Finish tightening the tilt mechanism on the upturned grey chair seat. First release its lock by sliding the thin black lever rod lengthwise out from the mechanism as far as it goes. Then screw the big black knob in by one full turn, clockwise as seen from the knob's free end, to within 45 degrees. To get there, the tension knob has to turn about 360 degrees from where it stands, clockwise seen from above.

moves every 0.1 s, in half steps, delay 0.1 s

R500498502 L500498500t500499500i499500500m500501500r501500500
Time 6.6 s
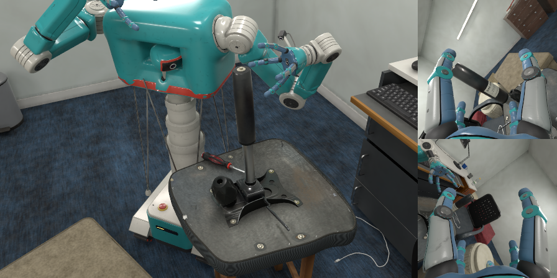C536 R445576517578506438439483422126t500427623i572500623m500572623r428500623e350619543 L532624501410507457458515589126t500573623i573500623m500427623r427500623e567680563

L503496497512498508500t500491500i491500500m500509500r509500500
L506492490531496522500t500488500i488500500m500512500r512500500
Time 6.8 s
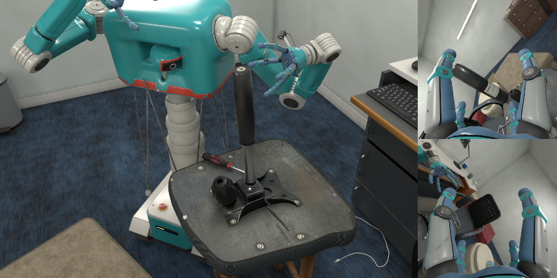C536 R445576517578506438439483422126t500427623i572500623m500572623r428500623e350619543 L532624501410506457458514590126t500572623i572500623m500428623r428500623e567680563

L511492483551494536500t500489500i489500500m500511500r511500500
L515492474563490546500t500492500i489500500m500511500r511500500
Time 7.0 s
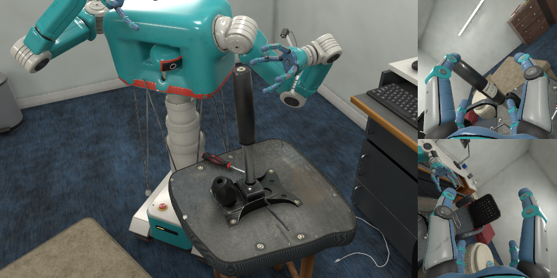C536 R445576517578506438439483422126t500427623i572500623m500572623r428500623e350619543 L533623499410504456456496589112t500563623i563500624m500437624r437500624e568679564

L518496468571488552500t500494500i489500500m500511500r511500500
L519502463571488556500t500495500i489500500m500511500r511500500e512480538
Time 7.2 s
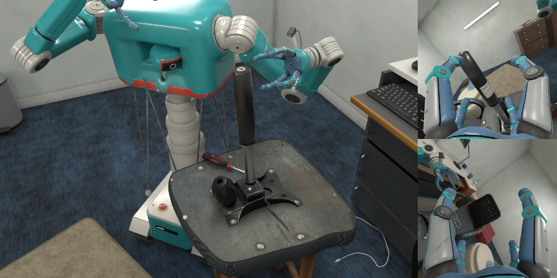C536 R445576517578506438439483422126t500427623i572500623m500572623r428500623e350619543 L535623496412499452456466583101t500558624i557500624m500443624r443500624e569678567

L522508460569488557500t500495500i489500500m500511500r511500500e510480539
L523516456568486559500t500494500i489500500m500511500r511500500e506484536
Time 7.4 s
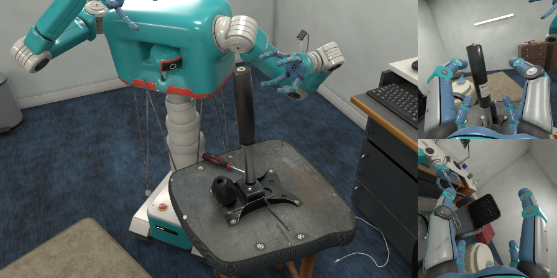C536 R445576517578506438439483422126t500427623i572500623m500572623r428500623e350619543 L537623491415493448463436568091t500555624i550500623m500450623r450500623e571675571

L523524454566484559500t500492500i489500500m500511500r511500500
R500498500 L525532454562484560500t500491500i488500500m500512500r512500500
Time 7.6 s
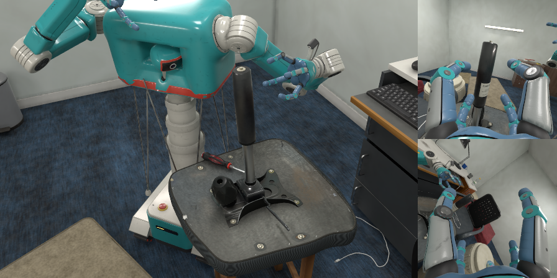C536 R445576517578506438439483422126t500427623i572500623m500572623r428500623e350619543 L540626486420489441477415547081t500551624i544500624m500456624r456500624e572673575

L526538451559482563500t500491500i488500500m500512500r512500500
L526546451555480566500t500491500i489500500m500511500r511500500
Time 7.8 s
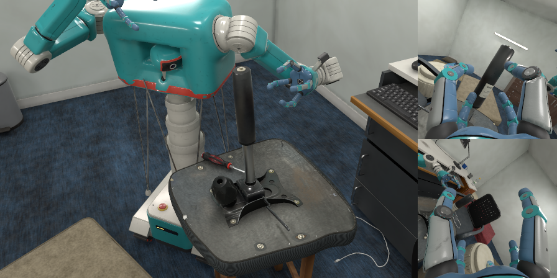C536 R445576517578506438439483422126t500427623i572500623m500572623r428500623e350619543 L543629481427485433497403525069t500545624i537500624m500463624r463500624e572672578

L525552454551478565500t500488500i494500500m500506500r506500500
L523558454547476566500t500487500i496500500m500504500r504500500
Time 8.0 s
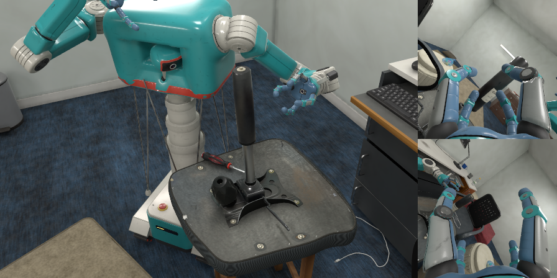C536 R445576517578506438439483422126t500427623i572500623m500572623r428500623e350619543 L546635475436482425520402506057t500539624i531500624m500469624r469500624e571672581

L521562455541472567500t500495498i491500497m500509497r509500497
L519564455535470568500t500485494i476500489m500524489r524500489
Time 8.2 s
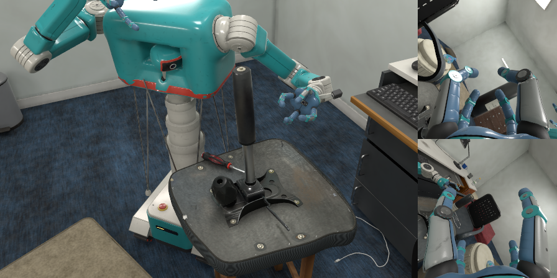C536 R445576517578506438439483422126t500427623i572500623m500572623r428500623e350619543 L549642470449481416544411493046t500531624i529500624m500471624r471500624e570672583

L517562457529468567500t500497500i501500500m500499500r499500500
L515558458525464566500
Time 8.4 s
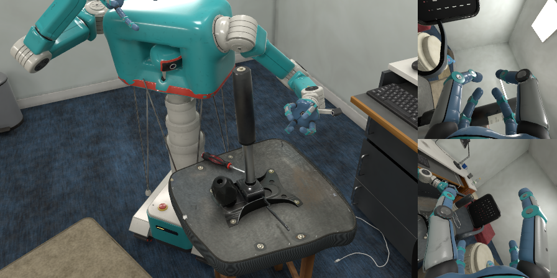C536 R445576517578506438439483422126t500427623i572500623m500572623r428500623e350619543 L551649464464480409567426489027t500525620i516500618m500484618r484500618e568673584

L515550458522460563500i512500505
L517544457519458561500e519500463
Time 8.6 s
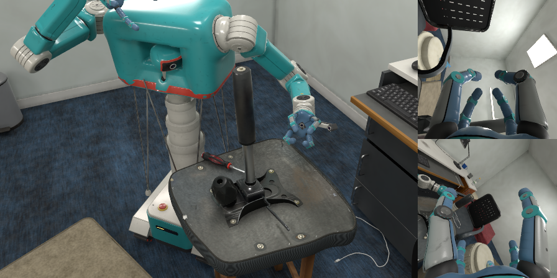C536 R445576517578506438439483422126t500427623i572500623m500572623r428500623e350619543 L553656460482481403584446495038t500527623i524500622m500476622r476500622e567674583

L521542455522456557500e517504445
L525540454526456554500e518506431
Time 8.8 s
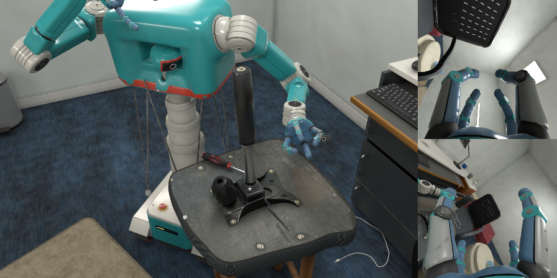C536 R445576517578506438439483422126t500427623i572500623m500572623r428500623e350619543 L555661455501486401594467506041t500527623i527500623m500473623r473500623e569674580

L525540456531460551500e518504420
L523540456538462551500
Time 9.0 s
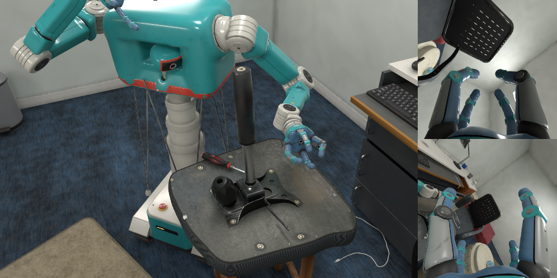C536 R445576517578506438439483422126t500427623i572500623m500572623r428500623e350619543 L558666450518498402597485518042t500528623i527500623m500472623r472500623e571675572

L520536459542468550500
L513532465542474552500
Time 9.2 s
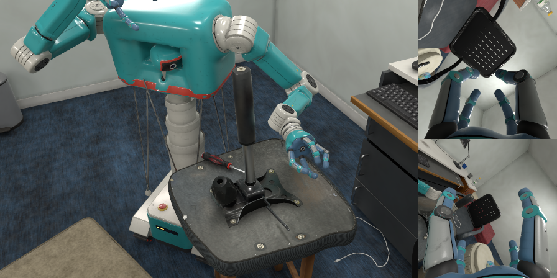C536 R445576516578506438439483422126t500427623i572500623m500572623r428500623e350619543 L561671445530516406595500530042t500528623i527500623m500472623r472500623e573675563

L504526472541478557500
L495522478540480561500
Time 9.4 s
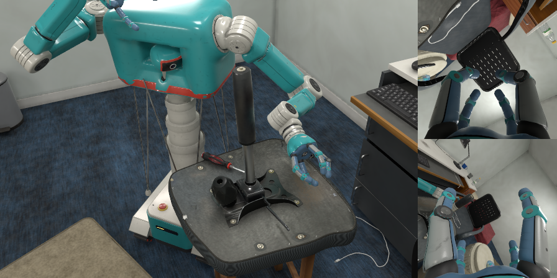C536 R445576516578506438439483422126t500427623i572500623m500572623r428500623e350619543 L562675441533537413591514540042t500528623i527500623m500472623r472500623e574675553

L486520483534482564500
L479520486529482569500
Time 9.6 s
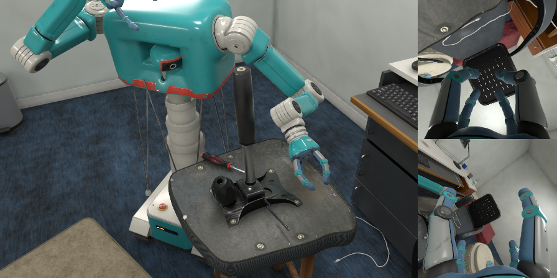C536 R445576516578506438439483422126t500427623i572500623m500572623r428500623e350619543 L561678439528555421582528549042t500528623i527500623m500472623r472500623e573674545

L471520490526482572500
L465522491522482573500
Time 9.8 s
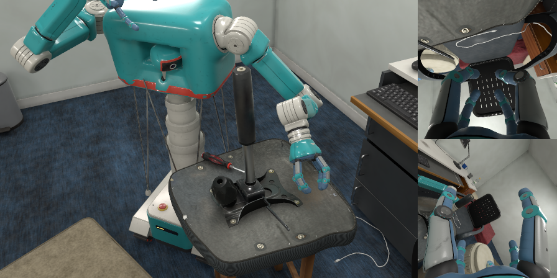C536 R445576516578506438439483422126t500427623i572500623m500572623r428500623e350619543 L558680438516569429569543558042t500528623i527500623m500472623r472500623e571675539

L462524494517482570500
L462526496516482564500
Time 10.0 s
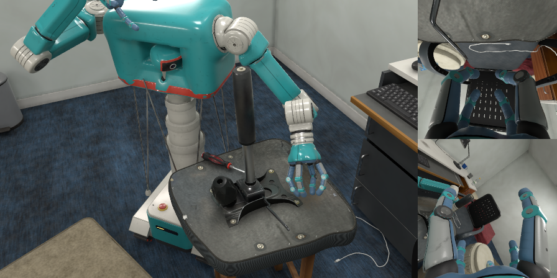C536 R445576516578506438439483422126t500427623i572500623m500572623r428500623e350619543 L554683437501576435551556566042t500528623i527500623m500472623r472500623e567677534

L464524495514484556500
L469520497512486545500
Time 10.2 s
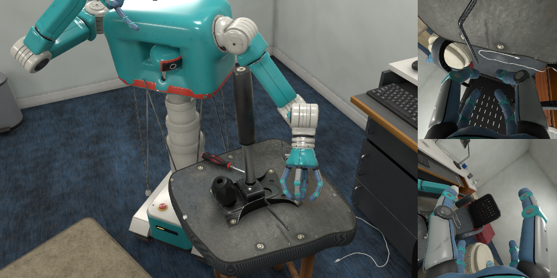C536 R445576516578506438439483422126t500427623i572500623m500572623r428500623e350619543 L549686437487578439532561572042t500528623i527500623m500472623r472500623e562680532

L475516497509488533500e465518491
L482512500507492523500
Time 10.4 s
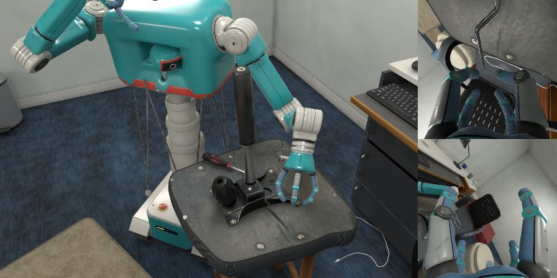C536 R445576516578506438439483422126t500427623i572500623m500572623r428500623e350619543 L546689436478578441519562576042t500528623i527500623m500472623r472500623e558682531

L490506500503496516500
L496502501501498506500
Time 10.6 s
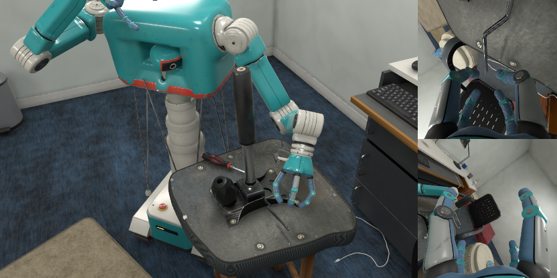C536 R445576516578506438439483422126t500427623i572500623m500572623r428500623e350619543 L544690436473577443512562578042t500528623i527500623m500472623r472500623e555684530

hold
hold
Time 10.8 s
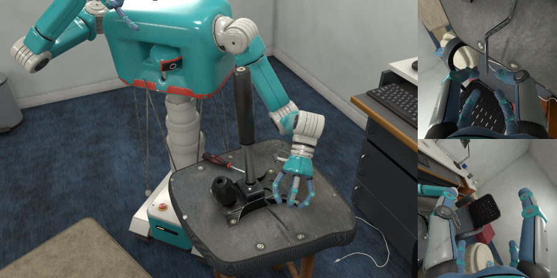C536 R445576516578506438439483422126t500427623i572500623m500572623r428500623e350619543 L543691436472577443511562578042t500528623i527500623m500472623r472500623e554684530

hold
hold
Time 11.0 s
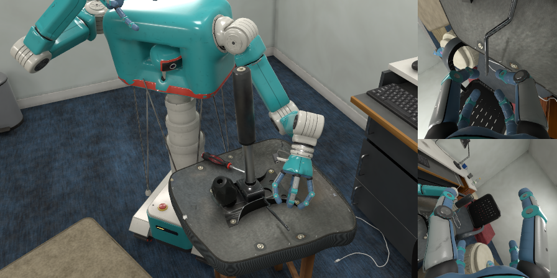C536 R445576516578506438439483422126t500427623i572500623m500572623r428500623e350619543 L543691436472577443511562578042t500528623i527500623m500472623r472500623e554684530

L502496502
L502494502
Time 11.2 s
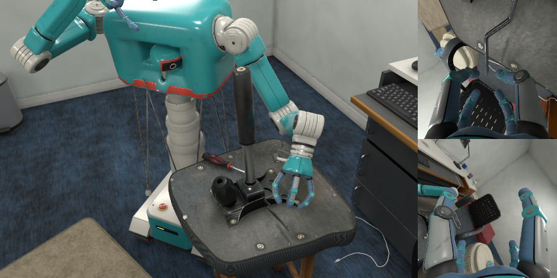C536 R445576516578506438439483422126t500427623i572500623m500572623r428500623e350619543 L543691436472577443511562578042t500528623i527500623m500472623r472500623e554684530

hold
hold
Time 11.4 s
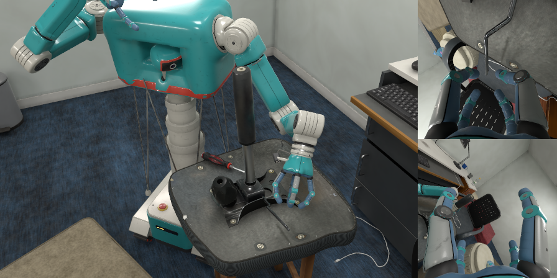C536 R445576516578506438439483422126t500427623i572500623m500572623r428500623e350619543 L543690436473577443511562578042t500528623i527500623m500472623r472500623e554684530

L498500500t500499500i499500500m500501500
L490514494t500495500i495500500m500505500r505500500
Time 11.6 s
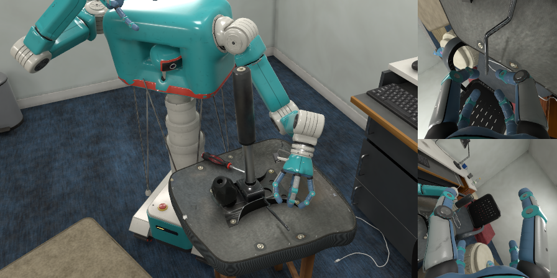C536 R445576516578506438439483422126t500427623i572500623m500572623r428500623e350619543 L543690436473577443511562578042t500528623i527500623m500472623r472500623e554684530

L483528485t500495500
L481534479t500495500i495500500m500505500r505500500
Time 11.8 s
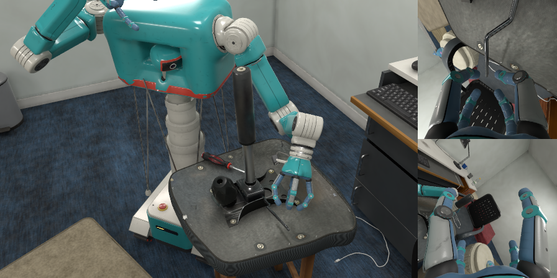C536 R445576517578506438439483422126t500427623i572500623m500572623r428500623e350619543 L542693435473577443511562578037t500525623i525500623m500474623r474500623e554685530

L483532479t500495500i494500500m500505500r505500500
L488528482t500495500i495500500m500505500r505500500
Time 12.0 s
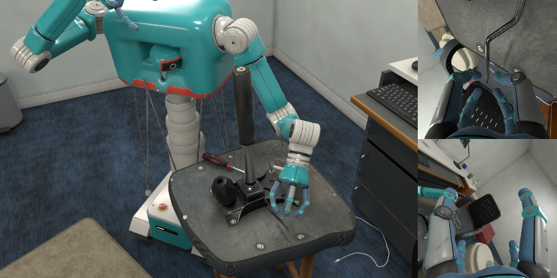C536 R445576516578506438439483422126t500427623i572500623m500572623r428500623e350619543 L540697433473577443511562578031t500522623i522500623m500477623r477500623e552685529

L490520484t500495500i494500500m500505500r505500500
L494512489t500495500i494500500m500505500r505500500
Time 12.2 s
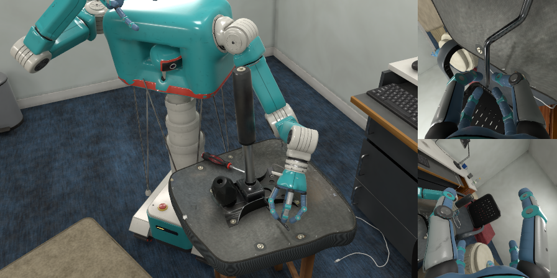C536 R445576516578506438439483422126t500427623i572500623m500572623r428500623e350619543 L539700431472577443511562578025t500519623i519500623m500480623r480500623e550686528

L497506495t500495500i494500500m500505500r505500500
L500502498t500498500i494500500m500505500r505500500
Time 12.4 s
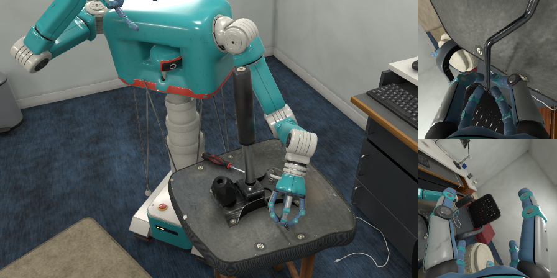C536 R445576516578506438439483422126t500427623i572500623m500572623r428500623e350619543 L538701430473577443511562578020t500516623i516500624m500483623r482500623e549686528

Lt500501500i494500500m500505500r505500500
Li494500500m500505500r505500500
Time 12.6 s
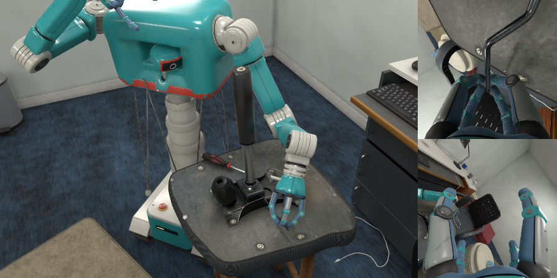C536 R445576516578506438439483422126t500427623i572500623m500572623r428500623e350619543 L538702429473577443511562578016t500515624i513500624m500485623r485500623e549686527

Lm500505500r501500500
Li499500499m500506500
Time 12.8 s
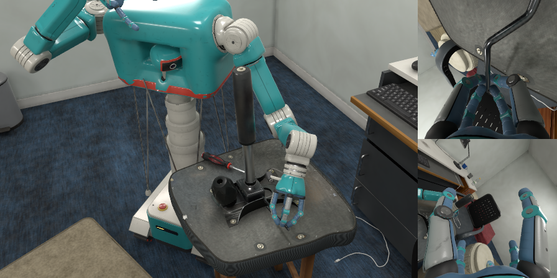C536 R445576516578506438439483422126t500427623i572500623m500572623r428500623e350619543 L538702429473577443511562578015t500516624i511500625m500488624r486500624e549686527

Lt500499499i497500498m500503499r503500498
Lt500492497i486500493m500511494r513500494
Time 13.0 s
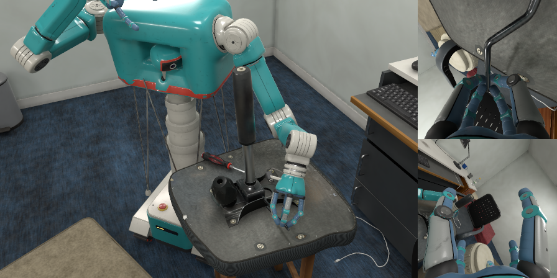C536 R445576516578506438439483422126t500427623i572500623m500572623r428500623e350619543 L538702429473577443511562578013t500516623i511500624m500490624r486500624e549686527

Lt500486493i477500486m500519487r522500488
Lt500482490i472500480m500525482r528500482
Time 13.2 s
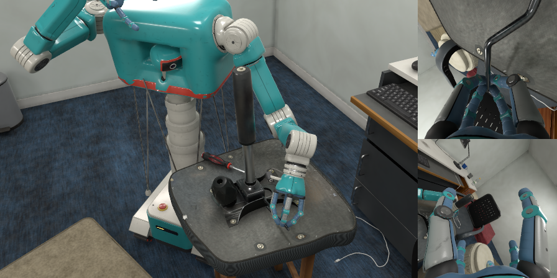C536 R445576516578506438439483422126t500427623i572500623m500572623r428500623e350619543 L538702429473577443511562578010t500514623i509500624m500491623r487500623e549686527

L504500499t500484490
L507500496i473500480m500523483r525500483
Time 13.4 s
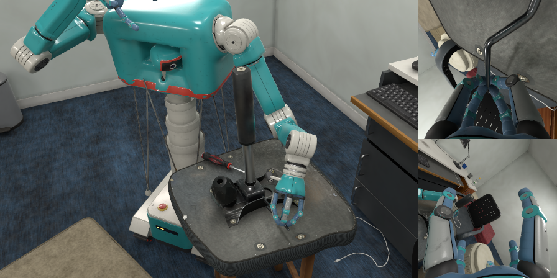C536 R445576516578506438439483422126t500427623i572500623m500572623r428500623e350619543 L538702429473577442511562578007t500513622i509500624m500492622r488500623e549686527

L512500489m500522484
L514500481t500485491
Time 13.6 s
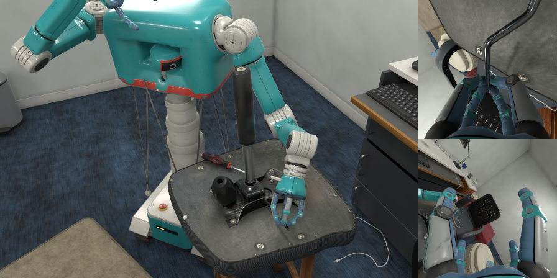C536 R445576517578506438439483422126t500427623i572500623m500572623r428500623e350619543 L538702429472577443511562578007t500512622i509500624m500492622r489500623e549686527

L516500478
L516498478
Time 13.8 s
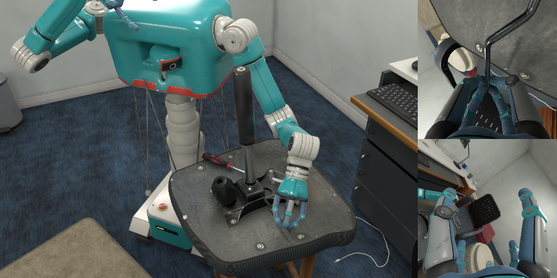C536 R445576517578506438439483422126t500427623i572500623m500572623r428500623e350619543 L540702426472577443511562578007t500512622i509500624m500492622r489500623e550685525

L513500485
L510498492
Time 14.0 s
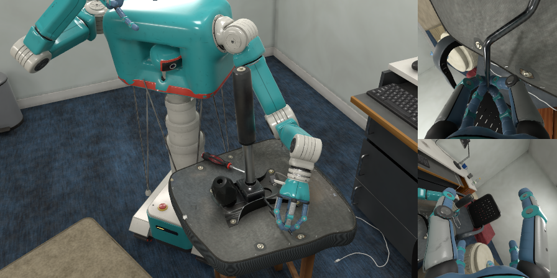C536 R445576517578506438439483422126t500427623i572500623m500572623r428500623e350619543 L540702425472577443511561578007t500512622i509500624m500492622r489500622e550684524

hold
Lm500521486
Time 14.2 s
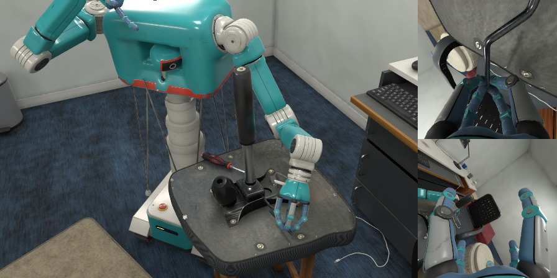C536 R445576517578506438439483422126t500427623i572500623m500572623r428500623e350619543 L540702425472577443511561578007t500512622i509500624m500492622r489500622e550684523

Lt500489494i478500486m500516490r519500489
Lt500496498i492500496m500506497r507500497
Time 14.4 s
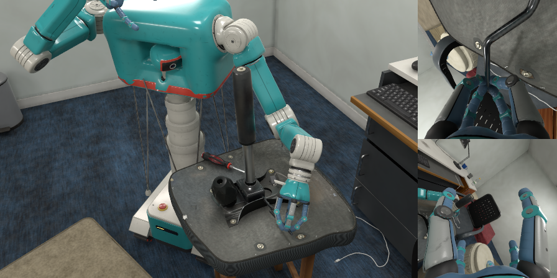C536 R445576517578506438439483422126t500427623i572500623m500572623r428500623e350619543 L540702425472577443511561578007t500512622i509500624m500492622r489500622e550684523

L511494494t500501500i501500500m500499500r499500500
L512490497t500502500i502500500m500498500r498500500
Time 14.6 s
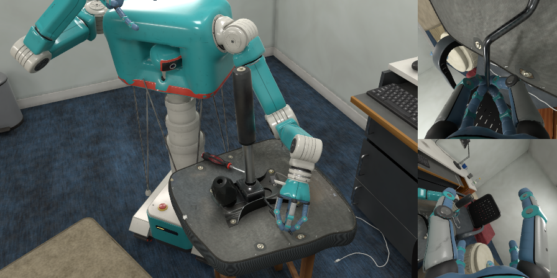C536 R445576517578506438439483422126t500427623i572500623m500572623r428500623e350619543 L540702425472577443511561578008t500513622i510500624m500491622r489500623e550684523

L511488504t500503500i502500499m500497500r496500500
L511480514t500504499i502500498m500497499r495500500
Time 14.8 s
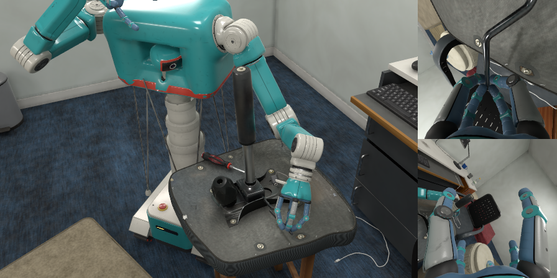C536 R445576516578506438439483422126t500427623i572500623m500572623r428500623e350619543 L541701425472577443511562578012t500515622i513500625m500489623r488500622e550684523

L512472520t500512500i514500497m500486500r487500500
L511472520t500520501i523500498m500478501r480500501
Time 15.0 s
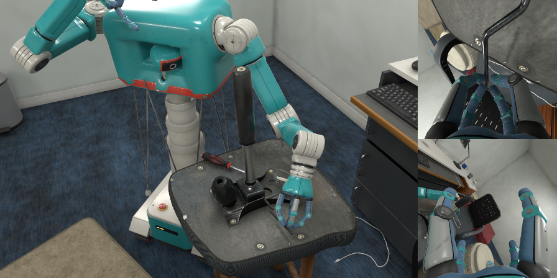C536 R445576516578506438439483422126t500427623i572500623m500572623r428500623e350619543 L543698427473577443511562578021t500519622i516500623m500486622r483500622e552684525

L507478515t500525501i528500499m500472501r474500501
L504486509t500527500i528500500m500471500r472500500
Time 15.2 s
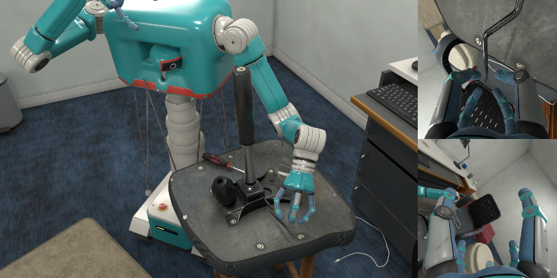C536 R445576516578506438439483422126t500427623i572500623m500572623r428500623e350619543 L543696428473577443511562578043t500530623i528500623m500474623r473500623e553683525

Lt500517500m500479500r479500500
Li511500500m500487500
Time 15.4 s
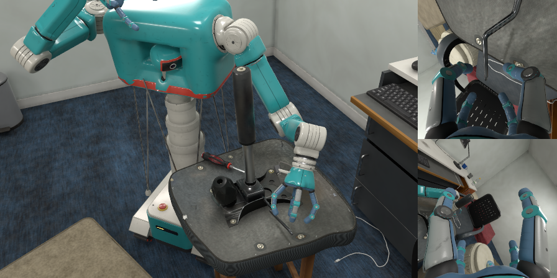C536 R445576516578506438439483422126t500427623i572500623m500572623r428500623e350619543 L544695429473577443511562578077t500547623i545500623m500457623r457500623e553683526

hold
hold
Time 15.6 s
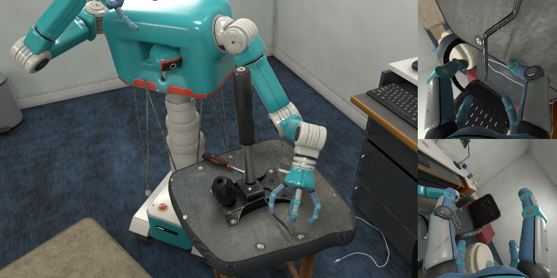C536 R445576516578506438439483422126t500427623i572500623m500572623r428500623e350619543 L544695429473577443511562578088t500551623i551500623m500450623r449500623e553683526

R500492502 L500492500
R500484502e506492499 L500482500e504486501
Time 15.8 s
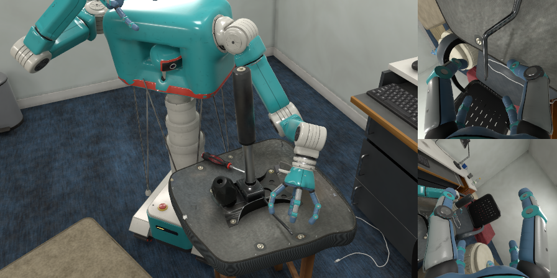C536 R445576516578506438439483422126t500427623i572500623m500572623r428500623e350619543 L544695429473577443511562578089t500551623i551500623m500449623r449500623e553683526

R501474504e508486500 L500474502e509472504
R503468503e507478503 L500466502e510462506
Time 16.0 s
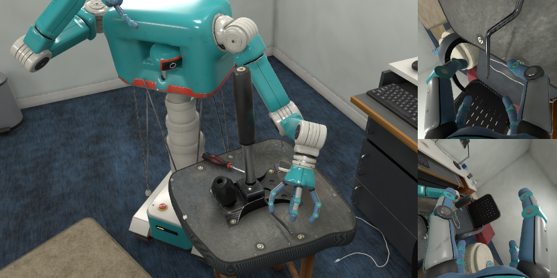C536 R445574516578506438439483422126t500427623i572500623m500572623r428500623e351618543 L543693429472577442511562578089t500551623i552500623m500449623r448500623e554682525

R503462503e505470505 L500460502e509456504
R500454502e505462505 L500452500e511452504
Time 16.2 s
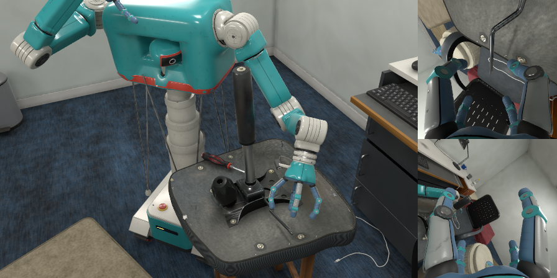C536 R445570517578506438439483422126t500427623i572500623m500572623r428500623e351616543 L544689429473577442511562578089t500551623i552500623m500449623r448500623e555678526

R500446502e507456503 L500446502e515450501
R500448502e507458503 L500448502e513452501
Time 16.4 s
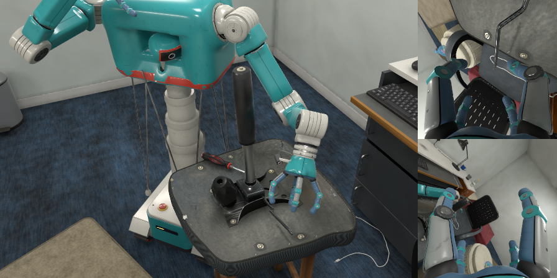C536 R445565517578506438439483422126t500427623i572500623m500572623r428500623e352611544 L543684429473577442511562578089t500551623i552500623m500449623r448500623e556673526

R500454502e503462503 L500456502e507456503
R500458500e503464503 L500458500e505456503
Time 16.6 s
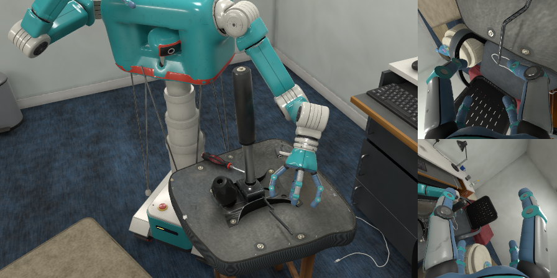C536 R445559517578507438439483422126t500427623i572500623m500572623r428500623e353606544 L544679429473577443511562578089t500551623i552500623m500449623r448500623e557667526

R500458502e503464503 L500458500e505456503
R502456502e503464503 L500456500e505456503
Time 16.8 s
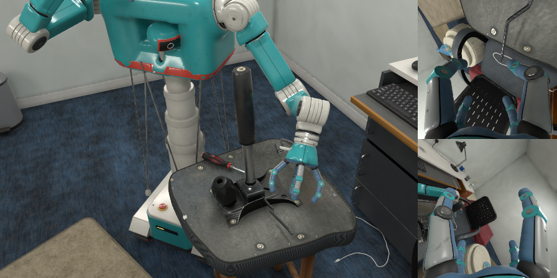C536 R445555517578506438439483422126t500427623i572500623m500572623r428500623e353602544 L543674429473577442511562578089t500551623i552500623m500449623r448500623e558662526

R500458502e503464503 L500458502e505456503
R500458502e501464504 L500456502e505456503
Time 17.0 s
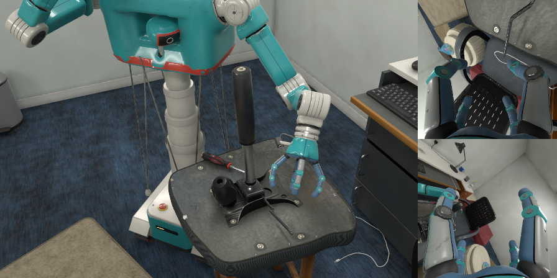C536 R445550517578506438439483422126t500427623i572500623m500572623r428500623e353598545 L543670429473577442511562578089t500551623i552500623m500449623r448500623e559657526

R500458502e501464504 L500458502e505456503
R500456502e503462503 L500456502e505456503
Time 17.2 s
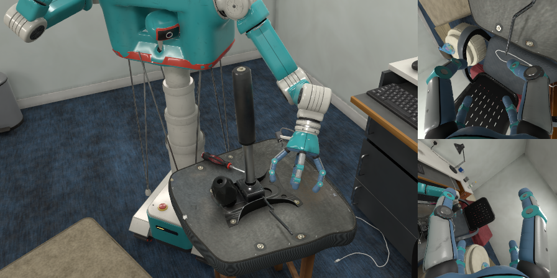C536 R445546517578506438439483422126t500427623i572500623m500572623r428500623e353594545 L543665429473577442511562578089t500551623i552500623m500449623r448500623e559652527

R500458500e503464503 L502458502e505456503
R500456500e502462502 L502456500e505456503
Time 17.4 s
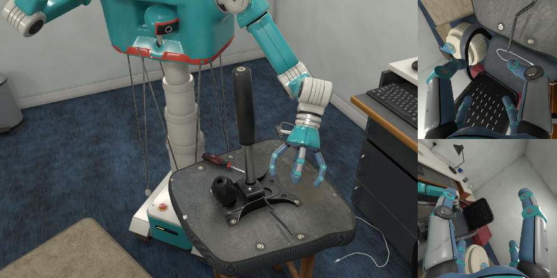C536 R445540517578506438439483422126t500427623i572500623m500572623r428500623e354588545 L544660429473577442511562578089t500551623i552500623m500449623r448500623e560645527

R500458502e502462502 L500458500e504456501
R500456502e502462502 L500456502e505456503
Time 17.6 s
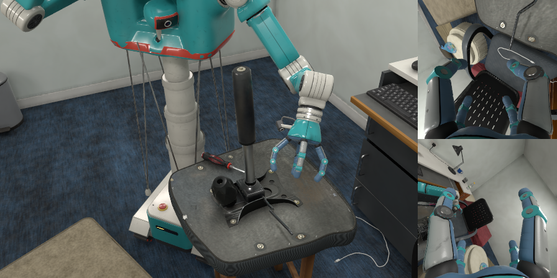C536 R445537517578506438439483422126t500427623i572500623m500572623r428500623e354586545 L544656429473577442511562578089t500551623i552500623m500449623r448500623e560643527

R500454502e502460502 L500454502e505456503
R502458502e500462502 L500456502e504456501
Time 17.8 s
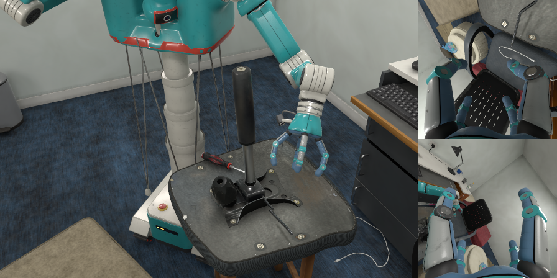C536 R445532517578506438439483422126t500427623i572500623m500572623r428500623e354582546 L544652429473577442511562578089t500551623i552500623m500449623r448500623e561638527

R502460500e500464502 L500460502e505458503
R500458500e502464502 L500458500e504458501
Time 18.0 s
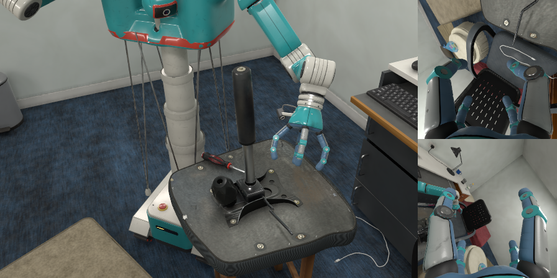C536 R445528517578506438439483422126t500427623i572500623m500572623r428500623e354577546 L544647429473577443511562578089t500551623i552500623m500449623r448500623e561633527

R500458502e502464502 L500458500e504456501
R500458502e502464502 L500458502e505456503
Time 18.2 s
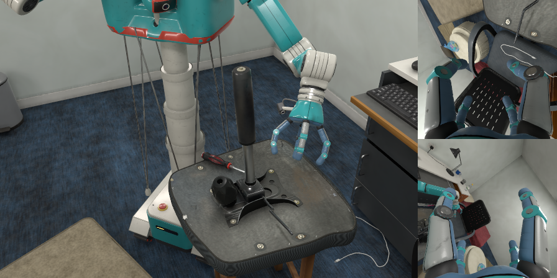C536 R445524516578506438439483422126t500427623i572500623m500572623r428500623e355573546 L544643429473577442511562578089t500551623i552500623m500449623r448500623e562628527

R500456502e502464502 L500458502e505456503
R500454502e504462499 L500454502e506454501
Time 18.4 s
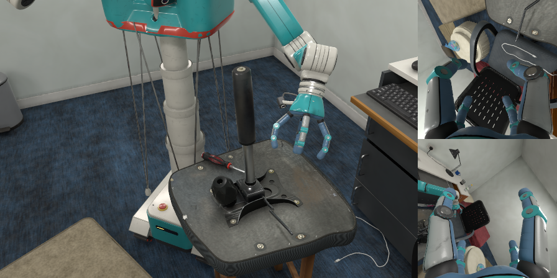C536 R445519517578506438439483422126t500427623i572500623m500572623r428500623e355569546 L544639429473577442511562578089t500551623i552500623m500449623r448500623e562623528

R500456502e502462500 L500454502e508454500
R500460500e502466500 L500460502e507456503
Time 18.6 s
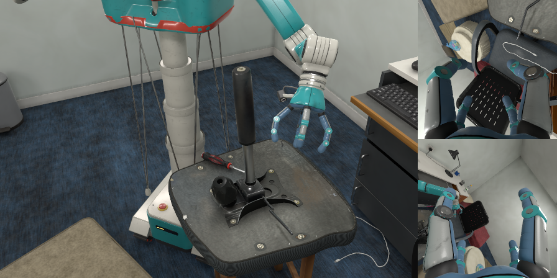C536 R445514517578506438439483422126t500427623i572500623m500572623r428500623e355565546 L544634429473577442511562578089t500551623i552500623m500449623r448500623e563618528

R500464500e502470502 L500466502e505456503
R500470502e500476502 L500470500e505458503
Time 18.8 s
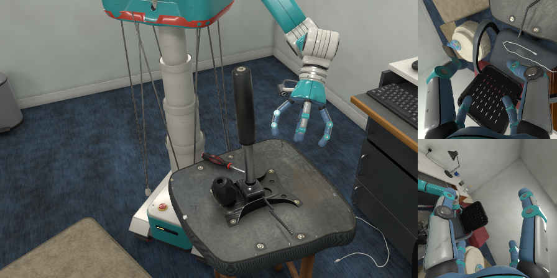C536 R445511516578506438439483422126t500427623i572500623m500572623r428500623e356561546 L544630429473577443511562578089t500551623i552500623m500449623r448500623e564613528

R501480504e502484502 L500478500e507470503
R500488502 Le507484503
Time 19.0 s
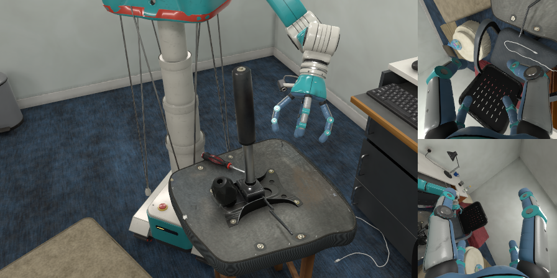C536 R445508516578506438439483422126t500427623i572500623m500572623r428500623e356558546 L543627429473577442511562578089t500551623i552500623m500449623r448500623e564609528

hold
hold
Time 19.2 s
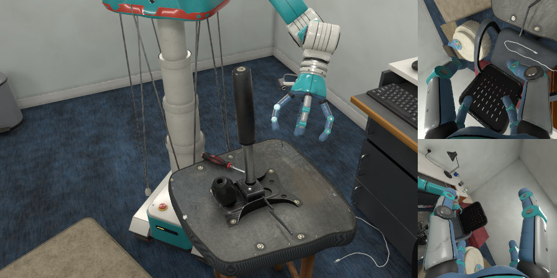C536 R445507516578506438439483422126t500427623i572500623m500572623r428500623e356557546 L544627429473577442511562578089t500551623i552500623m500449623r448500623e565607529

hold
L500494500498498502500
L499490494496482509500
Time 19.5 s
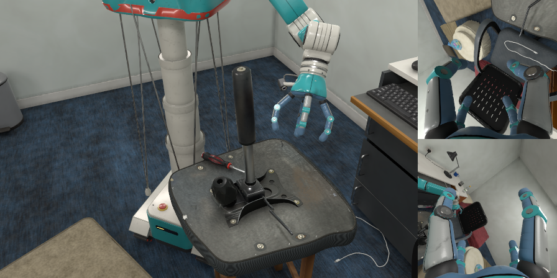C536 R445507516578506438439483422126t500427623i572500623m500572623r428500623e356557546 L543627429473577442511562578089t500551623i552500623m500449623r448500623e565607529

L495484487490464519500
L488472482486448528500
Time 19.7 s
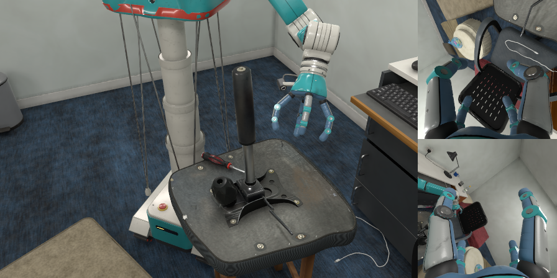C536 R445507516578506438439483422126t500427623i572500623m500572623r428500623e356557546 L543626428474576440505563577089t500551623i552500623m500449623r448500623e564608529

L478462484483436536500
L464450495485430542500
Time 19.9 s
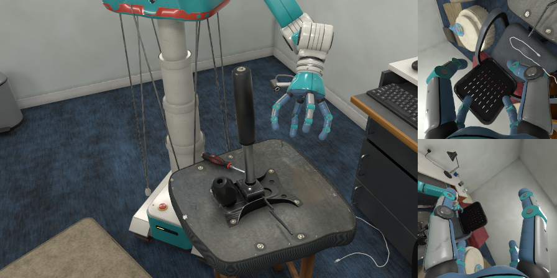C536 R445507516578506438439483422126t500427623i572500623m500572623r428500623e356557546 L542624426479570432484566573089t500551623i552500623m500449623r448500623e559612530

L455442508487428546500
L445434520492428549500
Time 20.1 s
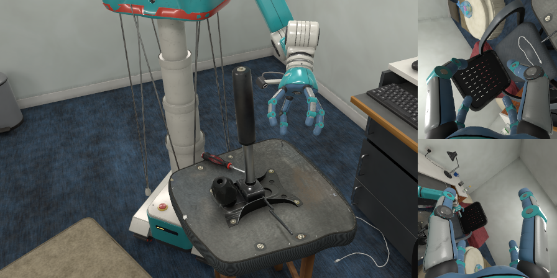C536 R445507516578506438439483422126t500427623i572500623m500572623r428500623e356557546 L539619425487563423456566561089t500551623i552500623m500449623r448500623e550617531

L435438530499428551500
L427458530507428550500
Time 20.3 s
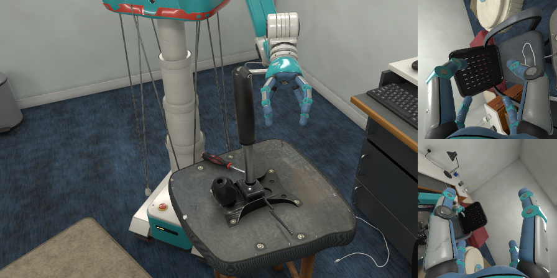C536 R445507516578506438439483422126t500427623i572500623m500572623r428500623e356557546 L533612427497559419431557544089t500551623i552500623m500449623r448500623e537621530

L423484521512430548500
L422522509519432543500
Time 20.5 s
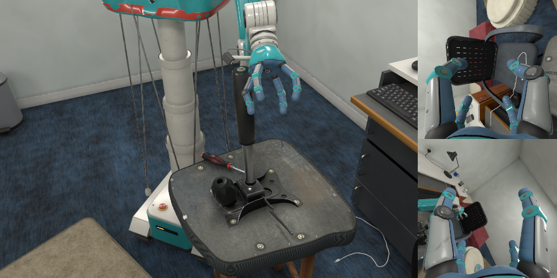C536 R445507516578506438439483422126t500427623i572500623m500572623r428500623e356557546 L523608431510562423409537518090t500551623i552500623m500449623r448500623e514621525

L426558500526434537500
L439582501529438529500
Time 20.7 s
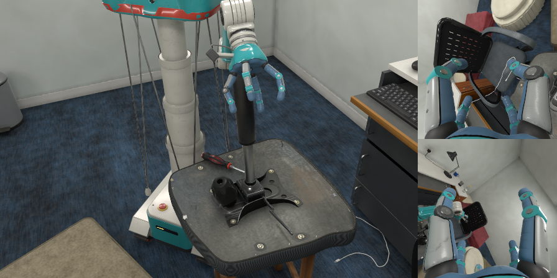C536 R445507516578506438439483422126t500427623i572500623m500572623r428500623e356557546 L517610431516568429403524502090t500551623i552500623m500449623r448500623e507620524

L453596508529442522500
L463602520529446520500
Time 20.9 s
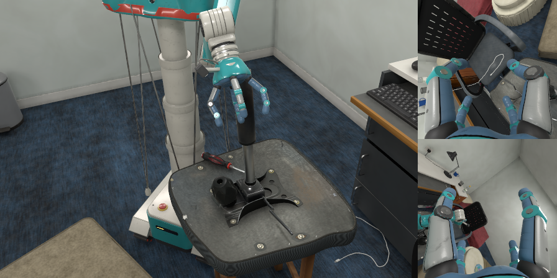C536 R445507516578506438439483422126t500427623i572500623m500572623r428500623e356557546 L510620431523578442403514481090t500551623i552500623m500449623r448500623e497617523

L471602527529448518500
L476602530528452516500e480488492
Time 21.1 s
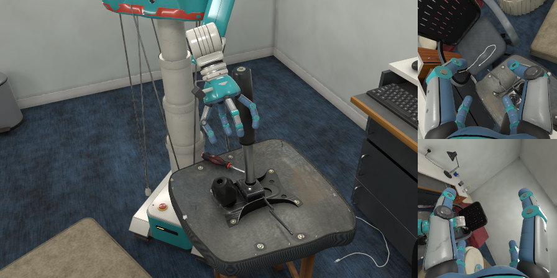C536 R445507516578506438439483422126t500427623i572500623m500572623r428500623e356557546 L506631434527586456408510463090t500551623i552500623m500449623r448500623e491615523

L479604533528454516500
L481604537528456514500
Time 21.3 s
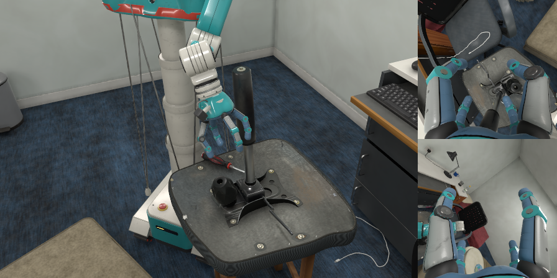C536 R445507516578506438439483422126t500427623i572500623m500572623r428500623e356557546 L503643437529591471416510447090t500551623i552500623m500449623r448500623e488613523

L479600537527458513500
L482592539524464509500
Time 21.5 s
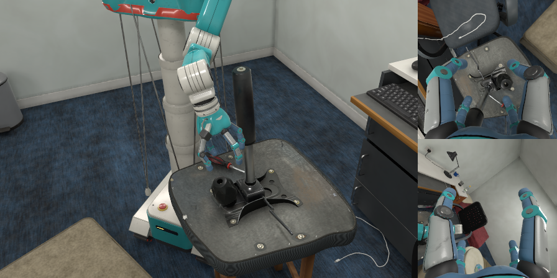C536 R445507516578506438439483422126t500427623i572500623m500572623r428500623e356557546 L500655442527595486425512435090t500551623i552500623m500449623r448500623e487612521

L484580538522468506500
L488566537519474502500
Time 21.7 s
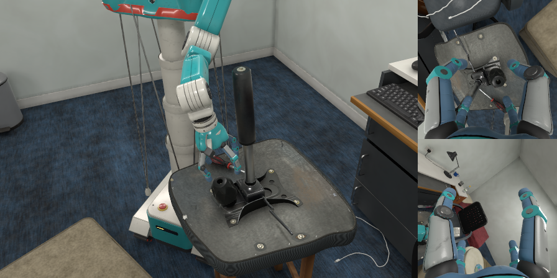C536 R445507516578506438439483422126t500427623i572500623m500572623r428500623e356557546 L498666446525597499435516426090t500551623i552500623m500449623r448500623e487611519

L491550535515478501500
L495536532510484500500
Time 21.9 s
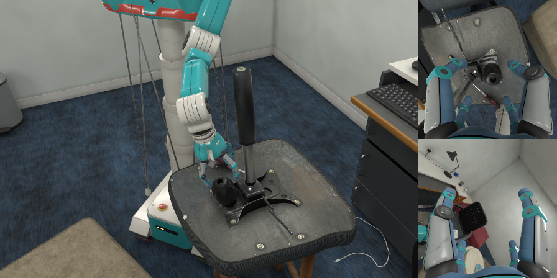C536 R445507516578506438439483422126t500427623i572500623m500572623r428500623e356557546 L496673451524597509442522421090t500551623i552500623m500449623r448500623e487610517

L497524525508488498500
L499512516505494497500
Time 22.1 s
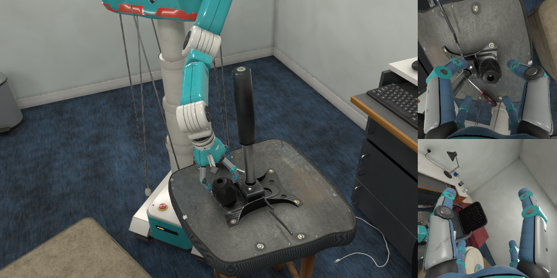C536 R445507516578506438439483422126t500427623i572500623m500572623r428500623e356557546 L496678454523596515448525418090t500551623i552500623m500449623r448500623e487610517

hold
hold
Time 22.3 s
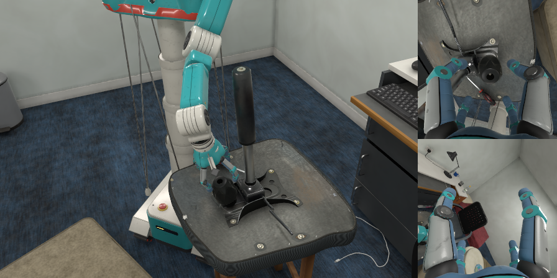C536 R445507516578506438439483422126t500427623i572500623m500572623r428500623e356557546 L495680456524595518450528418090t500551623i552500623m500449623r448500623e488610517

hold
L500524510t500494500i495500500m500505500r505500500
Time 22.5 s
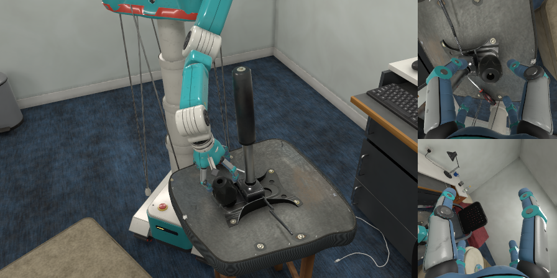C536 R445507516578506438439483422126t500427623i572500623m500572623r428500623e356557546 L495680456524595518451528418090t500551623i552500623m500449623r448500623e488610517

L502552518
L506564519i495500500
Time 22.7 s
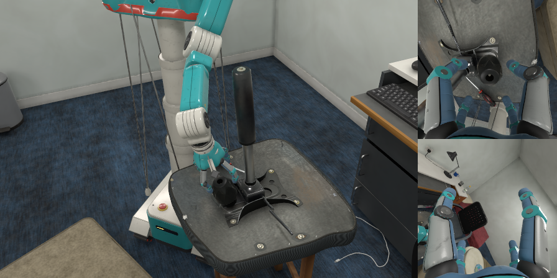C536 R445507516578506438439483422126t500427623i572500623m500572623r428500623e356557546 L495684458524595518451528418085t500549623i550500623m500451623r450500623e488610517

L510562516t500498500i495500500m500505500r505500500
L511554514i495500500m500505500r505500500
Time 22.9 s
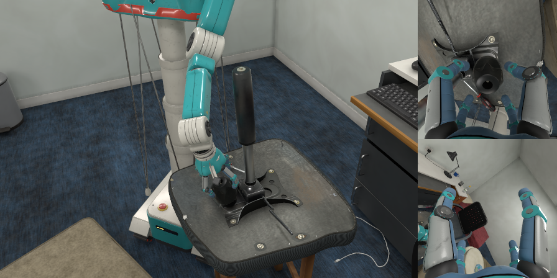C536 R445507516578506438439483422126t500427623i572500623m500572623r428500623e356557546 L496691459524595518450528418080t500546623i547500623m500453623r453500623e490611516

L510542510t500496500i495500500m500505500r505500500
L507524505t500495500i495500500m500505500r505500500
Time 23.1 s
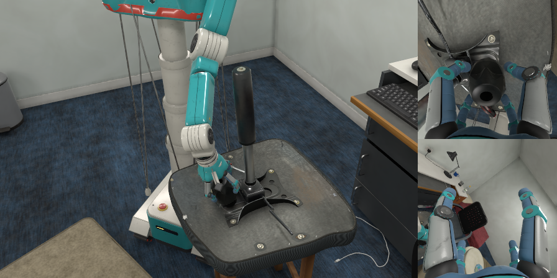C536 R445507516578506438439483422126t500427623i572500623m500572623r428500623e356557546 L497698461525595518451528418075t500545623i543500623m500457623r457500623e494611514

L505510503t500495500i495500500m500505500r505500500
L502502502t500495500i495500500m500505500r505500500
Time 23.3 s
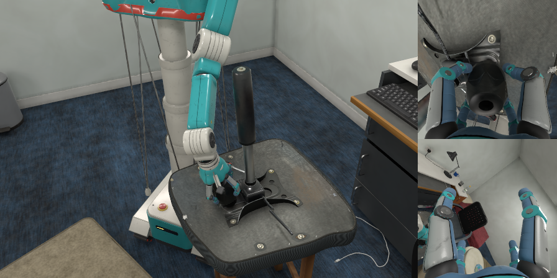C536 R445507516578506438439483422126t500427623i572500623m500572623r428500623e356557546 L498699461524595518451528418068t500541623i541500623m500459623r459500623e494610513

Lt500495500i495500500m500505500r505500500
Lt500495500i495500500m500505500r505500500
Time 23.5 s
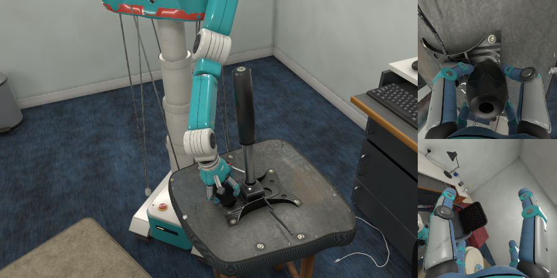C536 R445507516578506438439483422126t500427623i572500623m500572623r428500623e356557546 L498699461524595518451528418064t500539623i539500623m500461623r461500623e495610513

Lt500499500i501500500m500501500r505500500
Lt500494498i491500498m500509498r509500498
L500498500500506502500t500483495i475500492m500526492r524500492
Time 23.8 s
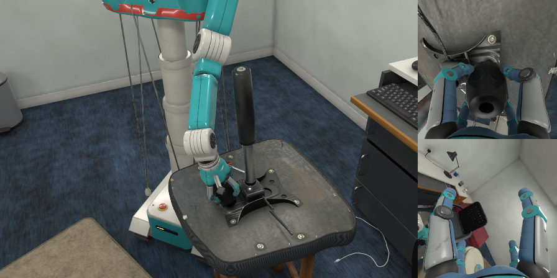C536 R445507516578506438439483422126t500427623i572500623m500572623r428500623e356557546 L498699461524595518451528418063t500538624i539500623m500462624r463500624e495610513

L500498500510540508500t500473489i461500483m500539482r537500483
L500496500519574512500t500471488i459500480m500541479r539500480
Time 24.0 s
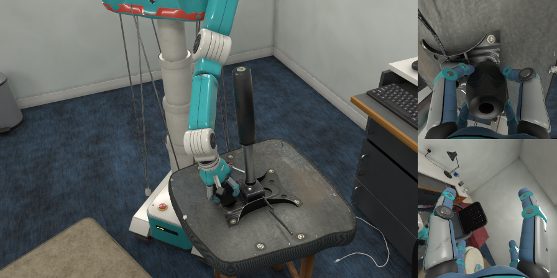C536 R445507516578506438439483422126t500427623i572500623m500572623r428500623e356557546 L498700461524595518440529425059t500536623i537500623m500463623r465500623e495611513

L500496500524590515500
L498496500524594517500i460500481m500540480
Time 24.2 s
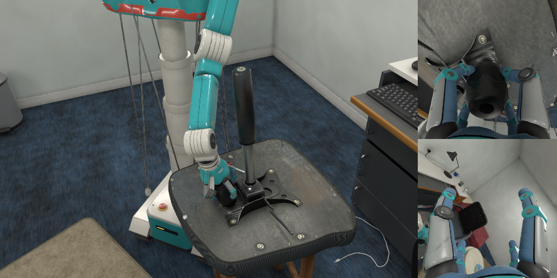C536 R445507516578506438439483422126t500427623i572500623m500572623r428500623e356557546 L498700461524595518423530444058t500535622i537500623m500464623r465500623e495611513

L498496500524596517500
L498496500524596515500
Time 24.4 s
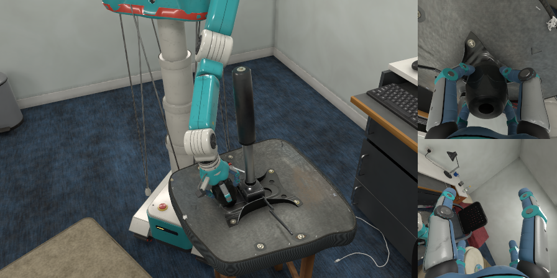C536 R445507516578506438439483422126t500427623i572500623m500572623r428500623e356557546 L498700461524595518407528477058t500535622i537500623m500463623r465500623e496611513

L498496500524596515500
L498496500524596517500
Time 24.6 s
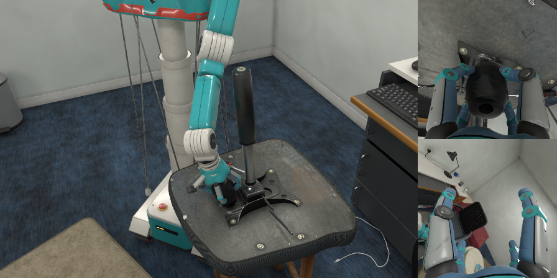C536 R445507516578506438439483422126t500427623i572500623m500572623r428500623e356557546 L498699461524595517403522513058t500535622i536500623m500463623r465500623e497612513

L498496500526596517500
L498496498526596515500
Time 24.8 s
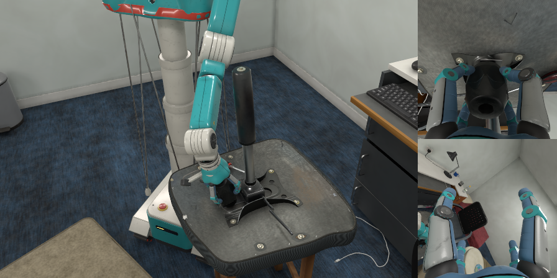C536 R445507516578506438439483422126t500427623i572500623m500572623r428500623e356557546 L498699461524596517413513548058t500535622i536500623m500463623r465500623e498612514

L496496499524596515500
L496496501524596515500
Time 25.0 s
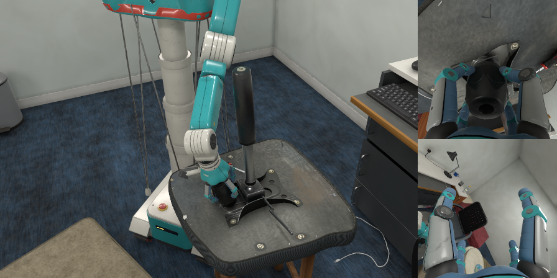C536 R445507516578506438439483422126t500427623i572500623m500572623r428500623e356557546 L498699461524595518435502576058t500535622i536500623m500464623r465500623e499612513

L496496499524596515500
L496498499524596515500
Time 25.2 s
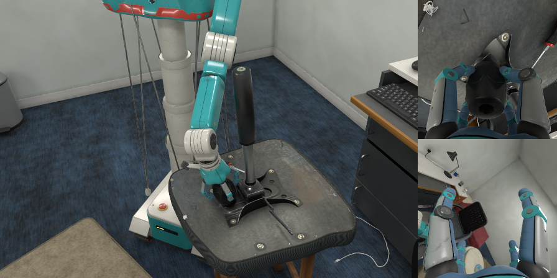C536 R445507516578506438439483422126t500427623i572500623m500572623r428500623e356557546 L499699461524595518465492593058t500535622i536500623m500464623r465500623e500612513

L494496501524596517500
L494496501524596515500
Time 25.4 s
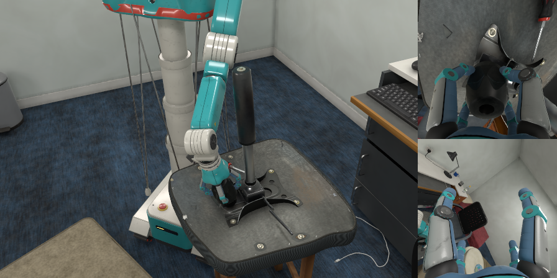C536 R445507517578506438439483422126t500427623i572500623m500572623r428500623e356557546 L499699461524595518501482598058t500535622i536500622m500464623r465500623e501612513

L494498501524596515500
L494498501524596515500
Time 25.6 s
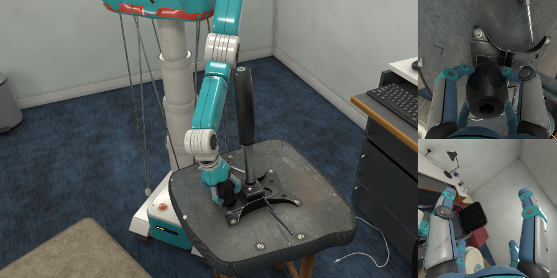C536 R445507516578506438439483422126t500427623i572500623m500572623r428500623e356557546 L499699461524595518544473586058t500535622i536500622m500464623r465500623e502613513

L494498501524596515500
L494498501522590516500
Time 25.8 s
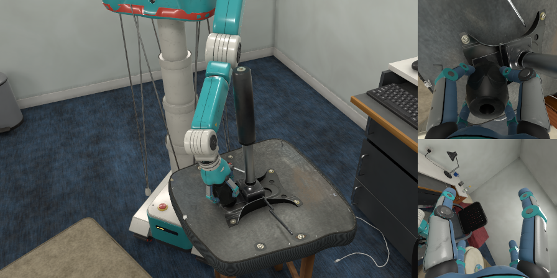C536 R445507516578506438439483422126t500427623i572500623m500572623r428500623e356557546 L499699461524595518566470569058t500535622i536500622m500464623r465500623e503612512

L495498503514558509500
hold
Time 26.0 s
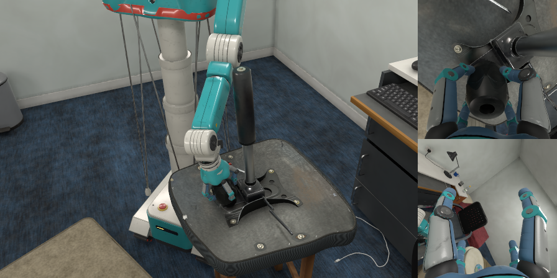C536 R445507516578506438439483422126t500427623i572500623m500572623r428500623e356557546 L499699461524595518586470542058t500535622i536500622m500464623r465500623e504612512

hold
L495496503
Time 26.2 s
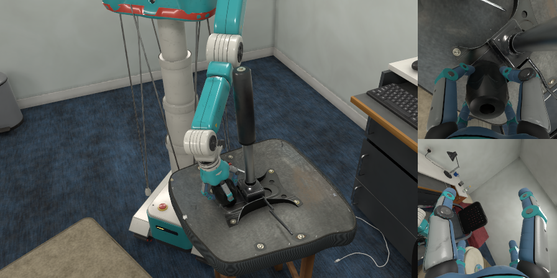C536 R445507516578506438439483422126t500427623i572500623m500572623r428500623e356557546 L499699461524595518586470541058t500535622i536500622m500464623r465500623e504612511

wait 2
Lt500479493i469499488m501532487r531499487
Lt500492499i489500498m500512498r511500498
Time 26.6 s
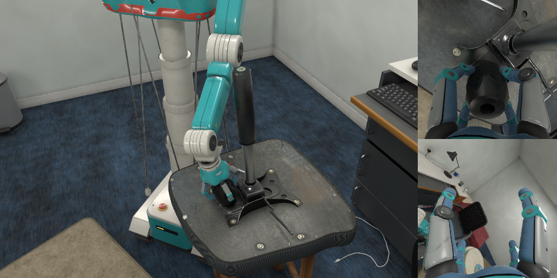C536 R445507516578507438439483422126t500427623i572500623m500572623r428500623e356557546 L499699461524595518586470540058t500535622i536500622m500464623r465500623e504612512

Lt500501500i501500500m500499500r499500500
L495498503t500502500i502500500m500498500r498500500
Lt500502500i503500500m500497500r498500500
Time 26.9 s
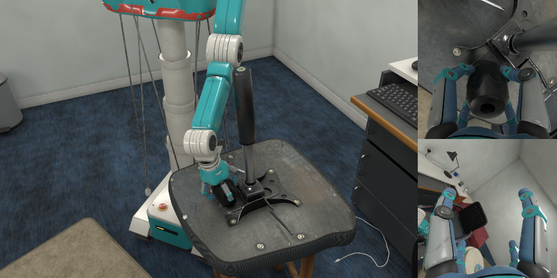C536 R445507516578506438439483422126t500427623i572500623m500572623r428500623e356557546 L499699461525595518586470540061t500537623i537500623m500463623r463500624e504612512

Lt500503500i504500500m500496500r497500500
Lt500505500i505500501m500494500r494500500
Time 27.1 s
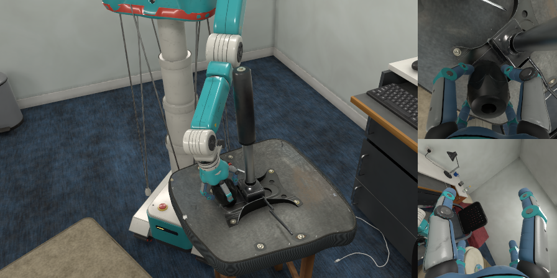C536 R445507516578506438439483422126t500427623i572500623m500572623r428500623e356557546 L498699461525595518587470540064t500539623i539500623m500462623r461500623e504612512

Lt500506500r494500500
Lt500504500i503500500r496500500
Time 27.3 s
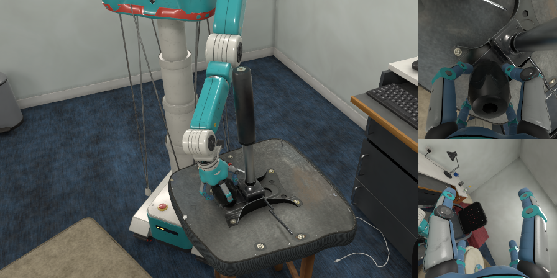C536 R445507516578506438439483422126t500427623i572500623m500572623r428500623e356557546 L498699461525595518587470540070t500542623i541500623m500459623r459500624e504612512

Lt500501500r499500500
L500496502498494500500t500499500
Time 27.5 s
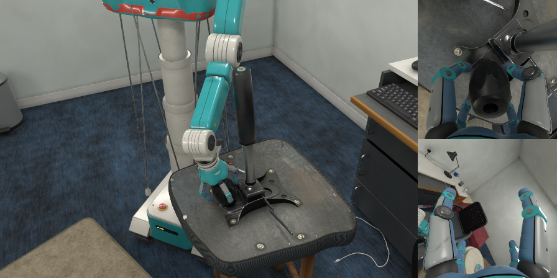C536 R445507516578506438439483422126t500427623i572500623m500572623r428500623e356557546 L498699461525595518587470540075t500545623i543500623m500456623r456500624e504612512

L500496500489462494500
L502498500481426488500
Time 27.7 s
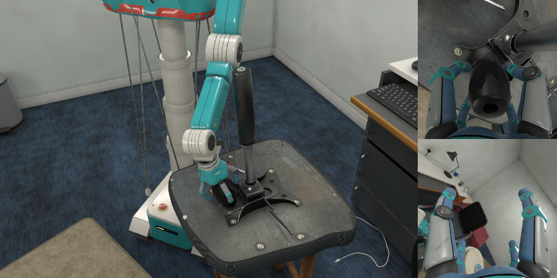C536 R445507516578506438439483422126t500427623i572500623m500572623r428500623e356557546 L498699461524595518586470542076t500545623i544500623m500456623r455500624e504613512

L500498500476410485500
L500496502476406485500
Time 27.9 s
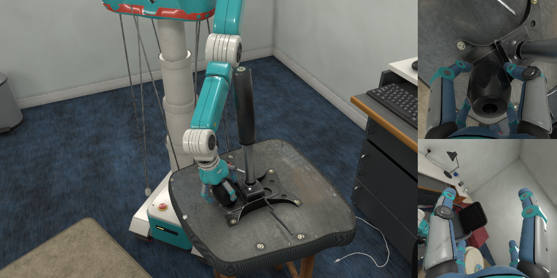C536 R445507516578506438439483422126t500427623i572500623m500572623r428500623e356557546 L498699461524595517570470565075t500544623i544500623m500456623r455500624e503612512

L500496502476406485500
L502496502476406485500
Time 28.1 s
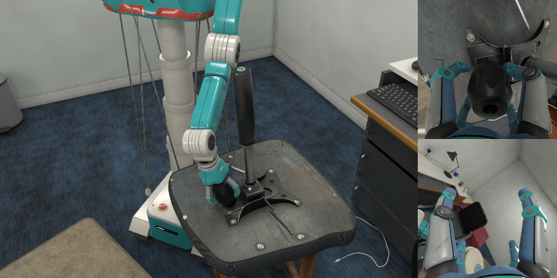C536 R445507516578506438439483422126t500427623i572500623m500572623r428500623e356557546 L498699461524595518541473587075t500544623i544500623m500456623r455500624e502613513

L500498502476406485500
L500498502476406483500
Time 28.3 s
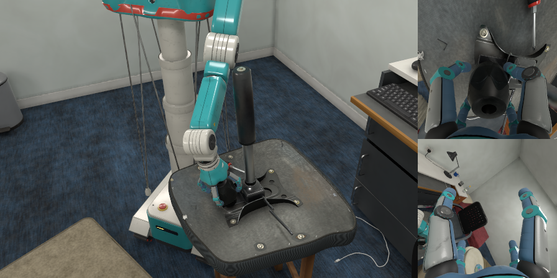C536 R445507516578506438439483422126t500427623i572500623m500572623r428500623e356557546 L498699461524595518507480598075t500544623i544500623m500456623r455500624e501612513

L500496500476408483500
L502496500474408485500
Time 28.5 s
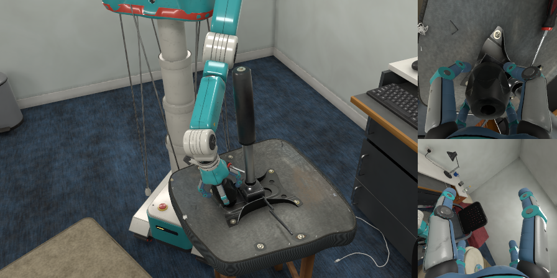C536 R445507516578506438439483422126t500427623i572500623m500572623r428500623e356557546 L498699461524595518471489595075t500544623i544500623m500456623r455500624e500612513

L502498502474406485500
L500498502476406485500
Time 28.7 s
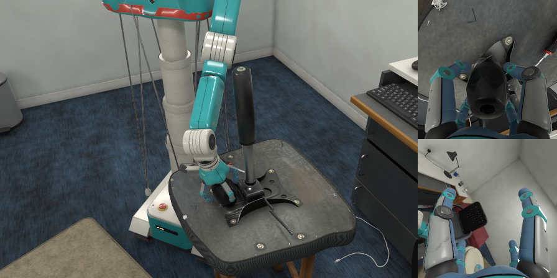C536 R445507516578506438439483422126t500427623i572500623m500572623r428500623e356557546 L498699461524595517440500580075t500544623i544500623m500456623r455500624e500612513

L500496500476408485500
L500496500478414484500
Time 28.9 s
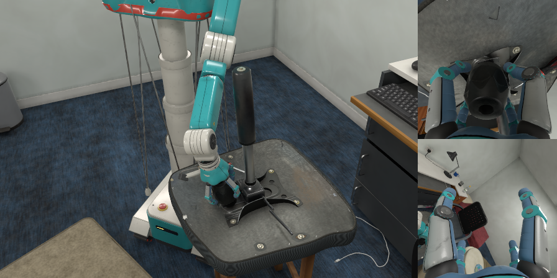C536 R445507516578506438439483422126t500427623i572500623m500572623r428500623e356557546 L498699461524595518417511554075t500544623i544500623m500456623r455500624e499612513

L500498502486446491500
L500498502493480497500
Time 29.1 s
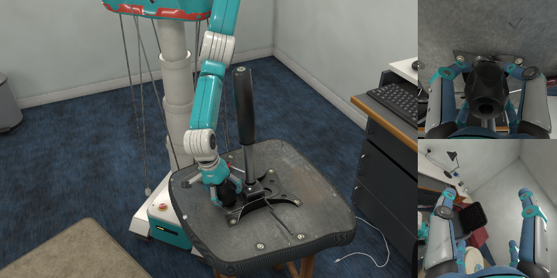C536 R445507516578506438439483422126t500427623i572500623m500572623r428500623e356557546 L498699461524595518405520523075t500544623i544500623m500456623r455500624e498612513

hold
hold
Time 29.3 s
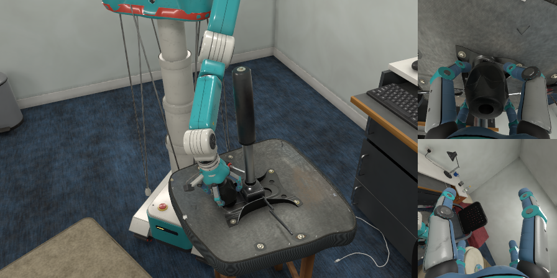C536 R445507516578506438439483422126t500427623i572500623m500572623r428500623e356557546 L498699461524596517403521514075t500544623i544500623m500456623r455500624e498612513

Lt500496500i496500500m500504500r504500500
Lt500495500i495500500m500505500r505500500
Lt500495500i495500500m500505500r505500500
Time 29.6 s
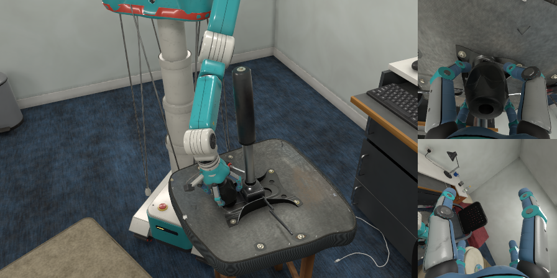C536 R445507516578506438439483422126t500427623i572500623m500572623r428500623e356557546 L498699461524596517403521514074t500543623i544500623m500456623r456500624e498612513

Lt500495500i495500500m500505500r505500500
Lt500495500i495500500m500505500r505500500
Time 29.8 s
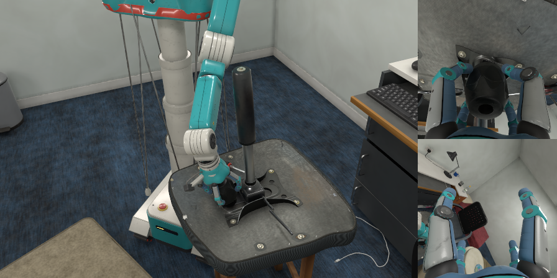C536 R445507516578506438439483422126t500427623i572500623m500572623r428500623e356557546 L498699461524596517403521514067t500540623i540500623m500460623r459500624e498612513

Lt500495500i495500500m500500499r505500500
Lt500495500i501500500m500499500r501500500
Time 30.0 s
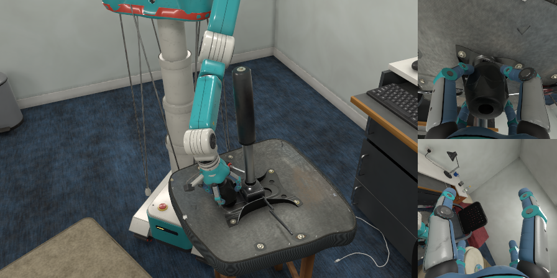C536 R445507516578506438439483422126t500427623i572500623m500572623r428500623e356557546 L498699461524596517403521514063t500537623i538500623m500461623r461500624e498612514

Lt500495499i492500499m500509499r509500498
Lt500484495i475500493m500527493r525500492
Lt500474489i462500483m500539483r538500482
L502496500502506500500t500472487i460500479m500542479r541500479
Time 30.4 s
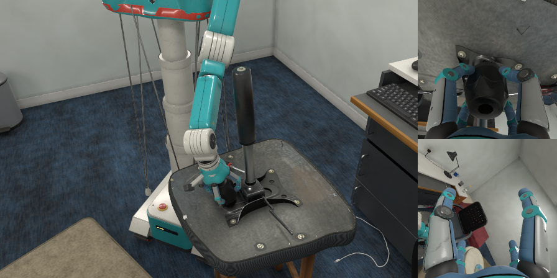C536 R445507516578506438439483422126t500427623i572500623m500572623r428500623e356557546 L498699461524596517403521514059t500534623i537500623m500461623r463500623e498612514

L502496500511538506500i460500480m500541480r540500480
L502496500519574512500
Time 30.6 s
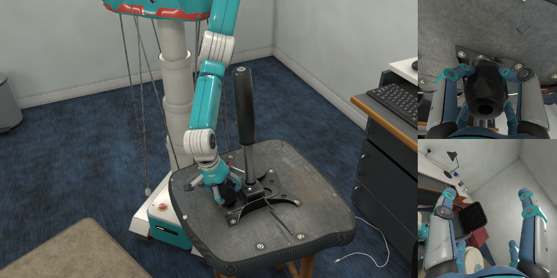C536 R445507516578506438439483422126t500427623i572500623m500572623r428500623e356557546 L498700461524595517404521516058t500533623i536500623m500462623r464500623e498612513

L502496500522592516500t500474488e500502502
L502496500524596515500i461499481r540499480
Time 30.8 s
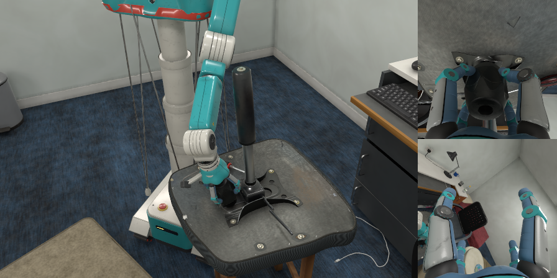C536 R445507516578506438439483422126t500427623i572500623m500572623r428500623e356557546 L498700461524595518410515542058t500533622i536500623m500462623r464500623e499612513

L500496498524596515500
L500496498524596517500
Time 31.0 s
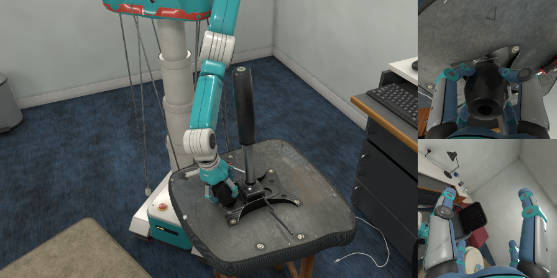C536 R445507517578506438439483422126t500427623i572500623m500572623r428500623e356557546 L498700461524595517430505571058t500533622i536500623m500462623r464500623e498612513

L500496498524594517500
L499496496524596515500
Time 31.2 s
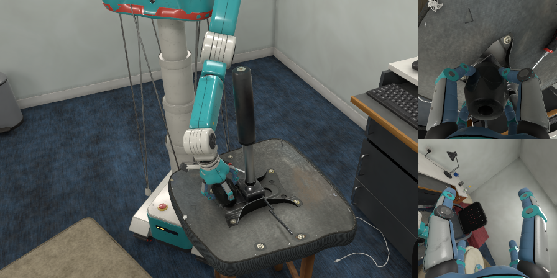C536 R445507517578506438439483422126t500427623i572500623m500572623r428500623e356557546 L498699462524596517458494591058t500533622i535500623m500462623r464500623e499613514

L497496497524596515500
L497496497524596515500i461499481r540499480
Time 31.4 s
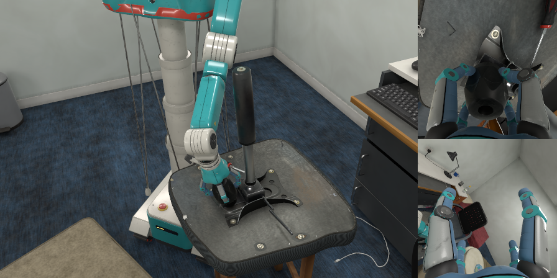C536 R445507517578506438439483422126t500427623i572500623m500572623r428500623e356557546 L498699462524595518492484598058t500533622i535500623m500462623r464500623e501613514

L495498497524596515500i461499481r540499480
L493498497524596515500i461499481r540499480
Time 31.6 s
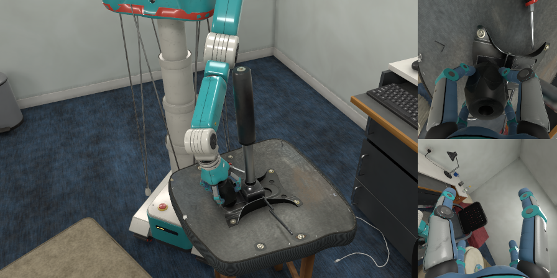C536 R445507517578506438439483422126t500427623i572500623m500572623r428500623e356557546 L499699462524595518527476593058t500533622i536500623m500462623r464500623e502613513

L493498497524596517500i461498481r540498480
L493498497522590516500i461498481r540498480
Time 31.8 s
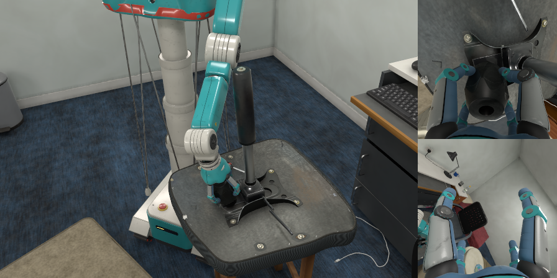C536 R445507517578506438439483422126t500427623i572500623m500572623r428500623e356557546 L499699461524595518559471576058t500533622i535500622m500462623r464500623e503613513

L492498500514558509500i461498481r540498480
L492498500505524503500i461498481r540498480
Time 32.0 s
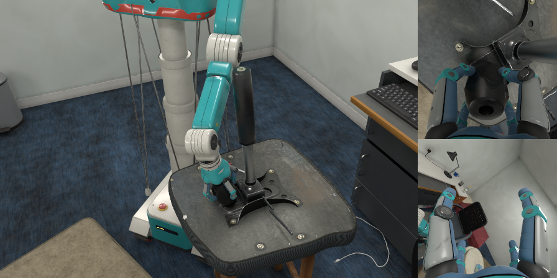C536 R445507517578506438439483422126t500427623i572500623m500572623r428500623e356557546 L499699461524595518582470550058t500533622i536500622m500462623r464500623e504613512

Li461498481r540498480
Li461498481r540498480
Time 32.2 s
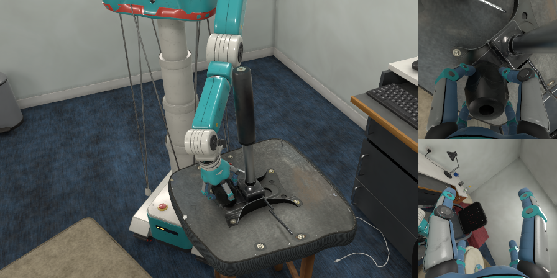C536 R445507516578506438439483422126t500427623i572500623m500572623r428500623e356557546 L499699461524595518586470541058t500533622i536500622m500462623r464500623e504613512

Lt500479493i469498488m500533488r532498488
L492496500t500493498i489499498m500512498r512499498
L490494500t500501500i501500500m500499500r499500500
L489492498t500502500i502500500m500498500r498500500
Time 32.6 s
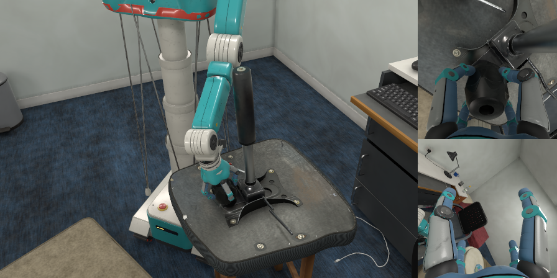C536 R445507516578506438439483422126t500427623i572500623m500572623r428500623e356557546 L499699461524595518586470541059t500534623i536500623m500462623r463500623e504613512

L489486498t500502500i503500500m500497500r498500500
L489470496t500502500i503500500m500496500r497500500
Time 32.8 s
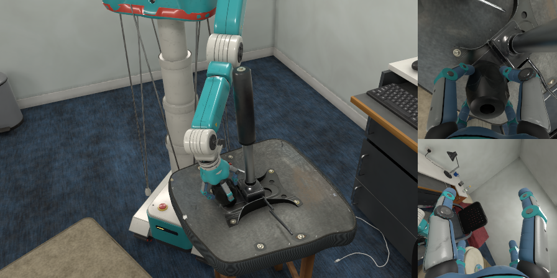C536 R445507516578507438439483422126t500427623i572500623m500572623r428500623e356557546 L499699461524595518587470540063t500537623i538500623m500461623r461500624e504613512

L487458495498500500500t500511499i511500500m500489500r489500499
L484448493493500504500t500517499i513500500m500488500r487500499
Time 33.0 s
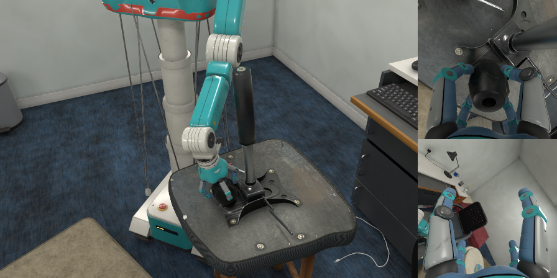C536 R445507516578506438439483422126t500427623i572500623m500572623r428500623e356557546 L497696460524595517587471540066t500539623i539500623m500459623r460500624e504614514

L480442494487500505500t500514500i511500500r490500500e493524542
L472446496479502507500t500505500
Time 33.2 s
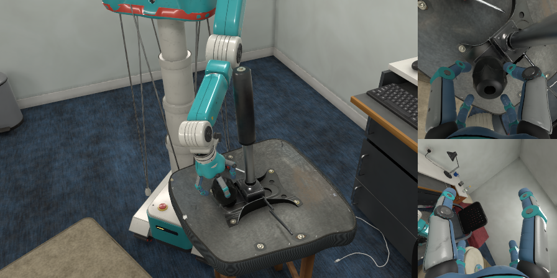C536 R445507516578506438439483422126t500427623i572500623m500572623r428500623e356557546 L496691459523596515587473541082t500548623i547500623m500452623r452500623e504615517

L461454498473502510500r498500500
L451458498470502511500
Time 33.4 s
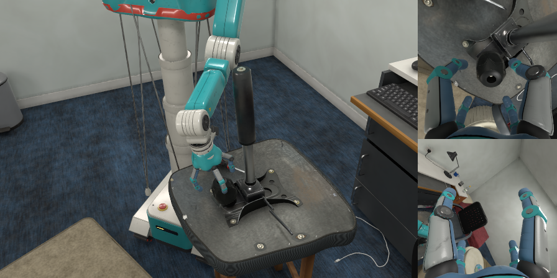C536 R445507516578506438439483422126t500427623i572500623m500572623r428500623e356557546 L493685458521597508588478542093t500554623i551500623m500448623r448500623e502618522

L442460498470504511500
L438464499473504508500
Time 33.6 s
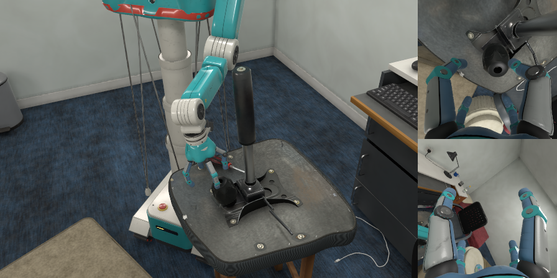C536 R445507516578506438439483422126t500427623i572500623m500572623r428500623e356557546 L487681458517598496589486544092t500553623i552500623m500448623r447500623e501621528

L442468498477502507500
L453474500483500506500
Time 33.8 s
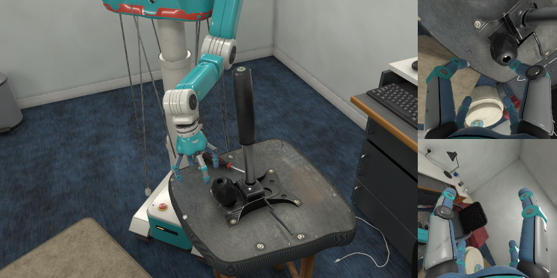C536 R445507516578506438439483422126t500427623i572500623m500572623r428500623e356557546 L481677457514598486590493543092t500553623i552500623m500447623r447500623e499622532

L465480499487500505500
L482488500
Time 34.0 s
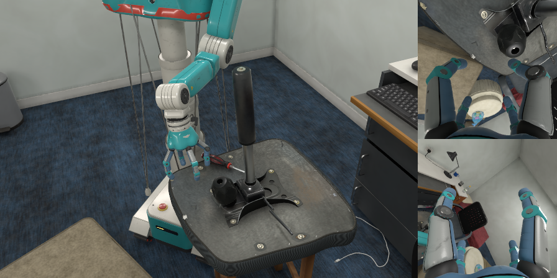C536 R445507516578506438439483422126t500427623i572500623m500572623r428500623e356557546 L475675457512597479590498543092t500553623i552500623m500447623r447500623e497622534

hold
L500498502
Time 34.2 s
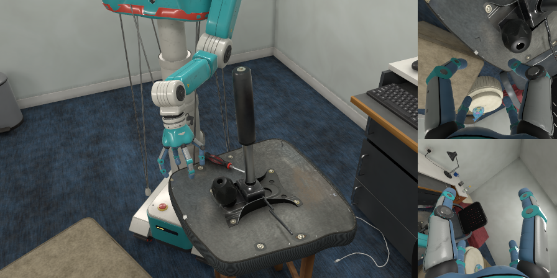C536 R445507516578506438439483422126t500427623i572500623m500572623r428500623e356557546 L473673456511597476590501543092t500553623i552500623m500447623r447500623e496622535

hold
hold
hold
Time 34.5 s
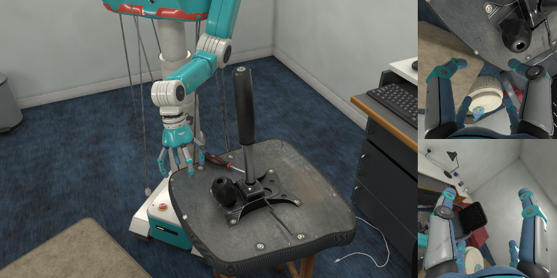C536 R445507516578506438439483422126t500427623i572500623m500572623r428500623e356557546 L473673457511597476590501543092t500553623i552500623m500447623r447500623e496622535

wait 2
L500498500498500500500
hold
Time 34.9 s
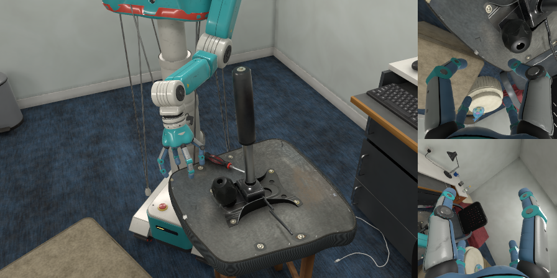C536 R445507516578506438439483422126t500427623i572500623m500572623r428500623e356557546 L473673457511597476590501543092t500553623i552500623m500447623r447500623e496622535

L500496502
hold
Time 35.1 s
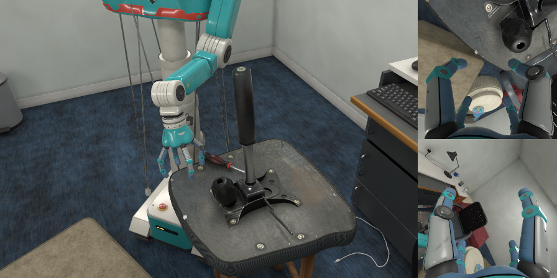C536 R445507516578506438439483422126t500427623i572500623m500572623r428500623e356557546 L473674456511596476590501543092t500553623i552500623m500447623r447500623e496622536

hold
hold
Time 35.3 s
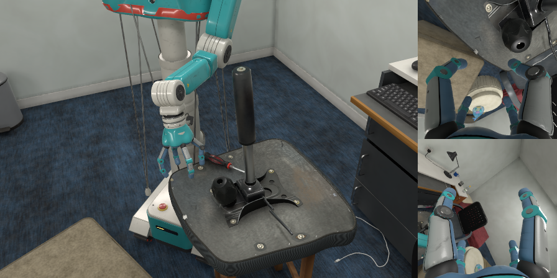C536 R445507516578506438439483422126t500427623i572500623m500572623r428500623e356557546 L473673456511596475590501543092t500553623i552500623m500447623r447500623e496622536

hold
hold
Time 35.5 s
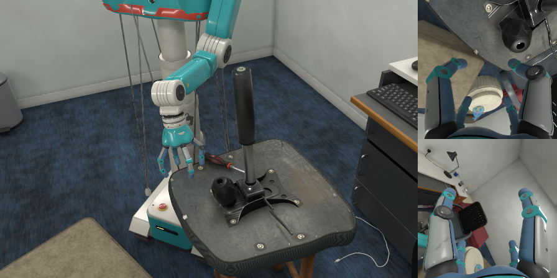C536 R445507516578506438439483422126t500427623i572500623m500572623r428500623e356557546 L473673456511596476590501543092t500553623i552500623m500447623r447500623e496622536

hold
hold
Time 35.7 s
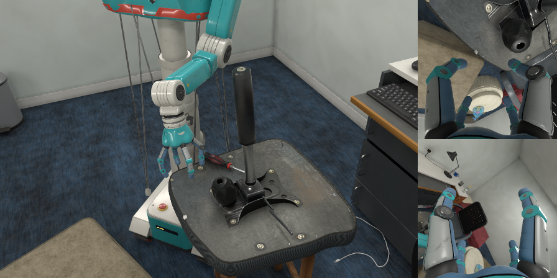C536 R445507516578506438439483422126t500427623i572500623m500572623r428500623e356557546 L472673457511596476590501543092t500553623i552500623m500447623r447500623e496622536

done
